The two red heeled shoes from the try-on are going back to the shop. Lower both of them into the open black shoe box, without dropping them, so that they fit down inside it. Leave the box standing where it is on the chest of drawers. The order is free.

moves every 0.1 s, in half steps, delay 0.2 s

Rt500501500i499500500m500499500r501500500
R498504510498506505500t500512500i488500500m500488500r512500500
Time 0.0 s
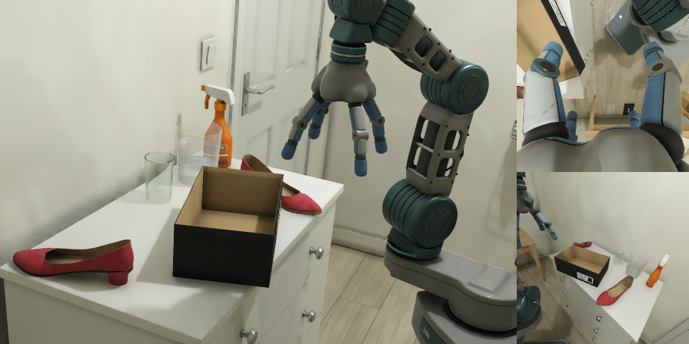C522 R539597526500600500535500406160t500407658i593500658m500593658r407500658e594570551

R494510527494514516500
R490520557493530518500t500511500i489500500m500489500r511500500
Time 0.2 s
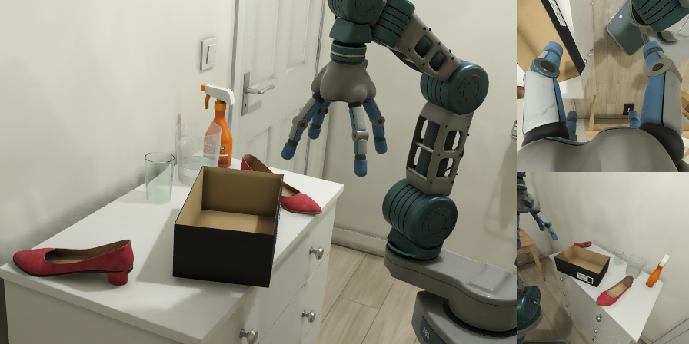C522 R538597526499600500533500406160t500410658i591500658m500591658r409500658e595570552

R481530587496548511500t500510499i490500499m500490499r510500499
R472538606497560503500t500511500i489500500m500489500r511500500
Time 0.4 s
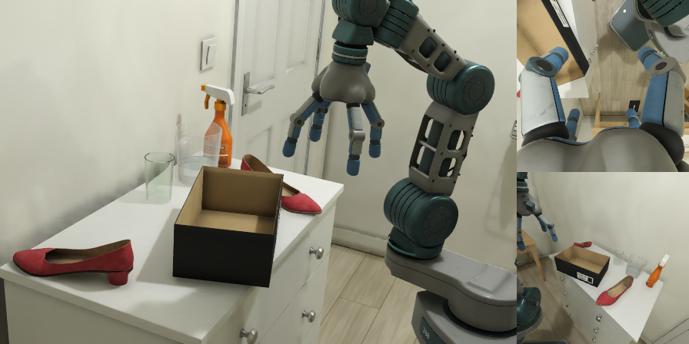C522 R537600534491600497519499402142t500420658i581500658m500581658r419500658e601571554

R469542614498564501500t500511500i489500500m500489500r511500500
R471542619498566501500t500512500i489500500m500489500r511500500
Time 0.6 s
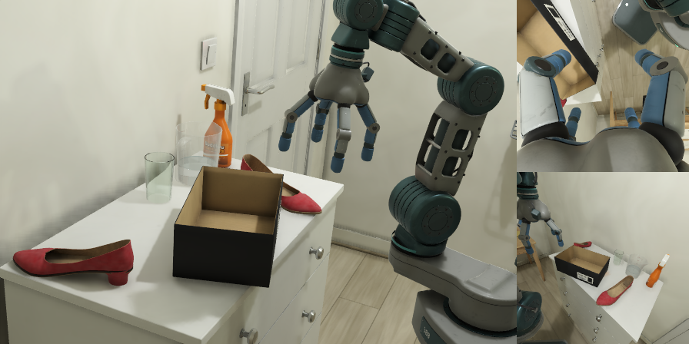C522 R533604546490599498496498400128t500427658i574500658m500574658r426500658e604571555

R470542620498568501500t500511500i489500500m500489500r511500500
R470544620498568501500t500511500i489500500m500489500r511500500
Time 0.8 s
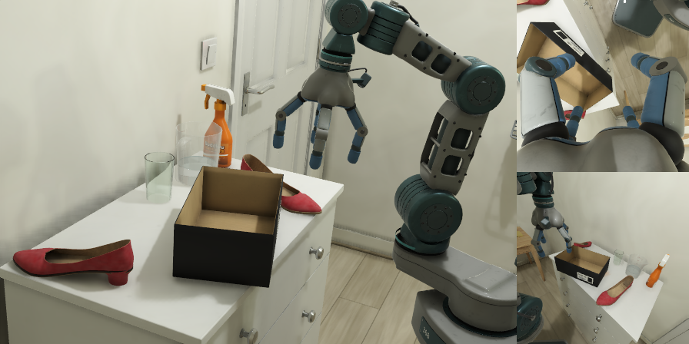C522 R531608555490599499478497402119t500432658i570500658m500570658r430500658e605570556

R470544620498566501500t500512500i489500500m500489500r511500500
R471542618498564501500t500512500i489500500m500489500r511500500
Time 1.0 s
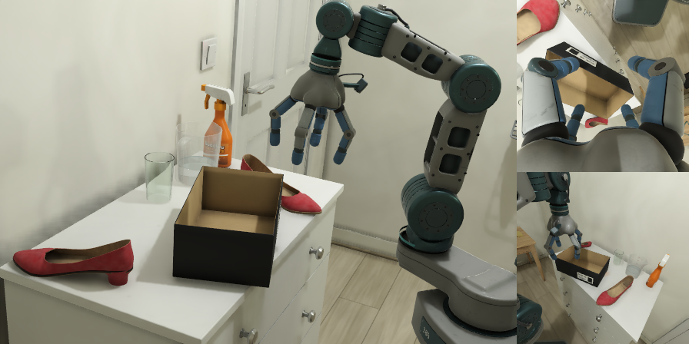C522 R528612568490600500455496411106t500439658i564500658m500564658r436500658e602570556

R471540613498562501500t500512500i488500500m500488500r512500500e460504544
R472542610499560503500t500512500i488500500m500488500r512500500e462516563
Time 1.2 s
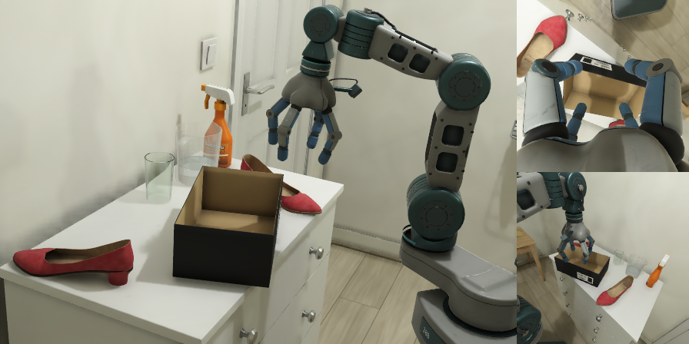C522 R524617583491600502431495428089t500448658i556500658m500556658r444500658e598570559

R472546615499562503500t500512500i488500500m500488500r512500500e458528564
R470546616499564503500t500506500i487500500m500487500r513500500e449538559
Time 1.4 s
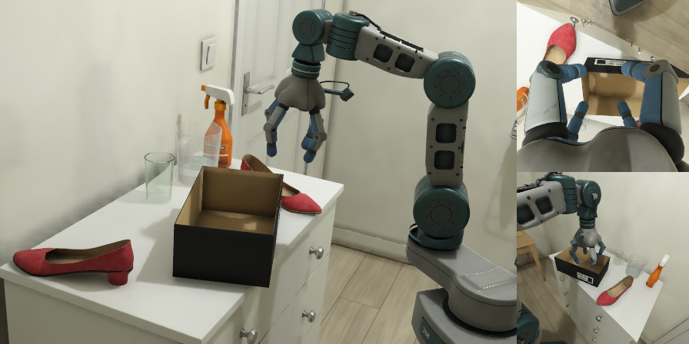C522 R522621592491600503420494440078t500453658i551500658m500551658r449500658e593571566

R466544617499562503500t500505500i494500500m500494500r506500500
R468544612499554503500i494500500m500494500r506500500
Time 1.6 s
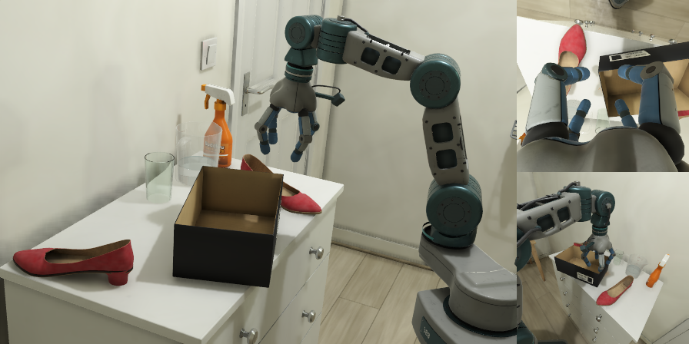C522 R519626604491600504408494461065t500460658i544500658m500544658r456500658e588575572

R473544599499538503500t500506499i494500498m500494498r506500498
R480544574501522502500t500501500i497500500m500497500r503500500
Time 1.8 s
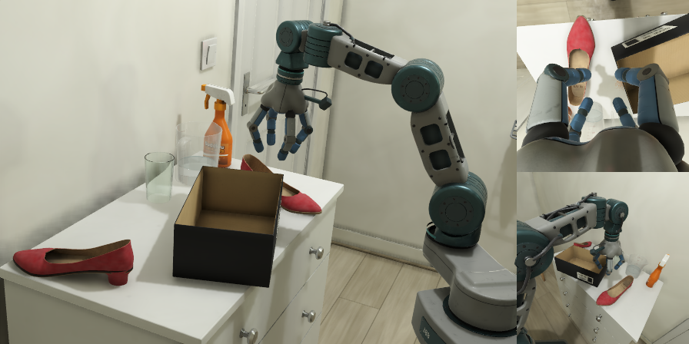C522 R516630616492600505402493480060t500461658i540500658m500540658r460500658e581579578

R489542544i499500500m500499500r501500500
R492536517
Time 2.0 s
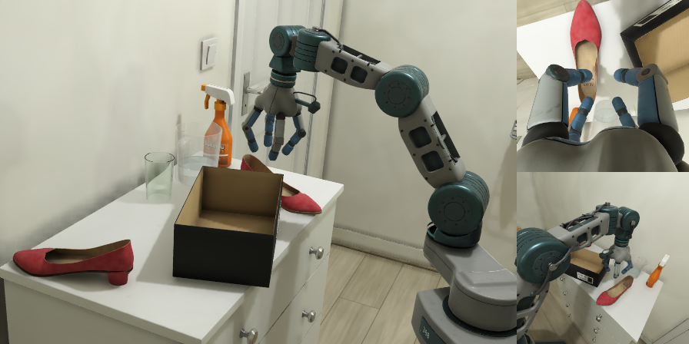C522 R514636626492600505401493490054t500464657i537500657m500537657r463500657e577584583

R497526503
R500514500
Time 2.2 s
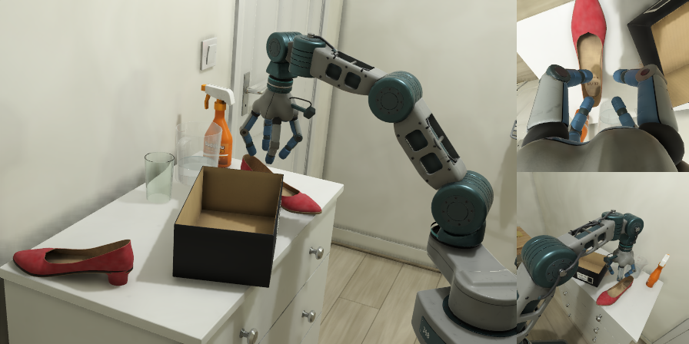C522 R513640627492600505401493490056t500463658i537500658m500538658r462500658e576588585

R499506498
hold
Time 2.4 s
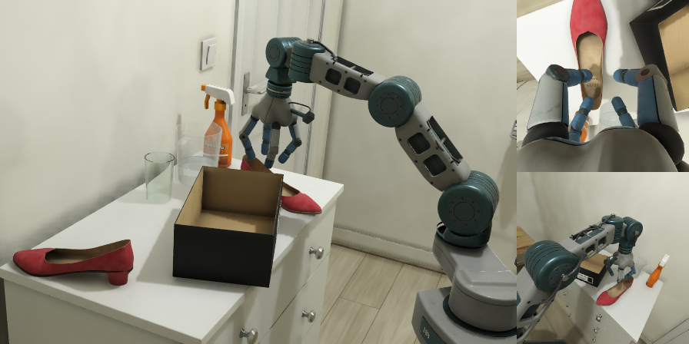C522 R513641627492599506401492490056t500463658i538500658m500538658r462500658e576590586

hold
hold
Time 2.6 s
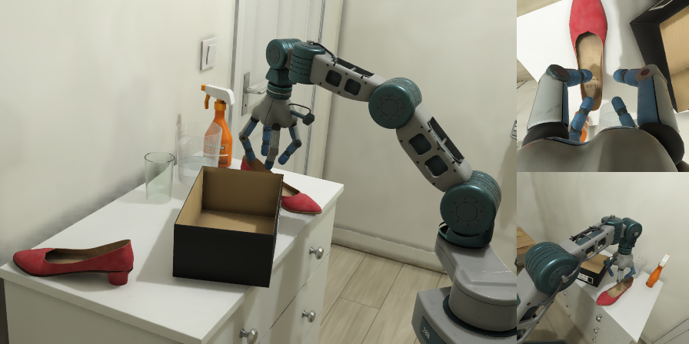C522 R513641627492599506401492490056t500463658i538500658m500538658r462500658e577590586

R501518502498500496500t500506500i494500500m500495500r506500500
R500538504495500493500
R498554505493500490500t500506500m500494500
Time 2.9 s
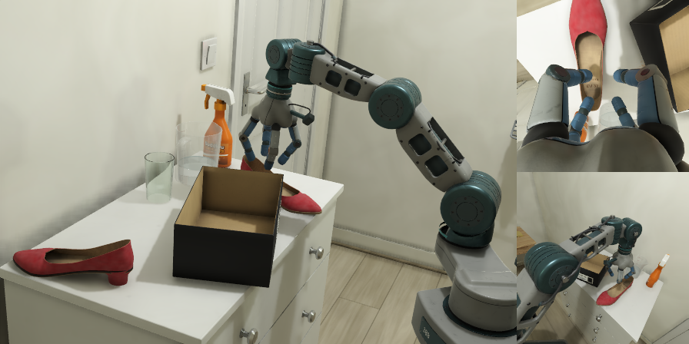C522 R513642627492600505401493490055t500463658i537500658m500537658r463500658e576591586

R498558505493500490500t500506500i494500500m500494500r506500500
R498550501495500493500i495500500m500495500r505500500
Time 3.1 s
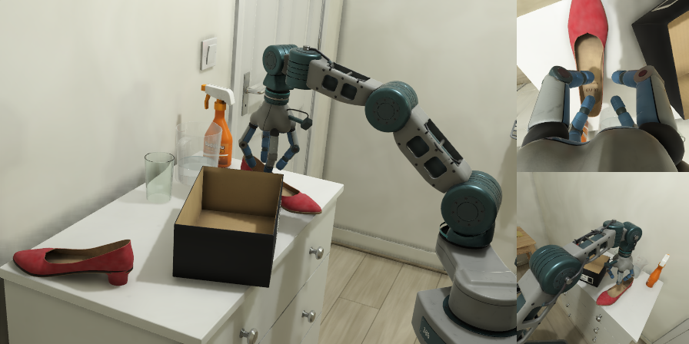C522 R513648628496600503401496490046t500468658i532500658m500533658r467500658e574594588

R500538500497500497500t500504498i494500498m500495498r506500498
R503526501499500498500t500509496i486500494m500486494r514500494
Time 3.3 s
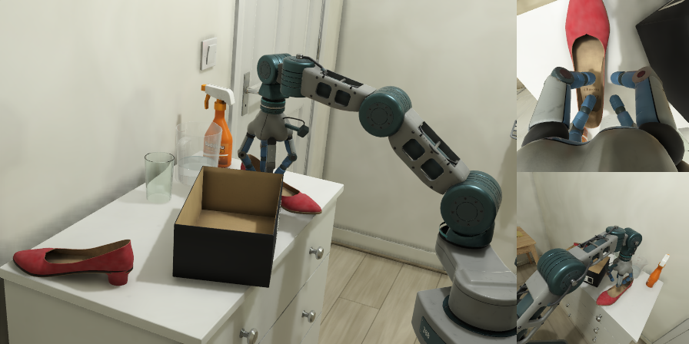C522 R513655628499600500401499490038t500472658i529500658m500529658r471500658e572598589

R500518500t500500501i499500500m500499500r501500500
Rt500498501
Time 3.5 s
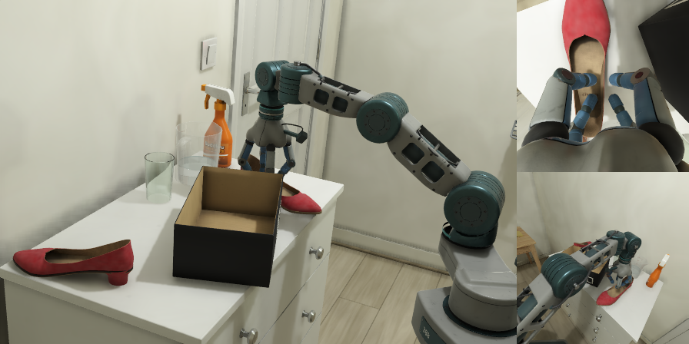C522 R513657628500600500401500490028t500476655i523500655m500523655r477500655e572601590

Ri506500503
hold
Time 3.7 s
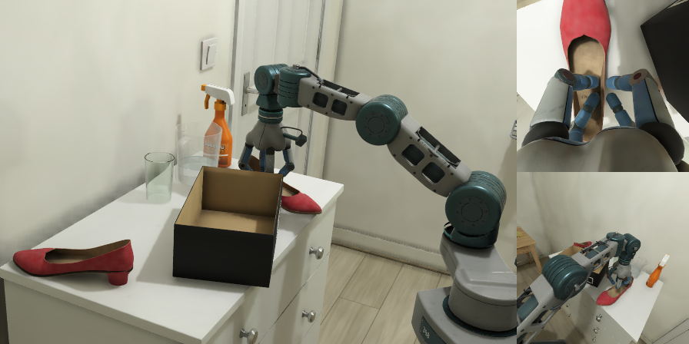C522 R513658628500600500401500490033t500473657i525500657m500526657r475500657e572601589

hold
hold
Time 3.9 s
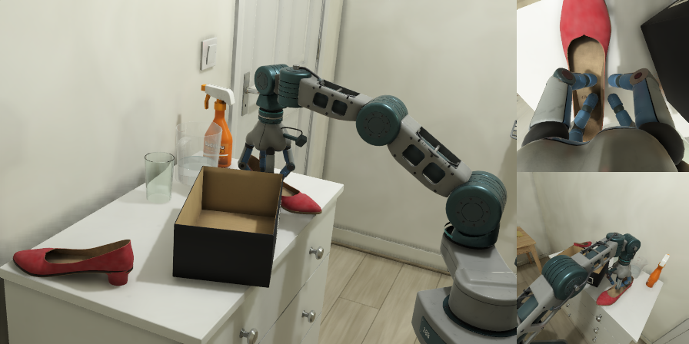C522 R513658628500600500401500490036t500473657i527500657m500527657r473500657e572601589

Rt500504500i495500500m500495500r505500500
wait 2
Rt500504500i495500500m500495500r505500500
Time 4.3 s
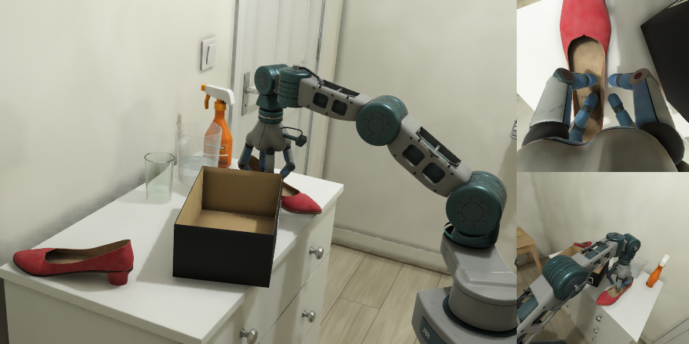C522 R513658628500600500401500490029t500476657i523500657m500524657r477500657e572602589

Rt500504500i495500500m500495500r505500500
Rt500504500r505500500
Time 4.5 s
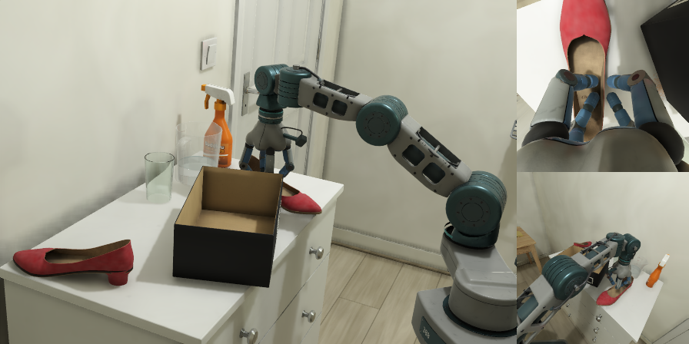C522 R513658628500600500401500490027t500477657i522500657m500522657r478500657e572602590

Rt500504500i495500500m500495500r501500500
Rt500504500i495500500m500495500r499500499
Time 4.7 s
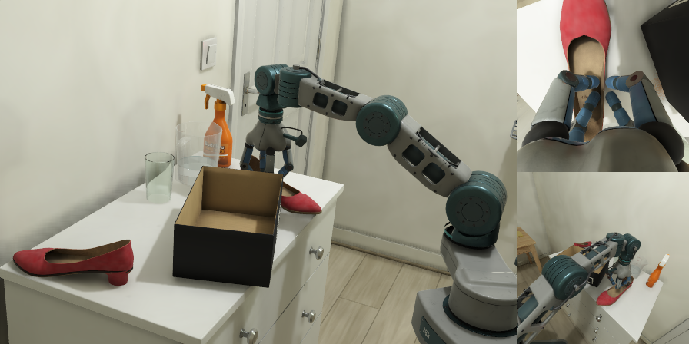C522 R513658628500600500401500490021t500480657i519500657m500519657r480500658e572601590

Rt500504500i495500500m500495500
Rt500504500i501500500m500495500r499500500
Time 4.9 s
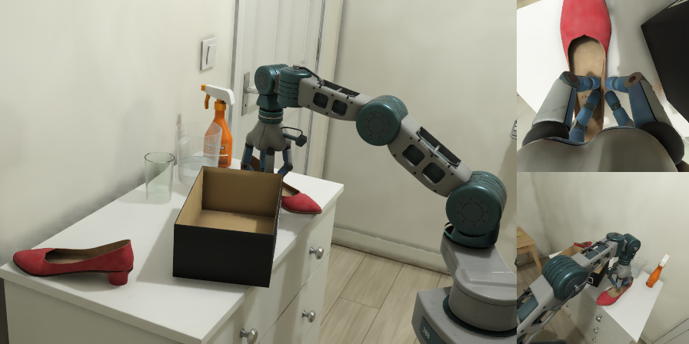C522 R513658628500600500401500490015t500483657i517500658m500516658r480500658e572601590

Rt500504500m500499500
Rt500504498i491500496m500493496r507500497
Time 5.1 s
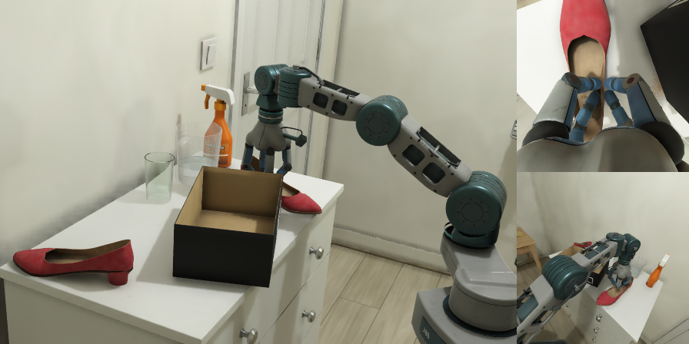C522 R513658628500600500401500490012t500484657i517500658m500515658r479500657e572601589

Rt500513492i475500486m500477486r522500488
Rt500518489i469500481m500470480r529500483
Ri472500482m500472481r526500484
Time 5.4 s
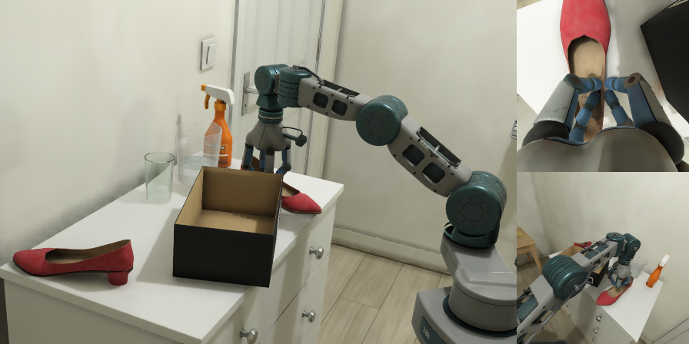C522 R513658628500600500401500490010t500485657i515500657m500515658r481500657e572602590

Rt500516490i473500483m500473482r524500485
hold
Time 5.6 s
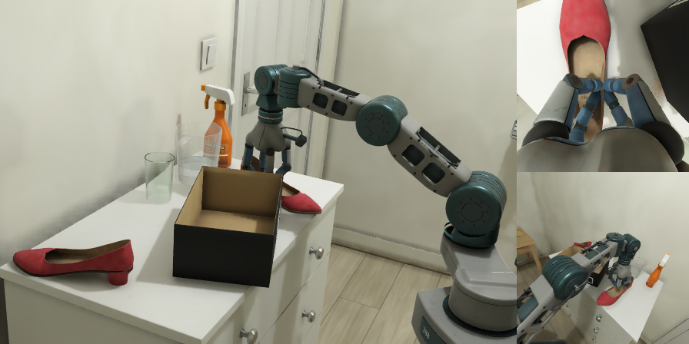C522 R513658628500600500401500490007t500487656i513500657m500513657r483500656e572602590

hold
R500494500
R500482500e497482499
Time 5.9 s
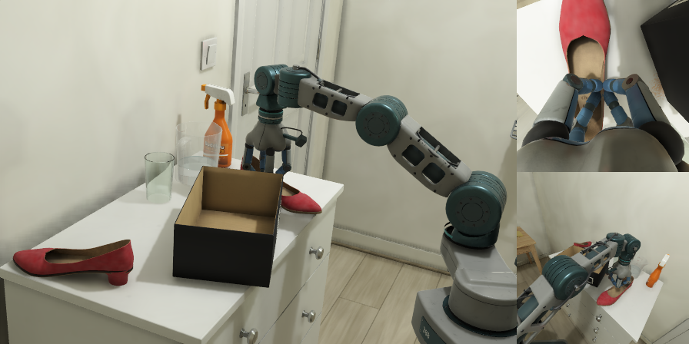C522 R513658628500600500401500490007t500487656i513500657m500513657r483500656e572602590

R499466498e497466499
R499456498i472500481m500472480r525500484e497456499
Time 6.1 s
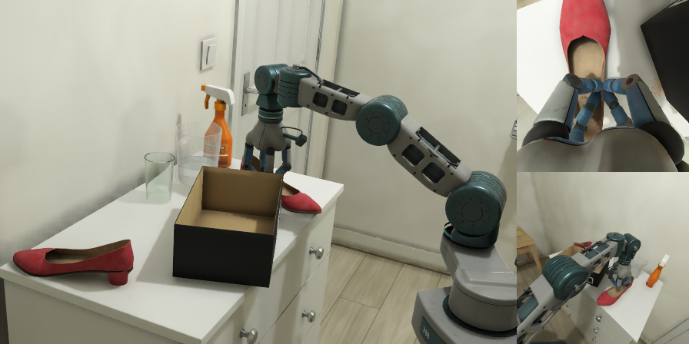C522 R513656628500600500401500490007t500487656i513500657m500512657r483500656e572600590

R502458499t500519488i469500478m500468477r529500481e499456498
R500470500t500521486i465500474m500465473r532500478
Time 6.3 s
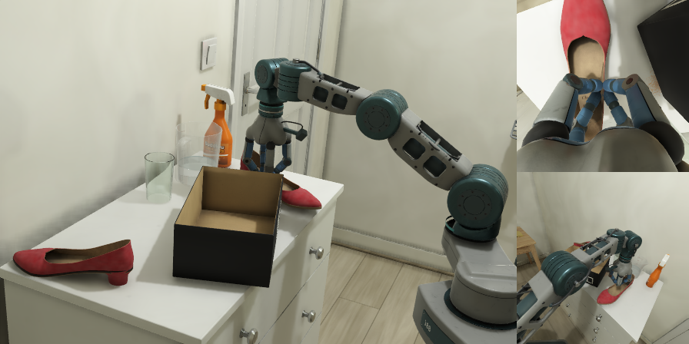C522 R513651628500600500401500490007t500487656i513500657m500512656r483500656e571596589

Rt500523485i464500473m500464472r533500477
hold
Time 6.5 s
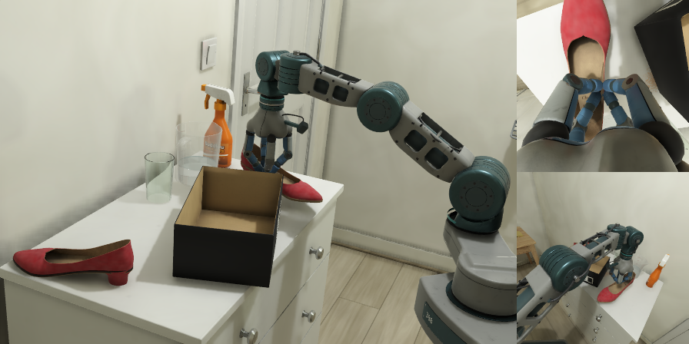C522 R513648628500600500401500490006t500487656i513500656m500512656r483500656e571592589

hold
R502498499
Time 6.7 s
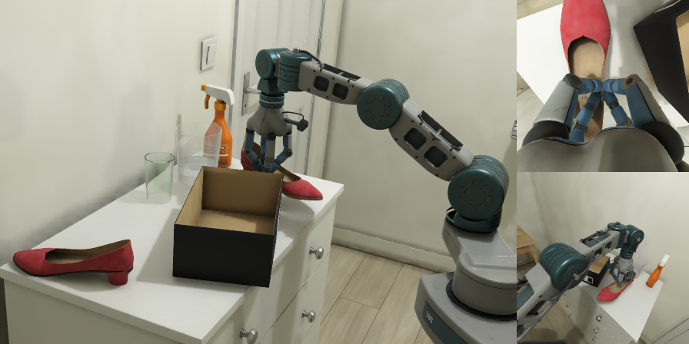C522 R513648628500600500401500490006t500487656i512500656m500512656r483500656e571592589

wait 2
R500486500
R502468499503500501500
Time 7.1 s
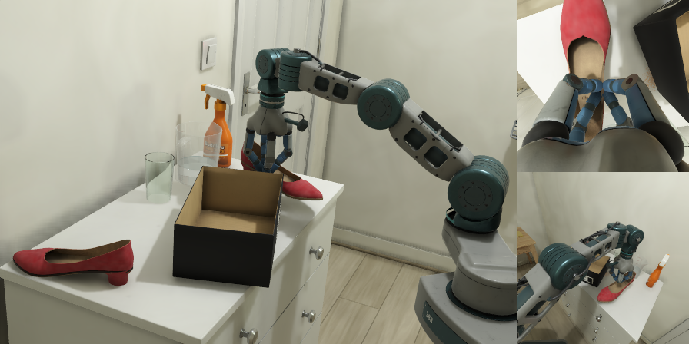C522 R513648628500600500401500490006t500487656i512500656m500512656r483500656e571592589

R501440497506500508500
R503412497511500515500
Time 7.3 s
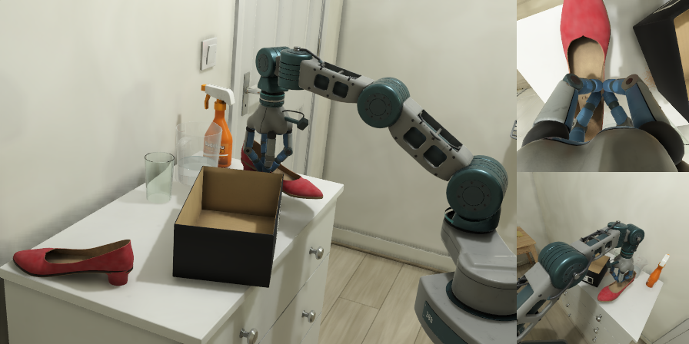C522 R513646628499600501401499490006t500487656i512500656m500512656r483500656e572589589

R502396484512506519500
R496396465508516518500
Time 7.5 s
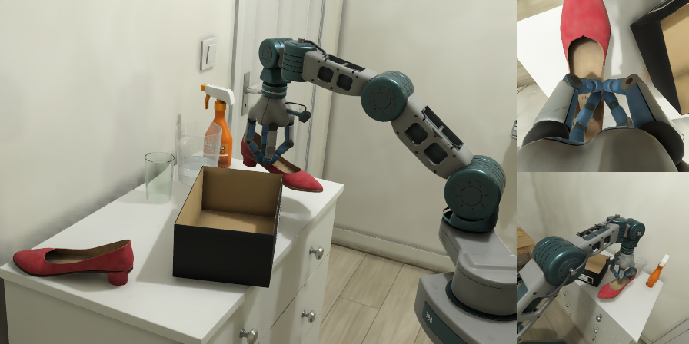C522 R513634628492600506401493490006t500487656i512500656m500512656r483500656e575584587

R486418434500534515500
R479446407494550511500
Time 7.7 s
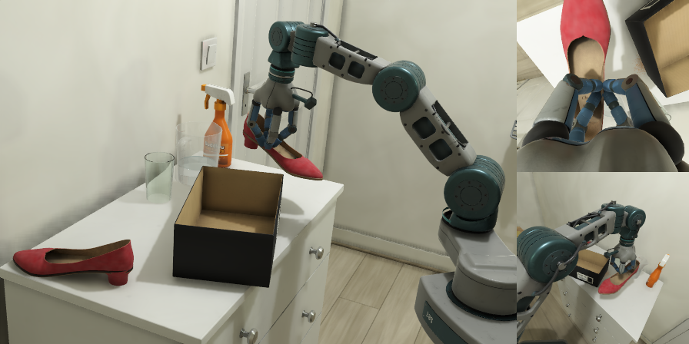C522 R512625625487599508401487495006t500487656i512500656m500512656r483500656e578578583

R473474388487558506500
R472492381484562503500
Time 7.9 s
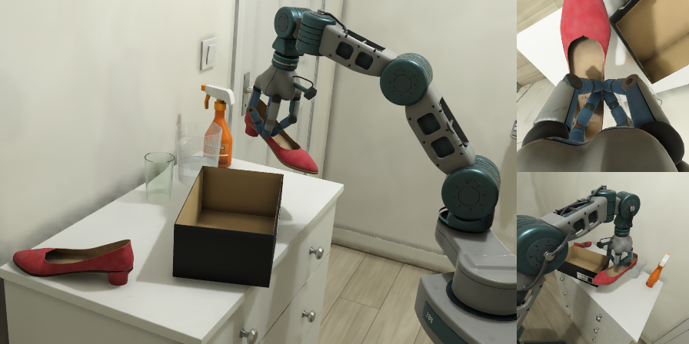C522 R510619615484598509402482513006t500487656i512500656m500512656r483500656e579574577

R471504379484564498500
R473508379483564496500
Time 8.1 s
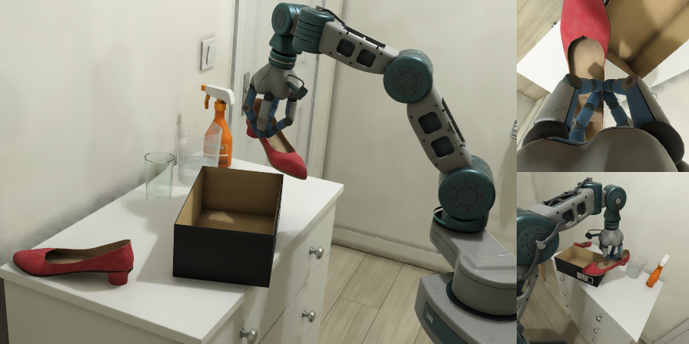C522 R506618600484599506411483541006t500487656i512500656m500512656r483500656e577572572

R471516379485562496500
R475522389488556492500
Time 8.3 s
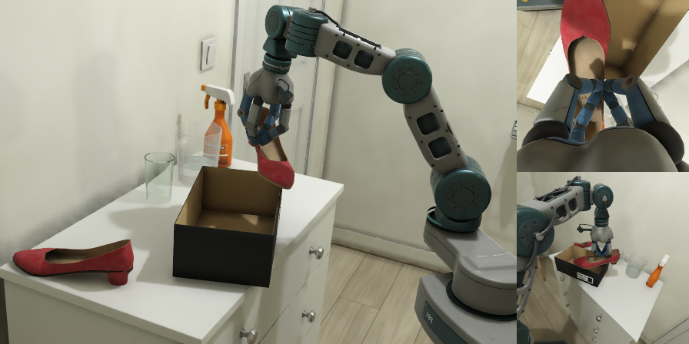C522 R503619587486599504423487562006t500487656i512500656m500512656r483500656e574571566

R481520412492540492500
R487514440495522493500
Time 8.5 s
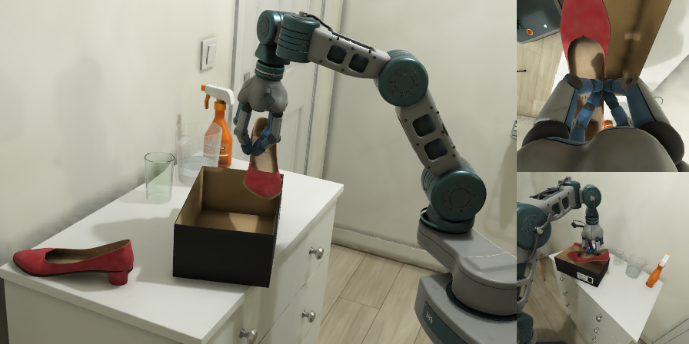C522 R501622575489599502436491576006t500487656i512500656m500512656r483500656e569571560

R494508472497510497500
R499502492
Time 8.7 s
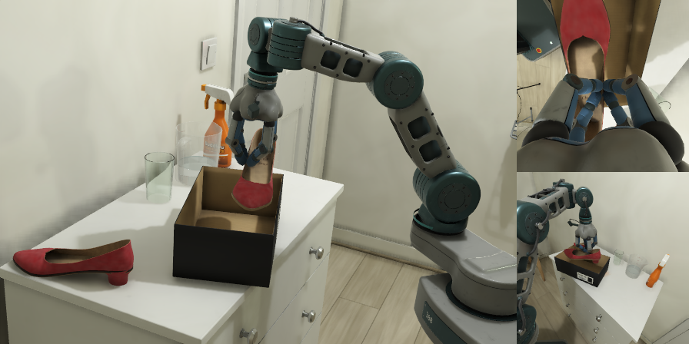C522 R500623571491600502440493580006t500487656i512500656m500512656r483500656e566571557

hold
hold
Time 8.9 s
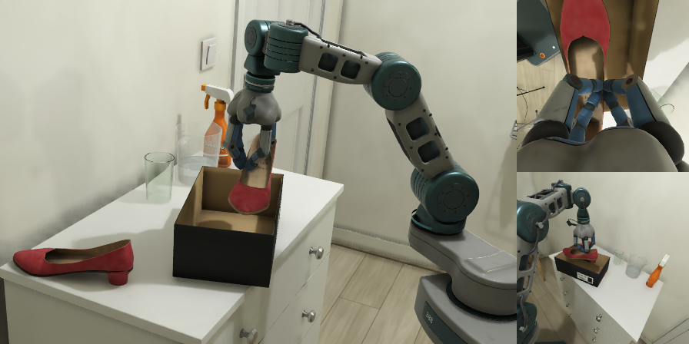C522 R500623570491600502442493581006t500487656i512500656m500512656r483500656e566572557

hold
R497526499499500492500
R497552499498500486500
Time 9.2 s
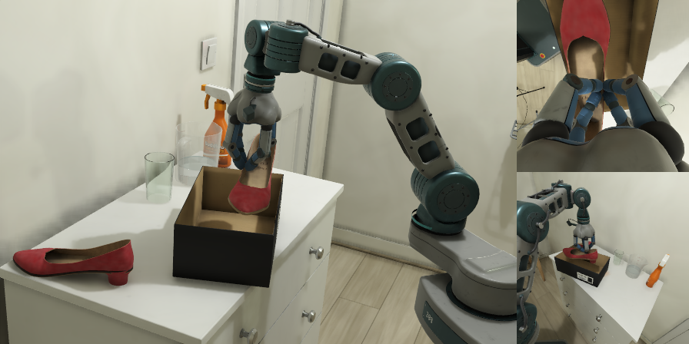C522 R500623570491600501442494581006t500487656i512500656m500512656r483500656e566572557

R496570500498498486500
R500576500499498492500
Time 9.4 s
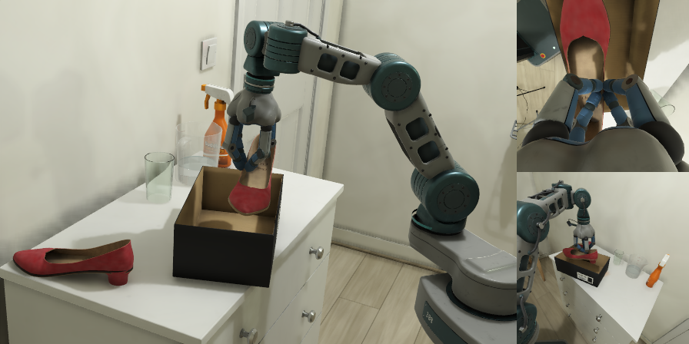C522 R499629569496600501441497581006t500487656i512500656m500512656r483500656e563574557

R503580501498500496500e497578512
R502580499
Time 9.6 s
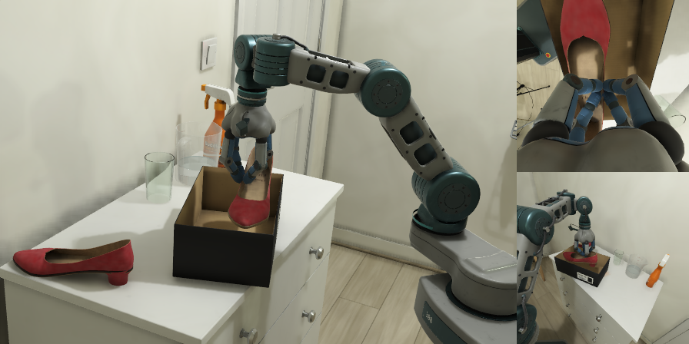C522 R499635570499600501441499581006t500487656i512500656m500512656r483500656e560581557

R502572499
R499560498
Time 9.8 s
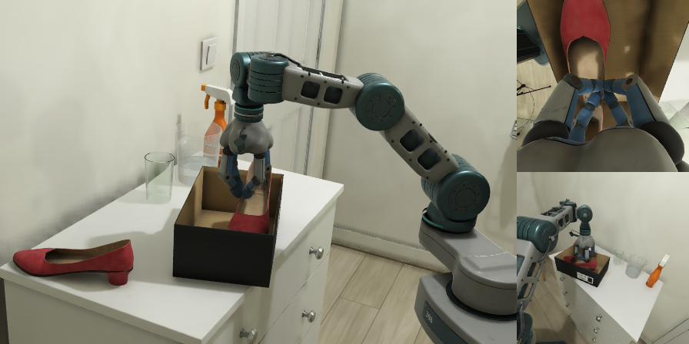C522 R499643570501600500441500581006t500487656i512500656m500512656r483500656e560589558

R500542500e510546502
R503528501
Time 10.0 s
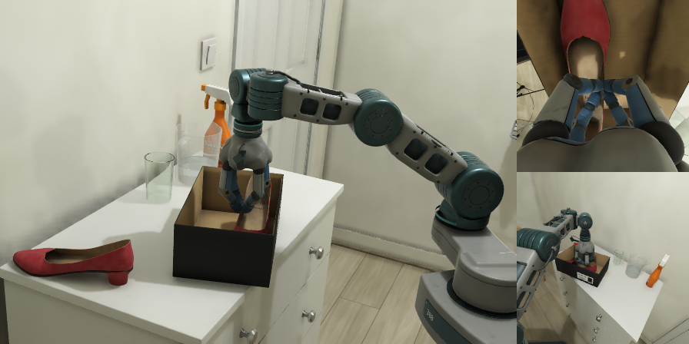C522 R499653569501600500441500581006t500487656i512500656m500512656r483500656e560596558

R503516501
R499510498
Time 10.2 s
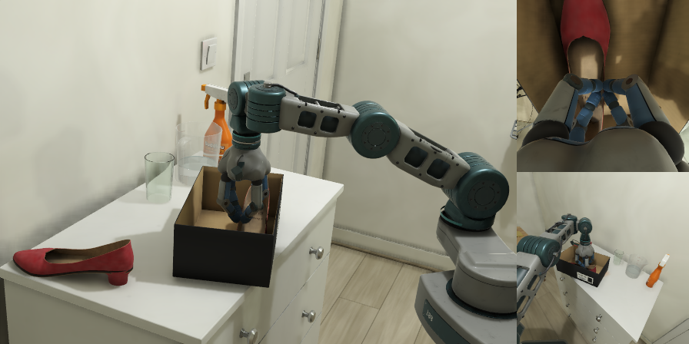C522 R500656570500600500441500581006t500487656i512500656m500512656r483500656e561599558

hold
R500500500t500522485i464500472m499464471r532500478
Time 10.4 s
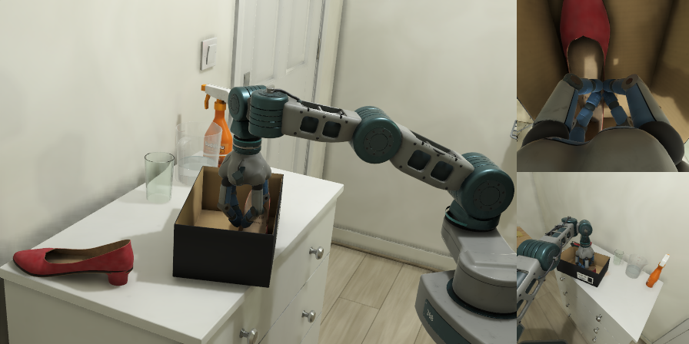C522 R499657569500600500441500581006t500487656i512500656m500512656r484500656e561601558

hold
hold
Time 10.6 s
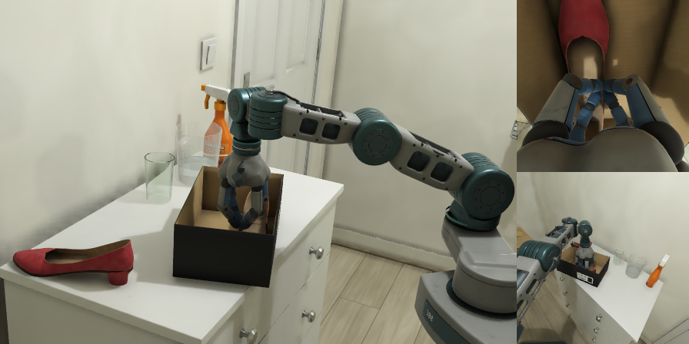C522 R499657569500600500441500581006t500487655i512500656m500512656r484500656e561601558

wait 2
Re515502504
Re523502507
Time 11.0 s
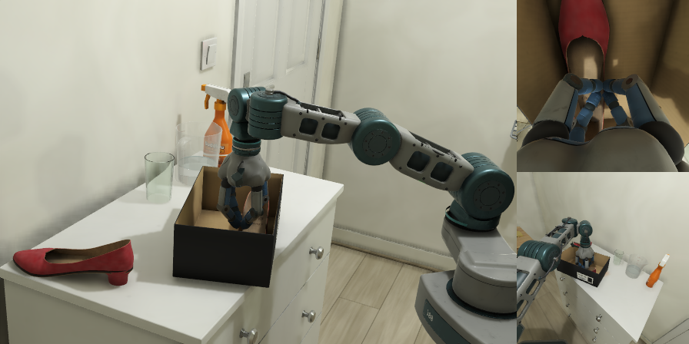C522 R499657569500600500441500581006t500487655i512500656m500512656r483500656e561601558

Re523502507
Re521502508
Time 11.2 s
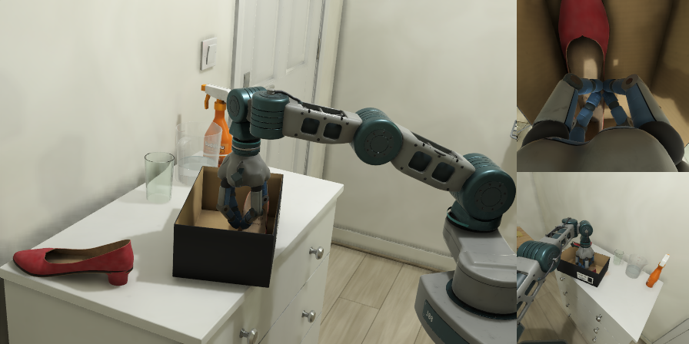C522 R499657569501600500441500581006t500487655i512500656m500512656r484500656e563601559

Re525502511
Rt500512494i480500488m499480488r517500491
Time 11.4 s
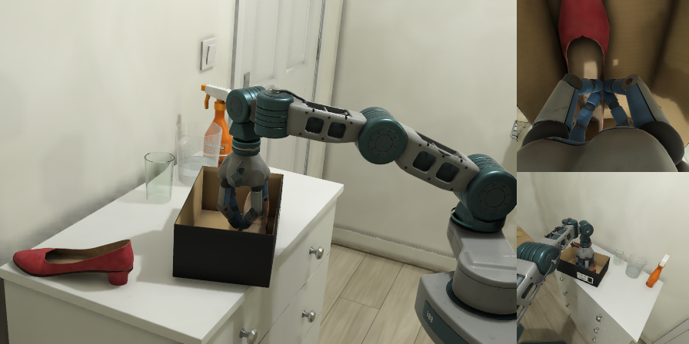C522 R499657569501600500441500581006t500487655i512500656m500512656r484500656e565600560

Rt500500501i500500501m500499500r499500500
R500498500t500498500i502500500m500502500r498500500
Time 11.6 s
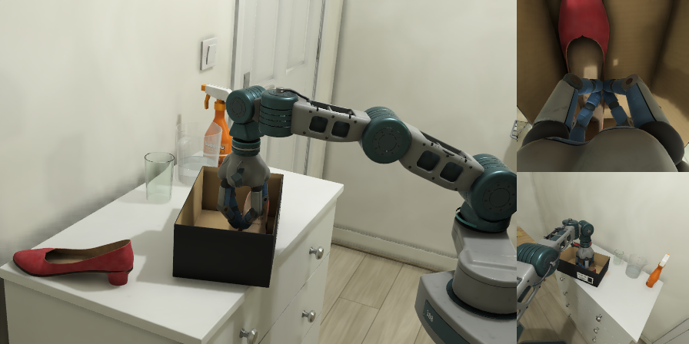C522 R499657569501600500441500581006t500487655i513500656m500512656r483500656e567600561

Rt500496500i504500500m500504500r496500500
R500492500t500491499i510500499m500510499r492500500
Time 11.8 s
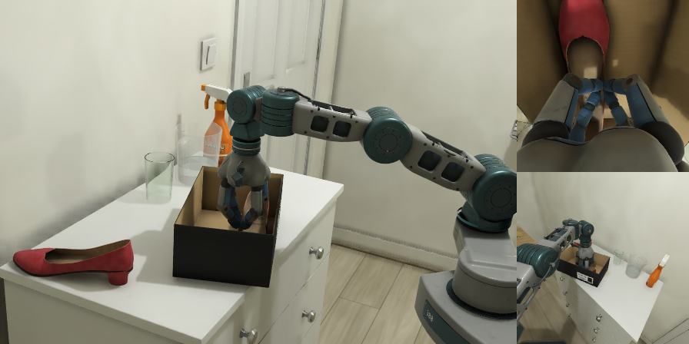C522 R499657569500600500441500581010t500485657i514500658m500514657r481500656e567600561

R500478500t500489501i512500500m500512500r490500501
R497454499
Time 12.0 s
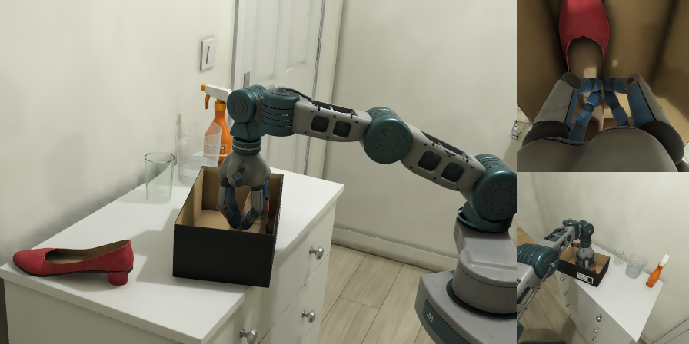C522 R499657569500600500441500581016t500482656i517500657m500517657r479500656e567600561

R494428496500496500500t500497502i504500501m500505501r499500501
R480414489501486502500m500501500
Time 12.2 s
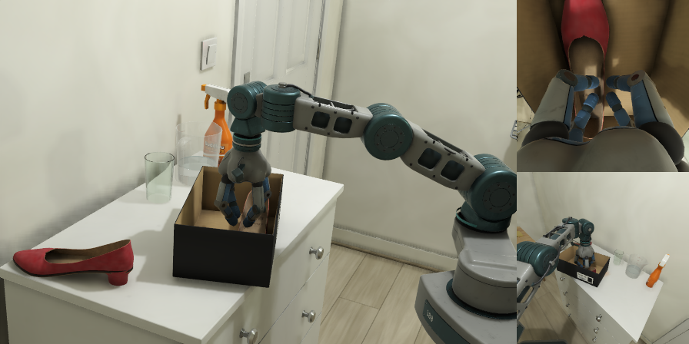C522 R499652569500600500441500581031t500475657i525500657m500525657r473500657e567596561

R459414476501474502500t500501500
R436424464502462504500m500499500
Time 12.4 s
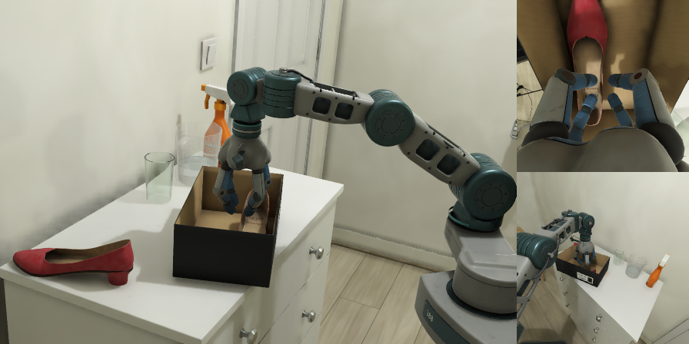C522 R497643569500600500437500578033t500474658i526500658m500526657r473500657e566587561

R416444452503448512500
R403464442505438517500
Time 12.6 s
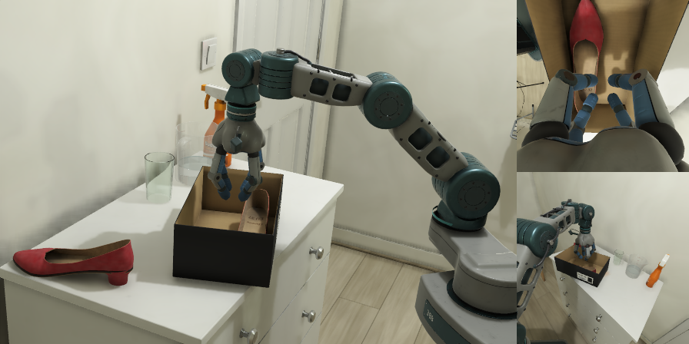C522 R489633564497600500424498565031t500475657i525500658m500526657r474500657e561579560

R397482440507436521500
R392496438508434523500
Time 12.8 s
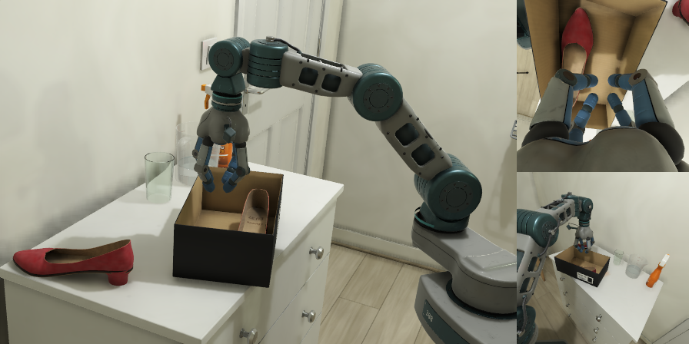C522 R481630559493600500414493551031t500475657i525500658m500525657r474500657e556578556

R394506442509434526500e451542482
R395514443508434529500e451552493
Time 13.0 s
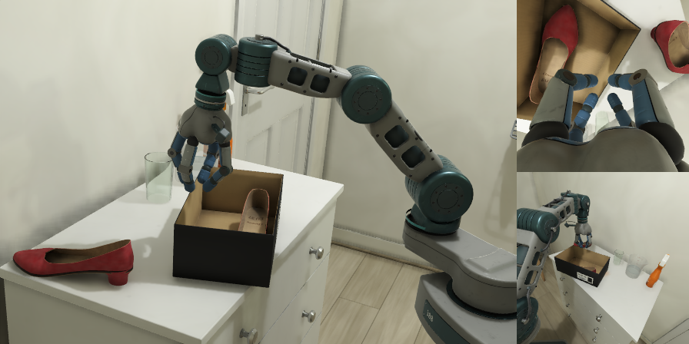C522 R469630553485599500405486528031t500475657i525500658m500525657r474500657e549580553

R394526442506436528500
R402534447505442522500
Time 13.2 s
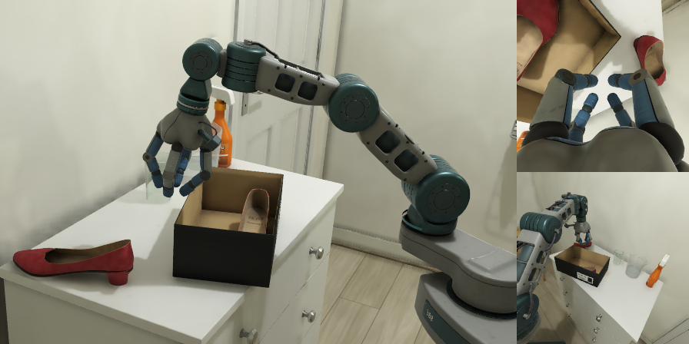C522 R455631545474596498404474498031t500475657i525500658m500525657r474500657e544585551

R434526463504460514500
R465514480503478507500
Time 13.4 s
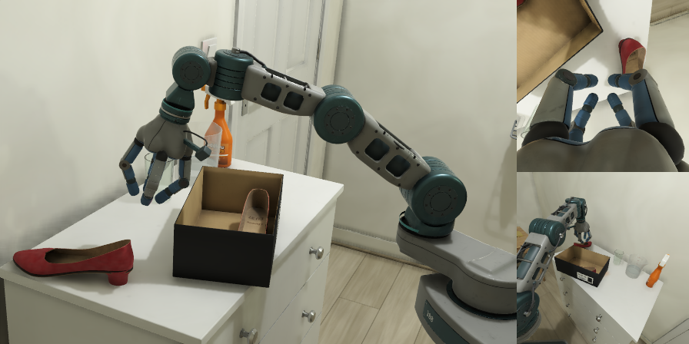C522 R447634541469595495407469483031t500475657i525500658m500525657r474500657e537591550

R478506490502486504500
R476510491503488501500
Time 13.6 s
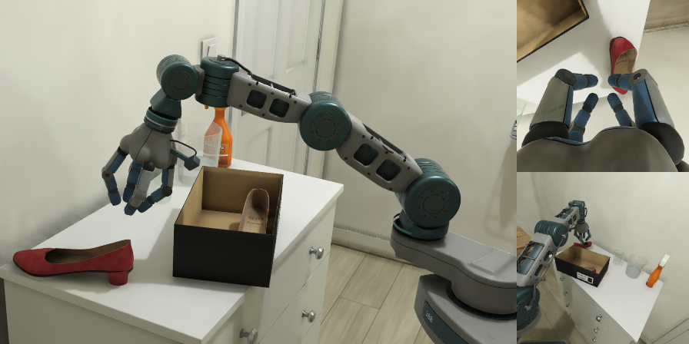C522 R443636538467594494410467473031t500475657i525500658m500525657r474500657e534592549

R475512487503488501500
R477508488503488501500
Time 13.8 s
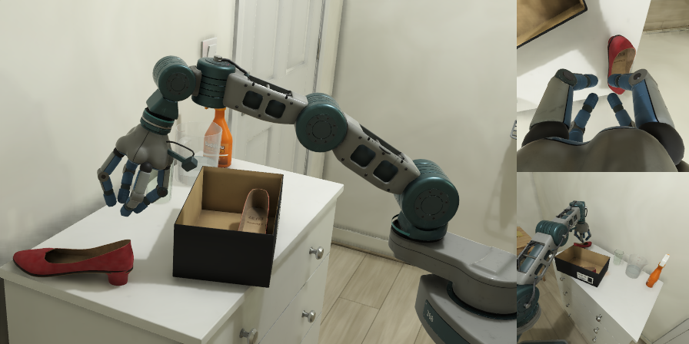C522 R441637537468594493411467469031t500475657i525500658m500525657r474500657e531593548

R478506490503488501500
R475508489504486498500e474496461
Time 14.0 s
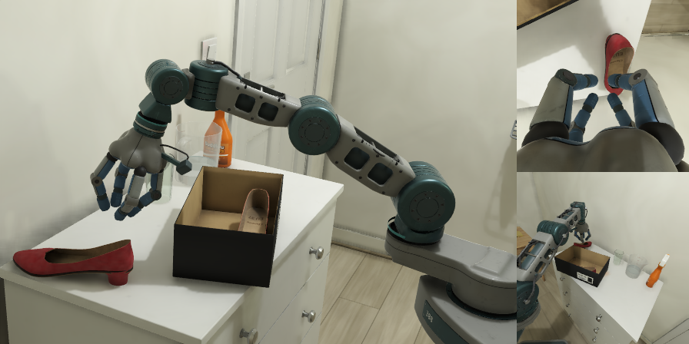C522 R439637536468594492412467465031t500475657i525500658m500525657r474500657e528593546

R477510488504486500500e479488448
R474508481505484507500e490490452
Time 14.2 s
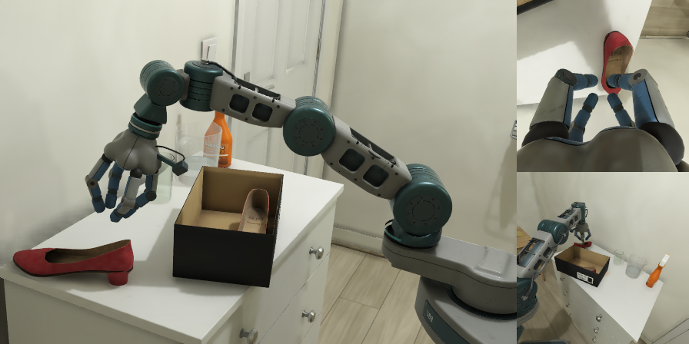C522 R436639535469595492414468460031t500475657i525500658m500525657r474500657e525593543

R472508486507484510500e497494469
R479504496e501498482
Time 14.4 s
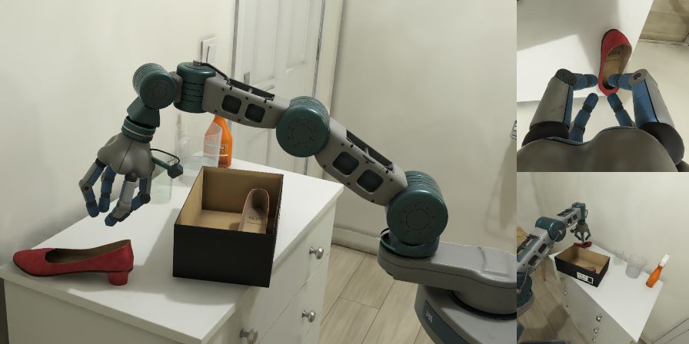C522 R434640532467594491417467454031t500475657i525500658m500525657r474500657e524592537

R491502500503498503500e500498491
hold
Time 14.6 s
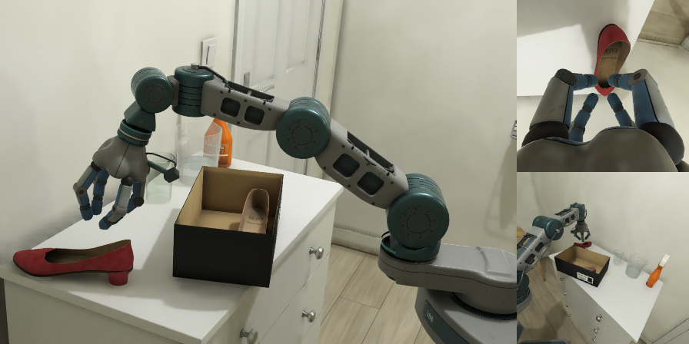C522 R431641532465593491420466450031t500475657i525500658m500525657r474500657e524591536

hold
hold
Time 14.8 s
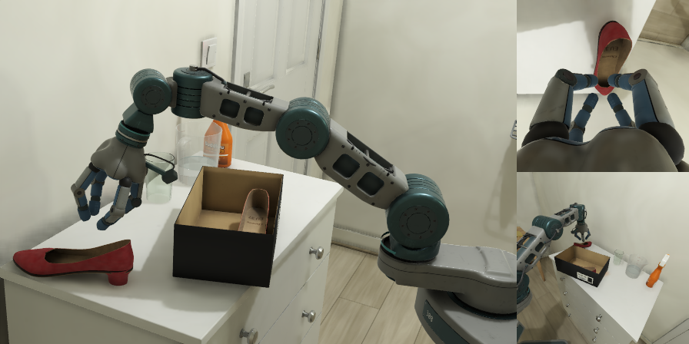C522 R431641531465593492420466450031t500475657i525500658m500525657r474500657e524591535

hold
R500520500499500498500i498500499r501500500
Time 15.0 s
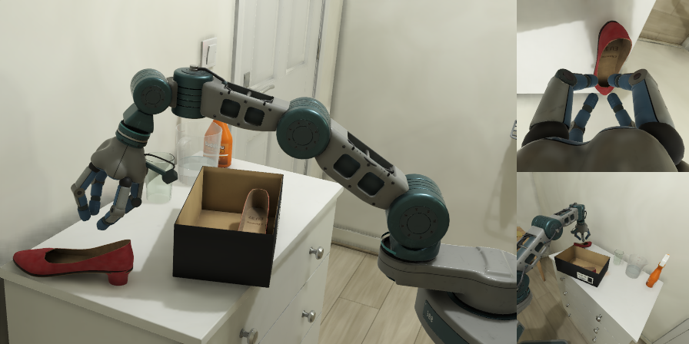C522 R431640532465593492420466450031t500475657i525500658m500525657r474500657e524591535

R500540500499500494500t500505498i491500496m500492497r508500497
R501556502499500492500t500502500i497500500m500497500r503500500
R501560502499500492500t500506498i490500496m500490496r510500496
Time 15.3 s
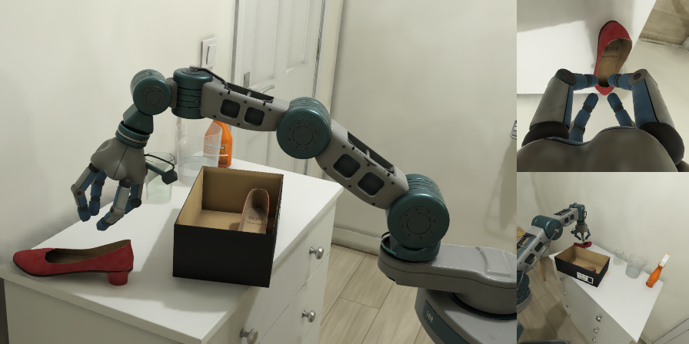C522 R431643531466594492420467450031t500475657i525500657m500525657r475500657e524593535

R501552502t500499501i502500501m500501501r499500501
R498540501501500497500t500504498i493500497m500493497r507500497
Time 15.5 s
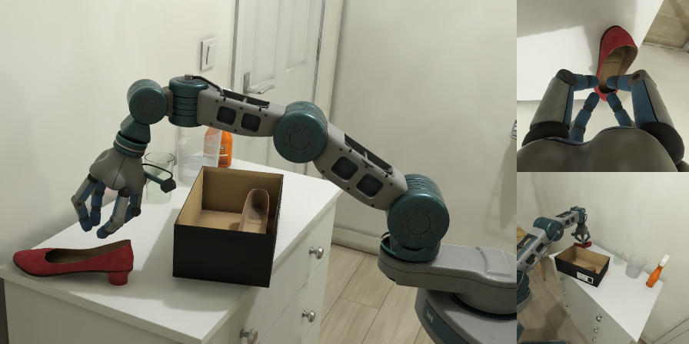C522 R431649532469595491419469450024t500478656i521500656m500521656r479500656e522595535

R500528500t500508496i488500494m500487494r513500494
R500518500t500498501i504500502m500504502r496500502
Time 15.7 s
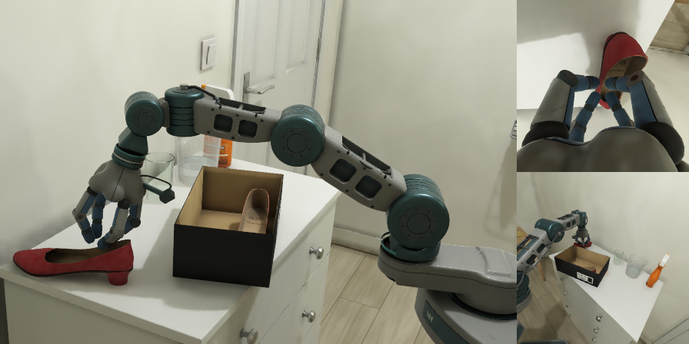C522 R431656532471595491418470450021t500479656i519500655m500519656r481500656e522595535

Ri508500504
Rt500493504i510500505m500511505r491500504
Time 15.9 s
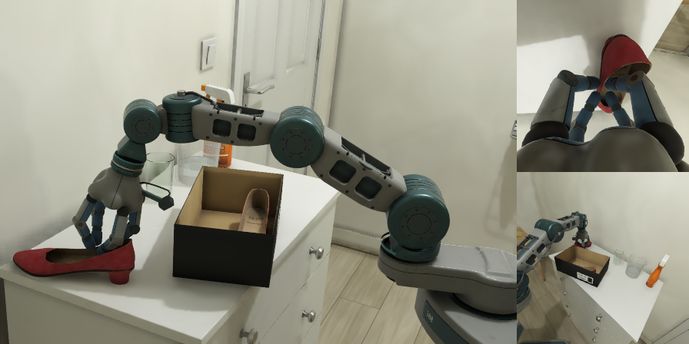C522 R431657532470595492418470450011t500483654i515500654m500513653r485500654e522595534

Rt500497502i506500503r493500503
R500500500t500500501i501500501m500502501r498500501
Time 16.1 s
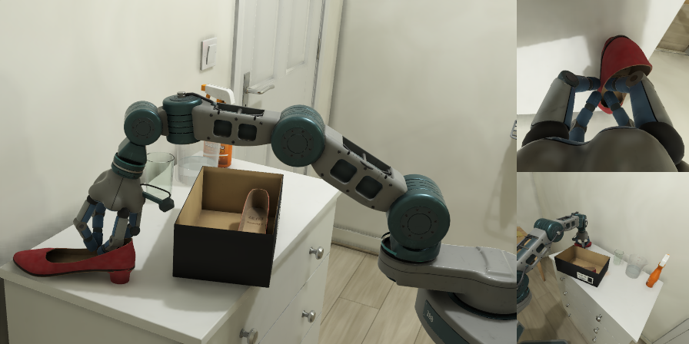C522 R431658532471595492418471450025t500478657i522500657m500521657r479500657e522595534

Rt500501500i499500500
Rt500506499i493500499m500494499r507500499
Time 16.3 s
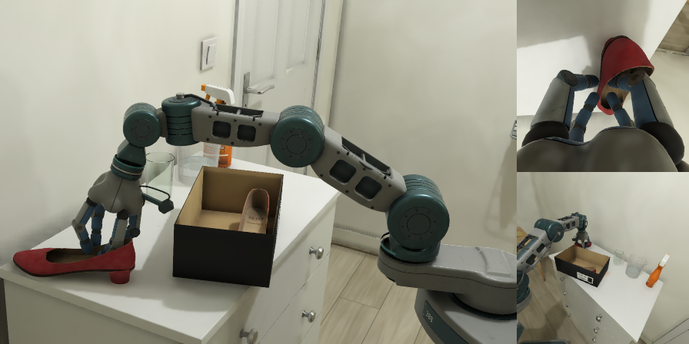C522 R431658532471595492418471450028t500476658i524500658m500523658r476500658e522595534

Rt500506499
Rt500506500i494500500m500494500
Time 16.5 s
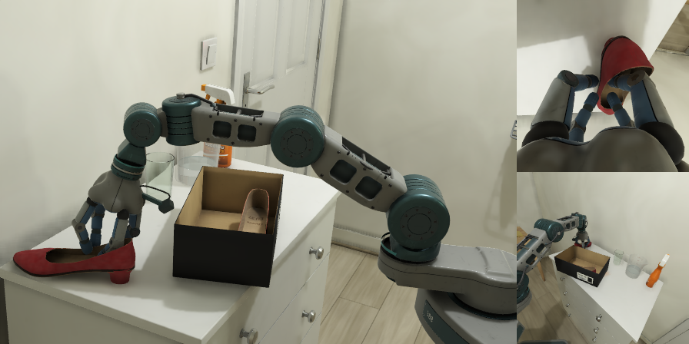C522 R431658532471595492418471450027t500477658i523500658m500523658r476500658e522595534

Rt500505500i494500500m500495500r500500499
Rt500505500i499500500m500495500r499500500
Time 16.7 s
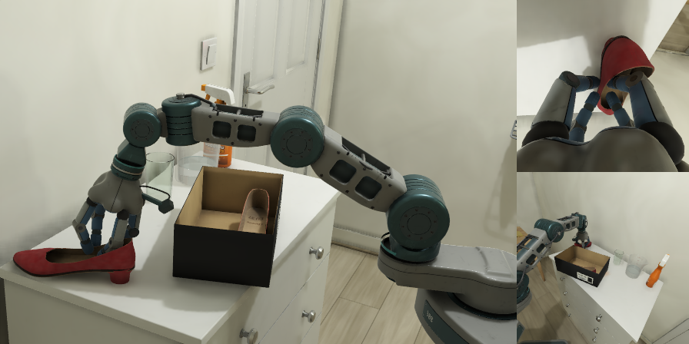C522 R431658532471595492418471450017t500482657i518500658m500518657r481500658e522595534

Rt500500499m500495500
Rt500506497i491500495m500493496r508500497
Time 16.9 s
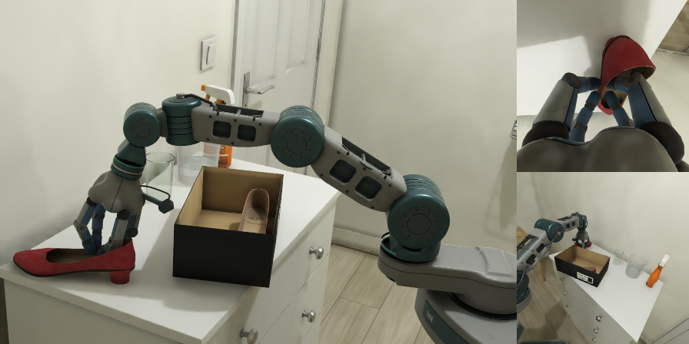C522 R431658532471595492418471450014t500483658i517500658m500517658r480500658e522595534

Rt500516491i475500486m500478487r523500488
Rt500525484i463500474m500467475r535500476
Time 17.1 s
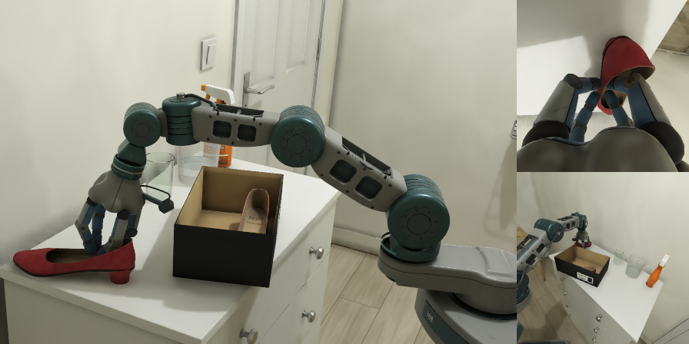C522 R431658532471595492418471450012t500484657i516500657m500515658r481500657e522595534

Rt500527482i461500471m500464472r537500473
Rt500526483r535500474
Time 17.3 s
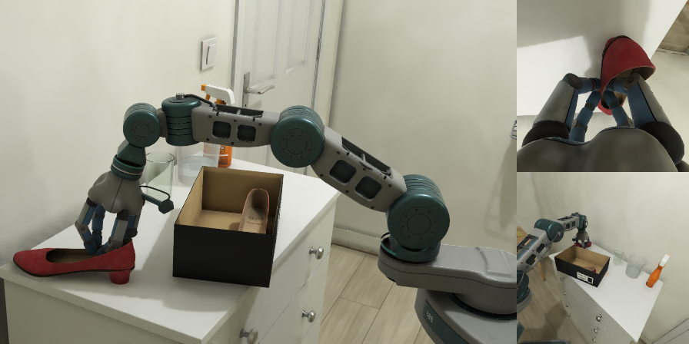C522 R431658532471595492418471450009t500486657i514500657m500513657r483500656e522595534

Rt500525484i463500472
hold
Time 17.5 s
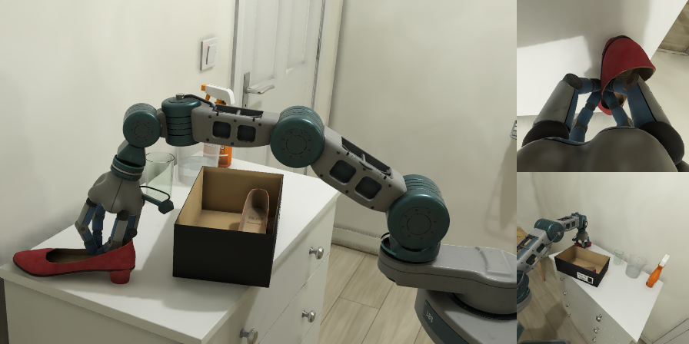C522 R431658532471595492418471450008t500486656i514500657m500513656r484500656e522595534

hold
hold
hold
R500496500
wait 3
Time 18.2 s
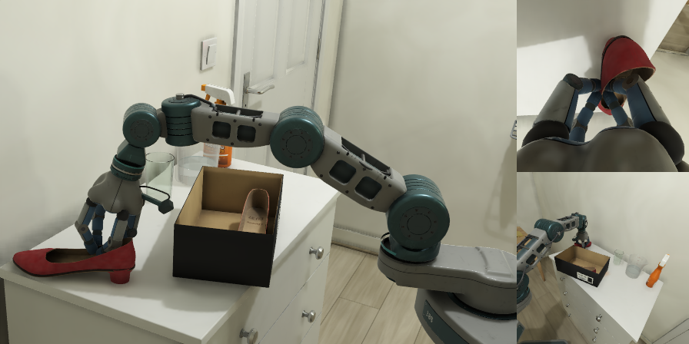C522 R431658532471595492418471450008t500486656i514500657m500513656r484500656e522595534

R502484499497500503500
R503468501494500507500
R514442507496508506500
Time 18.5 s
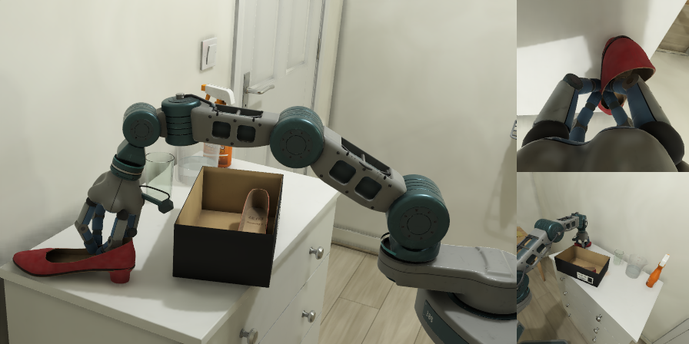C522 R431658532471595492418471450008t500486656i514500657m500513656r484500656e522595534

R527422512499520503500
R548408516500538500500
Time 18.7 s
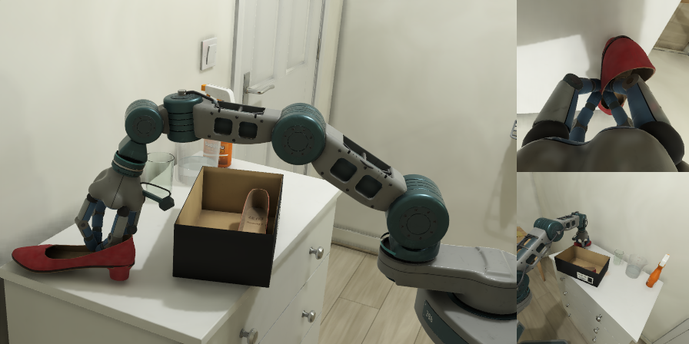C522 R432654532468594490419468452008t500486656i514500657m500513656r484500656e525591535

R569404522500552500500
R581406530500562500500
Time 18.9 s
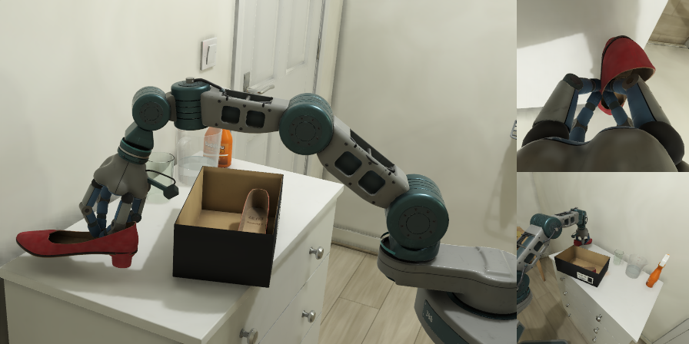C522 R435645534467594493415467460008t500486656i514500657m500513656r484500656e530583533

R584414533500566500500
R584436533500568500500
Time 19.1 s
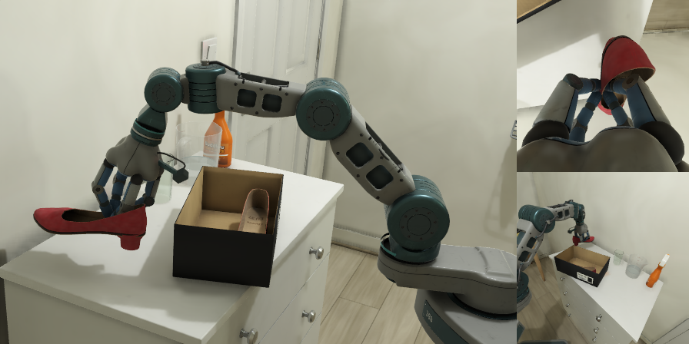C522 R443635536466594500408467478008t500486656i514500657m500513656r484500656e539574530

R585458530501568497500
R586480532501568497500
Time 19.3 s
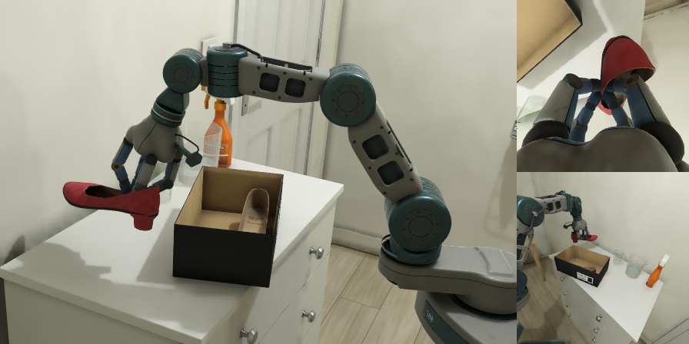C522 R451626540466594508406466501008t500486656i514500657m500513656r484500656e547569526

R584494533501568497500
R585500535502568499500
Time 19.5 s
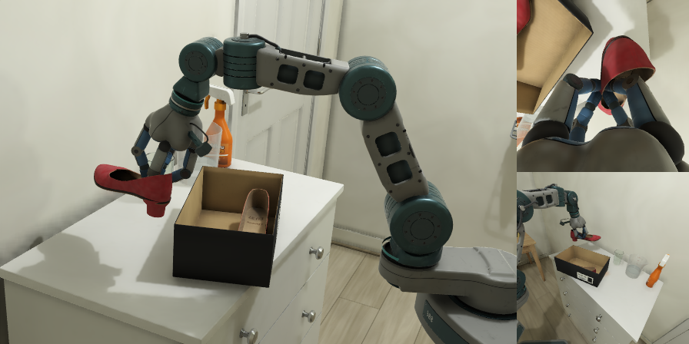C522 R461623544470594515409467524008t500486656i514500657m500513656r484500656e552566523

R584500533502566499500
R582500532501558497500i463499472m501465472r534499475
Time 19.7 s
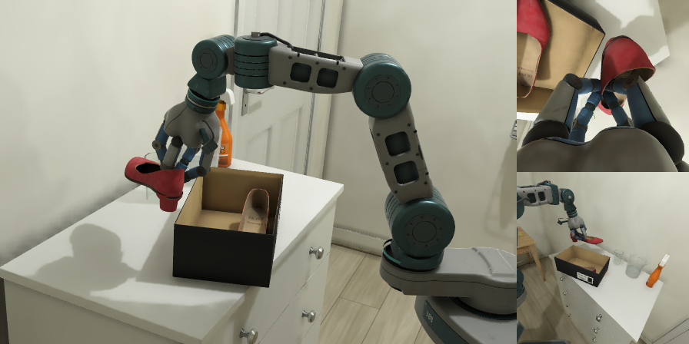C522 R469622548474594522417467546008t500486656i514500657m500513656r484500656e556564520

R575502531501548497500i463499472m501465472r534499475
R556502524501532497500i463499472m501465472r534499475
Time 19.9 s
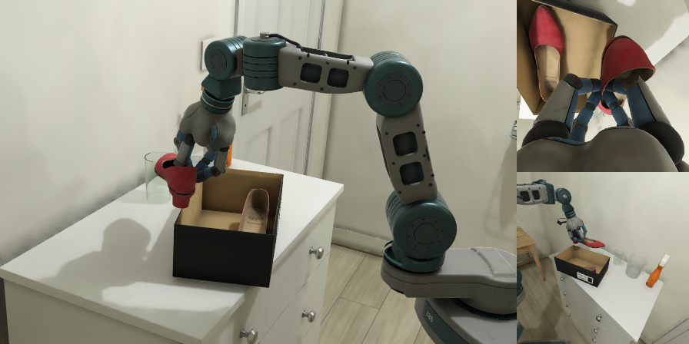C522 R481622552481594528433467566008t500486656i514500657m500513656r484500656e559563519

R538502516502516499500i463499472m501465473r535499475
R518502507i463499472m501465473r535499475
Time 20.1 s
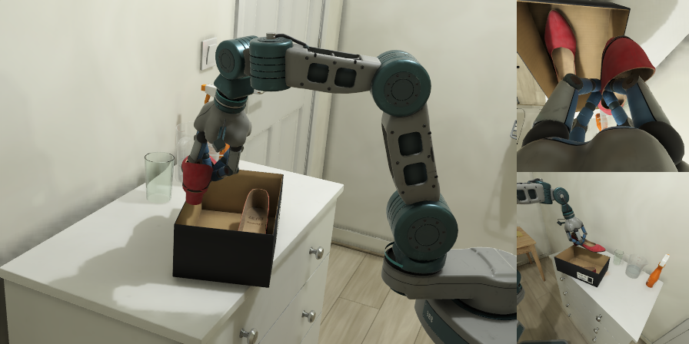C522 R487622555485594530442467574008t500486656i514500657m500513656r484500656e562563518

Ri463499472m501465473r534499475
Ri463498472m501465472r534498475
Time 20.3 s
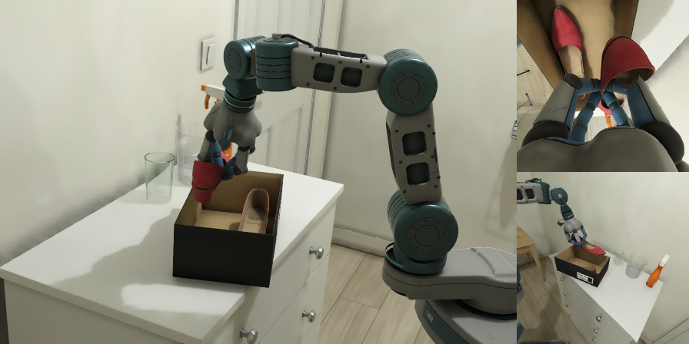C522 R489623556486594531444467575008t500486656i514500657m500513656r484500656e564562518

R500498500i463498472m501465472r534498475
Ri463498472m501465472r534498475
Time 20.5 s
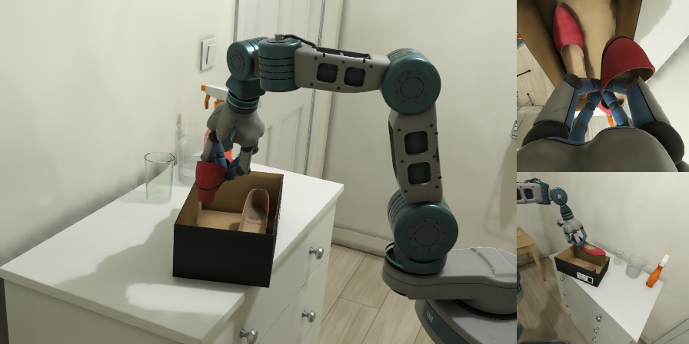C522 R489623556486594531443467575008t500486656i514500657m500513656r484500656e564562518

Ri464498472m501465472r534498475
R500514500499504498500i464498472m501465472r534498475
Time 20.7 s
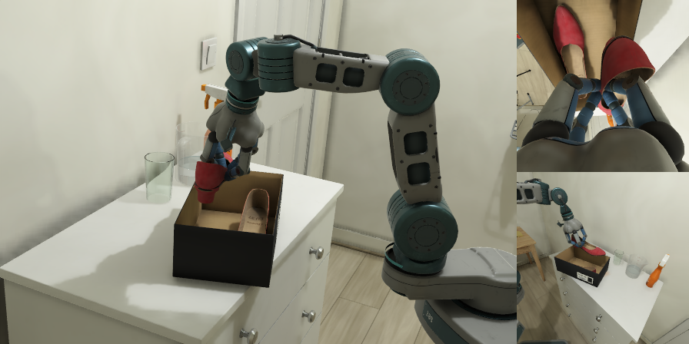C522 R489623556486594531443467575008t500486656i514500657m500513656r484500656e564562518

R498538501497508497500i464498472m501465472r534498475
R497560503496508495500i464498472m501465472r534498475
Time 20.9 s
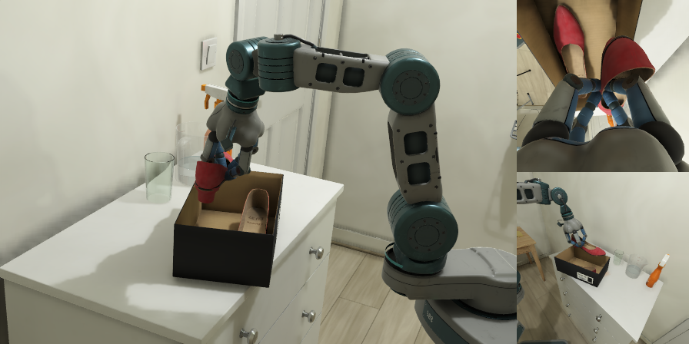C522 R489623556486594531444467576008t500486656i514500657m500513656r484500656e563562518

R499574503i464498472m501465472r534498475
R502582499500502500500i464498472m501465472r534498475
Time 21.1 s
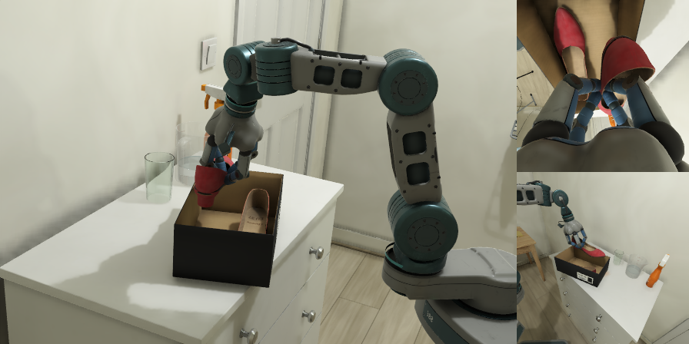C522 R489628556489595530446469578008t500486656i514500657m500513656r484500656e562563519

R501582497i464498473m501465473r534498475
R501576497i464498472m501465472r534498475
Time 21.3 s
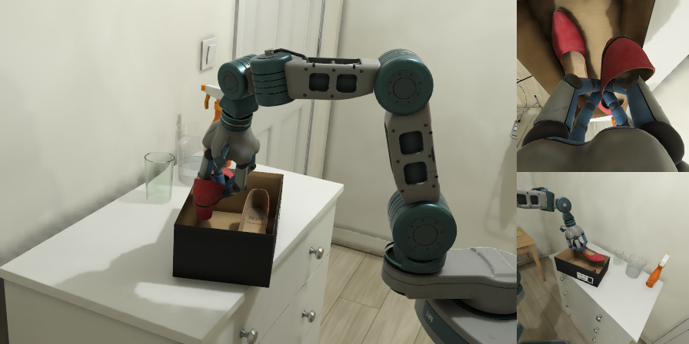C522 R489637556491595530446470579008t500486656i514500657m500513656r484500656e561563520

R499566498i464498472m501465472r534498475
R501550497i464498472m501465472r534498475
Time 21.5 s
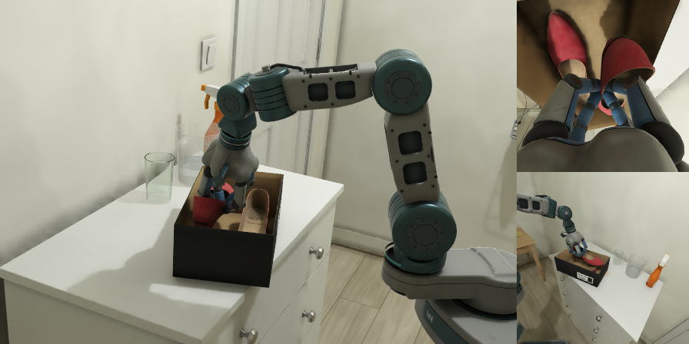C522 R489646556491595530447470579008t500486656i514500657m500513656r484500656e560563520

R502534499i464498473m501465472r534498475
R502522499i464498473m501465472r534498475
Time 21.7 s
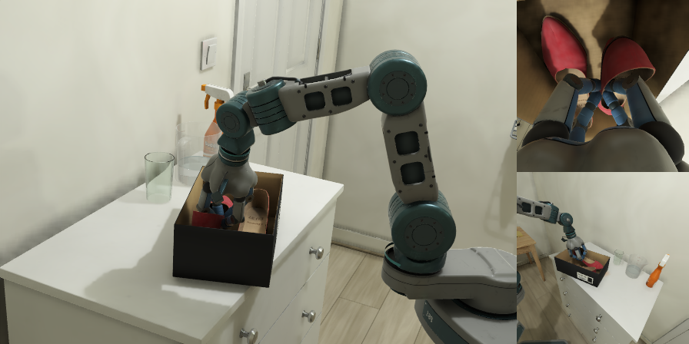C522 R489652556491595530447470579008t500486656i514500657m500513656r484500656e558564520

R500512500i464498472m501465472r534498475
R500506500i464498472m501465472r534498475
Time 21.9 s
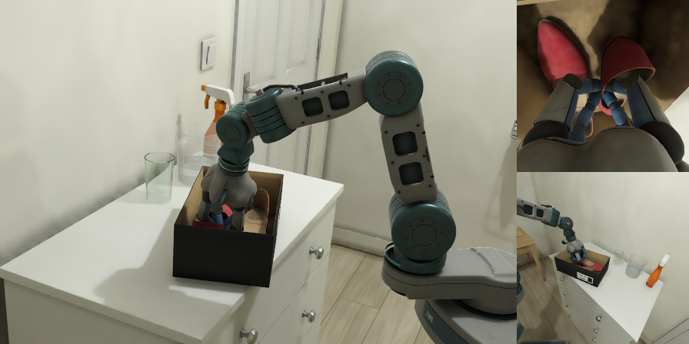C522 R489656556490595530447470579008t500486656i514500657m500513656r484500656e558564520

Ri464498472m501465472r534498475
Ri464498472m502465472r534498475
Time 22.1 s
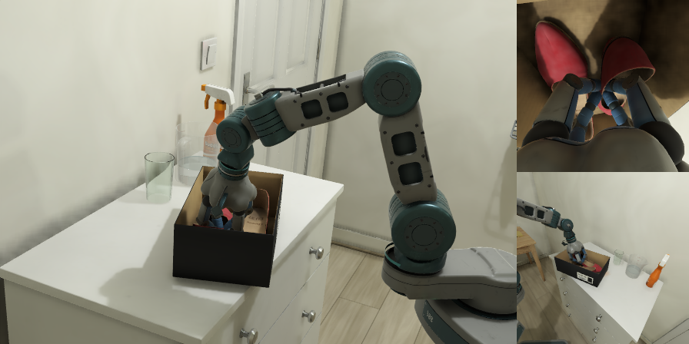C522 R489657556490595530447470579008t500486656i514500657m500513656r484500656e557564520

Ri464498472m502465472r534498475
Ri464498472m502465472r534498475
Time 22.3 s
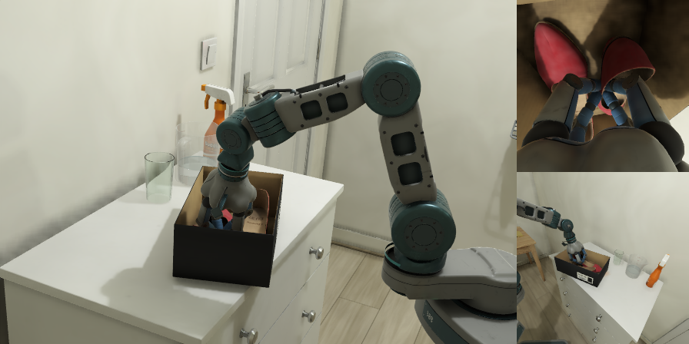C522 R489657556490595530447470579008t500486656i514500657m500513656r484500656e557564521

R500500500t500519489i471498481m501472481r527498483
R500498500t500507497i490499495m501490495r510499495
Rt500499500i501500500m500501500r499500500
R500496500t500497500i503500500m500503500r497500500
R500494500t500495499i505500499m500505499r495500499
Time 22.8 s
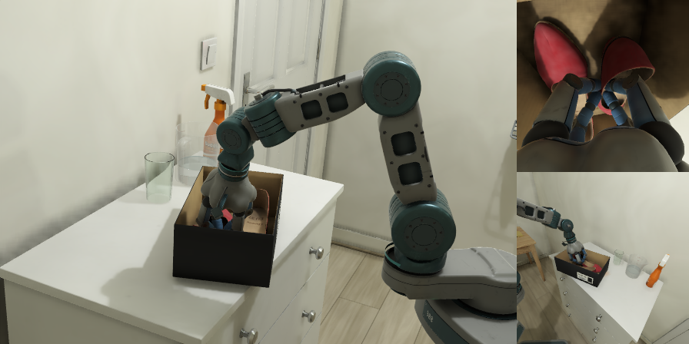C522 R489657556490595530447470579010t500485657i515500657m500514657r483500656e557564521

R500484500t500491499i510500499m500510499r490500500
R502468499t500490500i511500500m500511500r490500501
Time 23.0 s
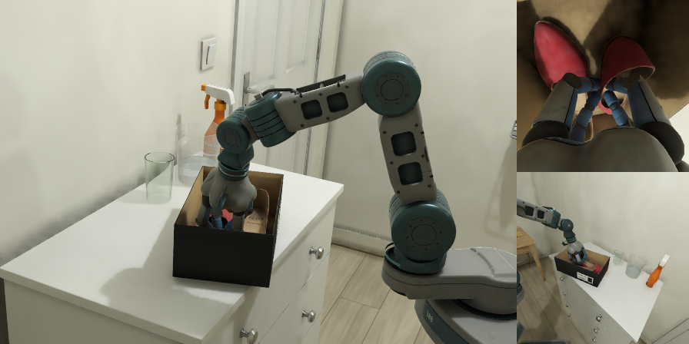C522 R489657556490595530447470579015t500482657i518500657m500517657r481500656e558564521

R502444499t500494501i507500500m500507501r496500501
R500420500t500498501i502500501r500500501
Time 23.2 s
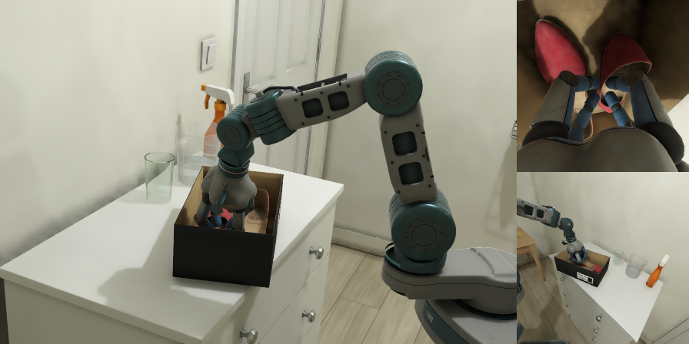C522 R489653556490595530447470579027t500476656i523500657m500523656r475500656e559564520

R500406500
R500402500
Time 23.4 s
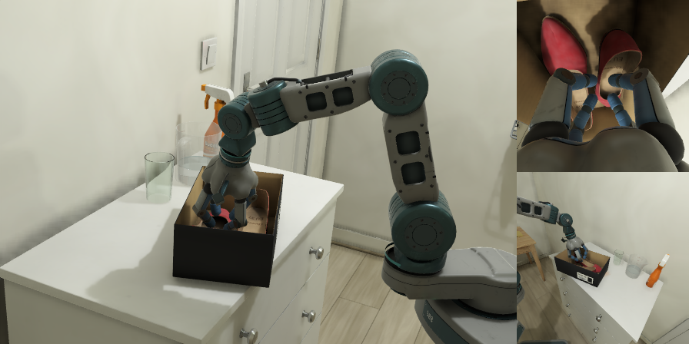C522 R489645556490595530447469579033t500474657i526500657m500526657r474500657e561563520

R498404501
R498412501
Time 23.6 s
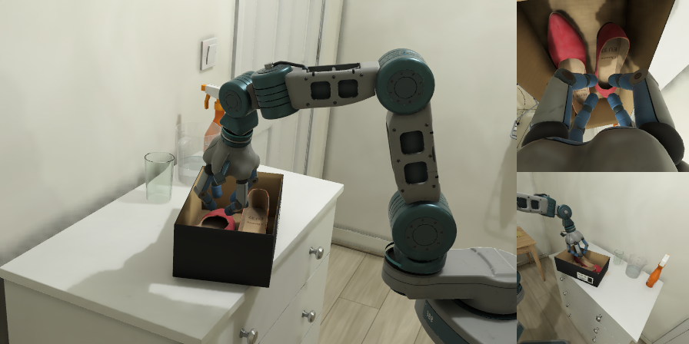C522 R489632556489595530447469579033t500474657i526500658m500526657r474500657e563562519

R499434498
R501460497
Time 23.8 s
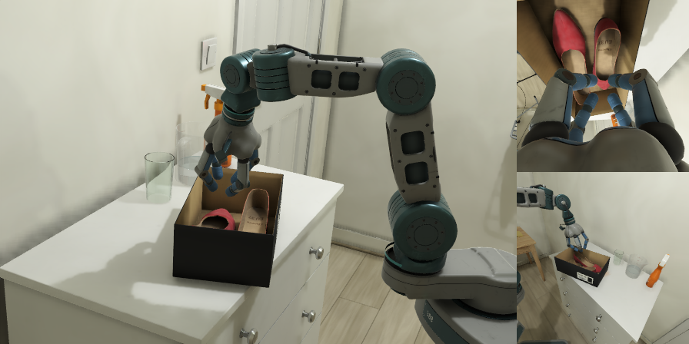C522 R489623556489595529447469579033t500474657i526500658m500526657r475500657e561563519

R499484498
R500498500
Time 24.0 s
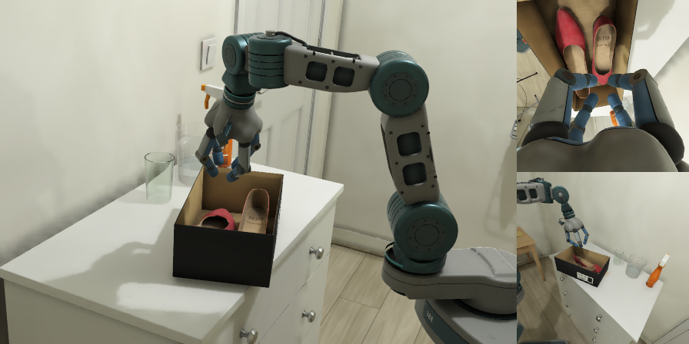C522 R489620556489595529447470579033t500474657i526500658m500526657r475500657e558564518

hold
hold
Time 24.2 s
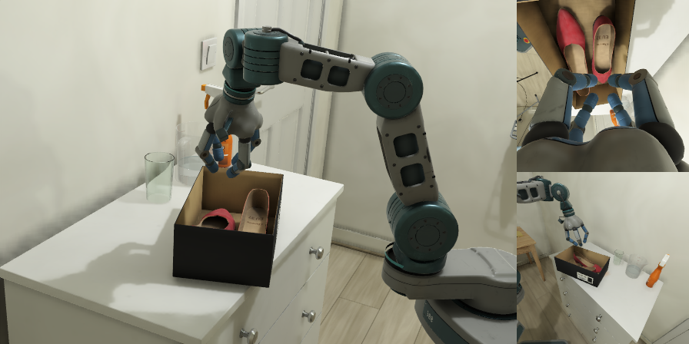C522 R489619556490595530446470579033t500474657i526500658m500526657r475500657e556564518

R500500500500500500500
hold
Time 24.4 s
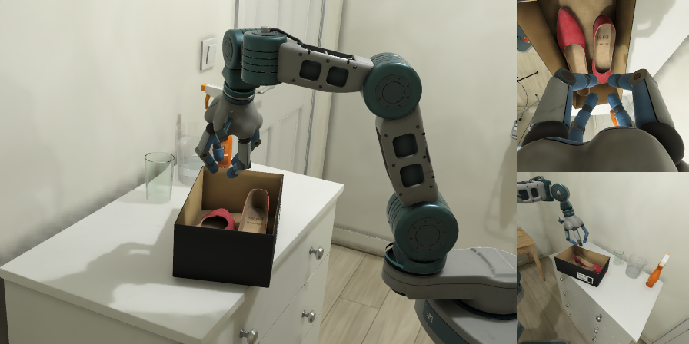C522 R489619556490595530447470579033t500474657i526500658m500526657r475500657e556565518

hold
hold
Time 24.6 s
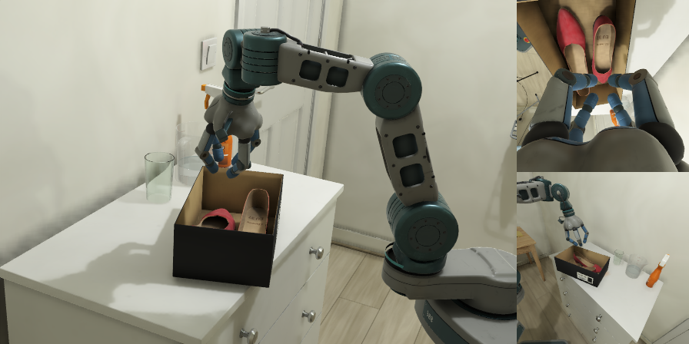C522 R489619556490595530446470579033t500474657i526500658m500526657r475500657e556564518

hold
hold
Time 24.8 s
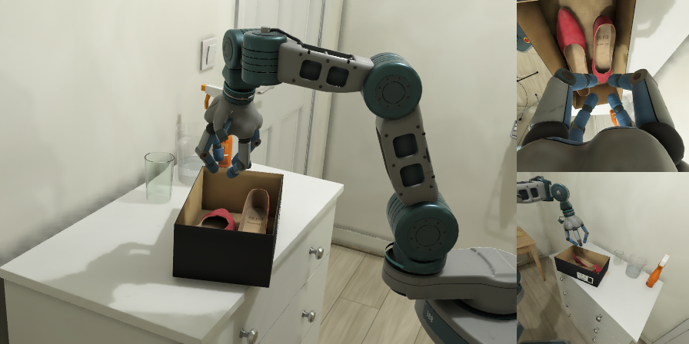C522 R489619556490595530447470579033t500474657i526500658m500526657r475500657e556564518

hold
hold
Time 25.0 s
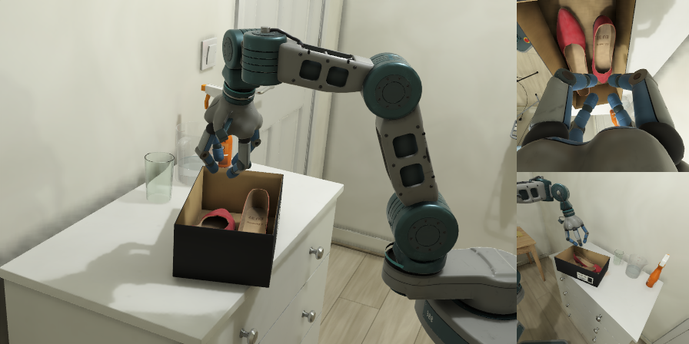C522 R489619556490595530447470579033t500474657i526500658m500526657r475500657e556564518

done
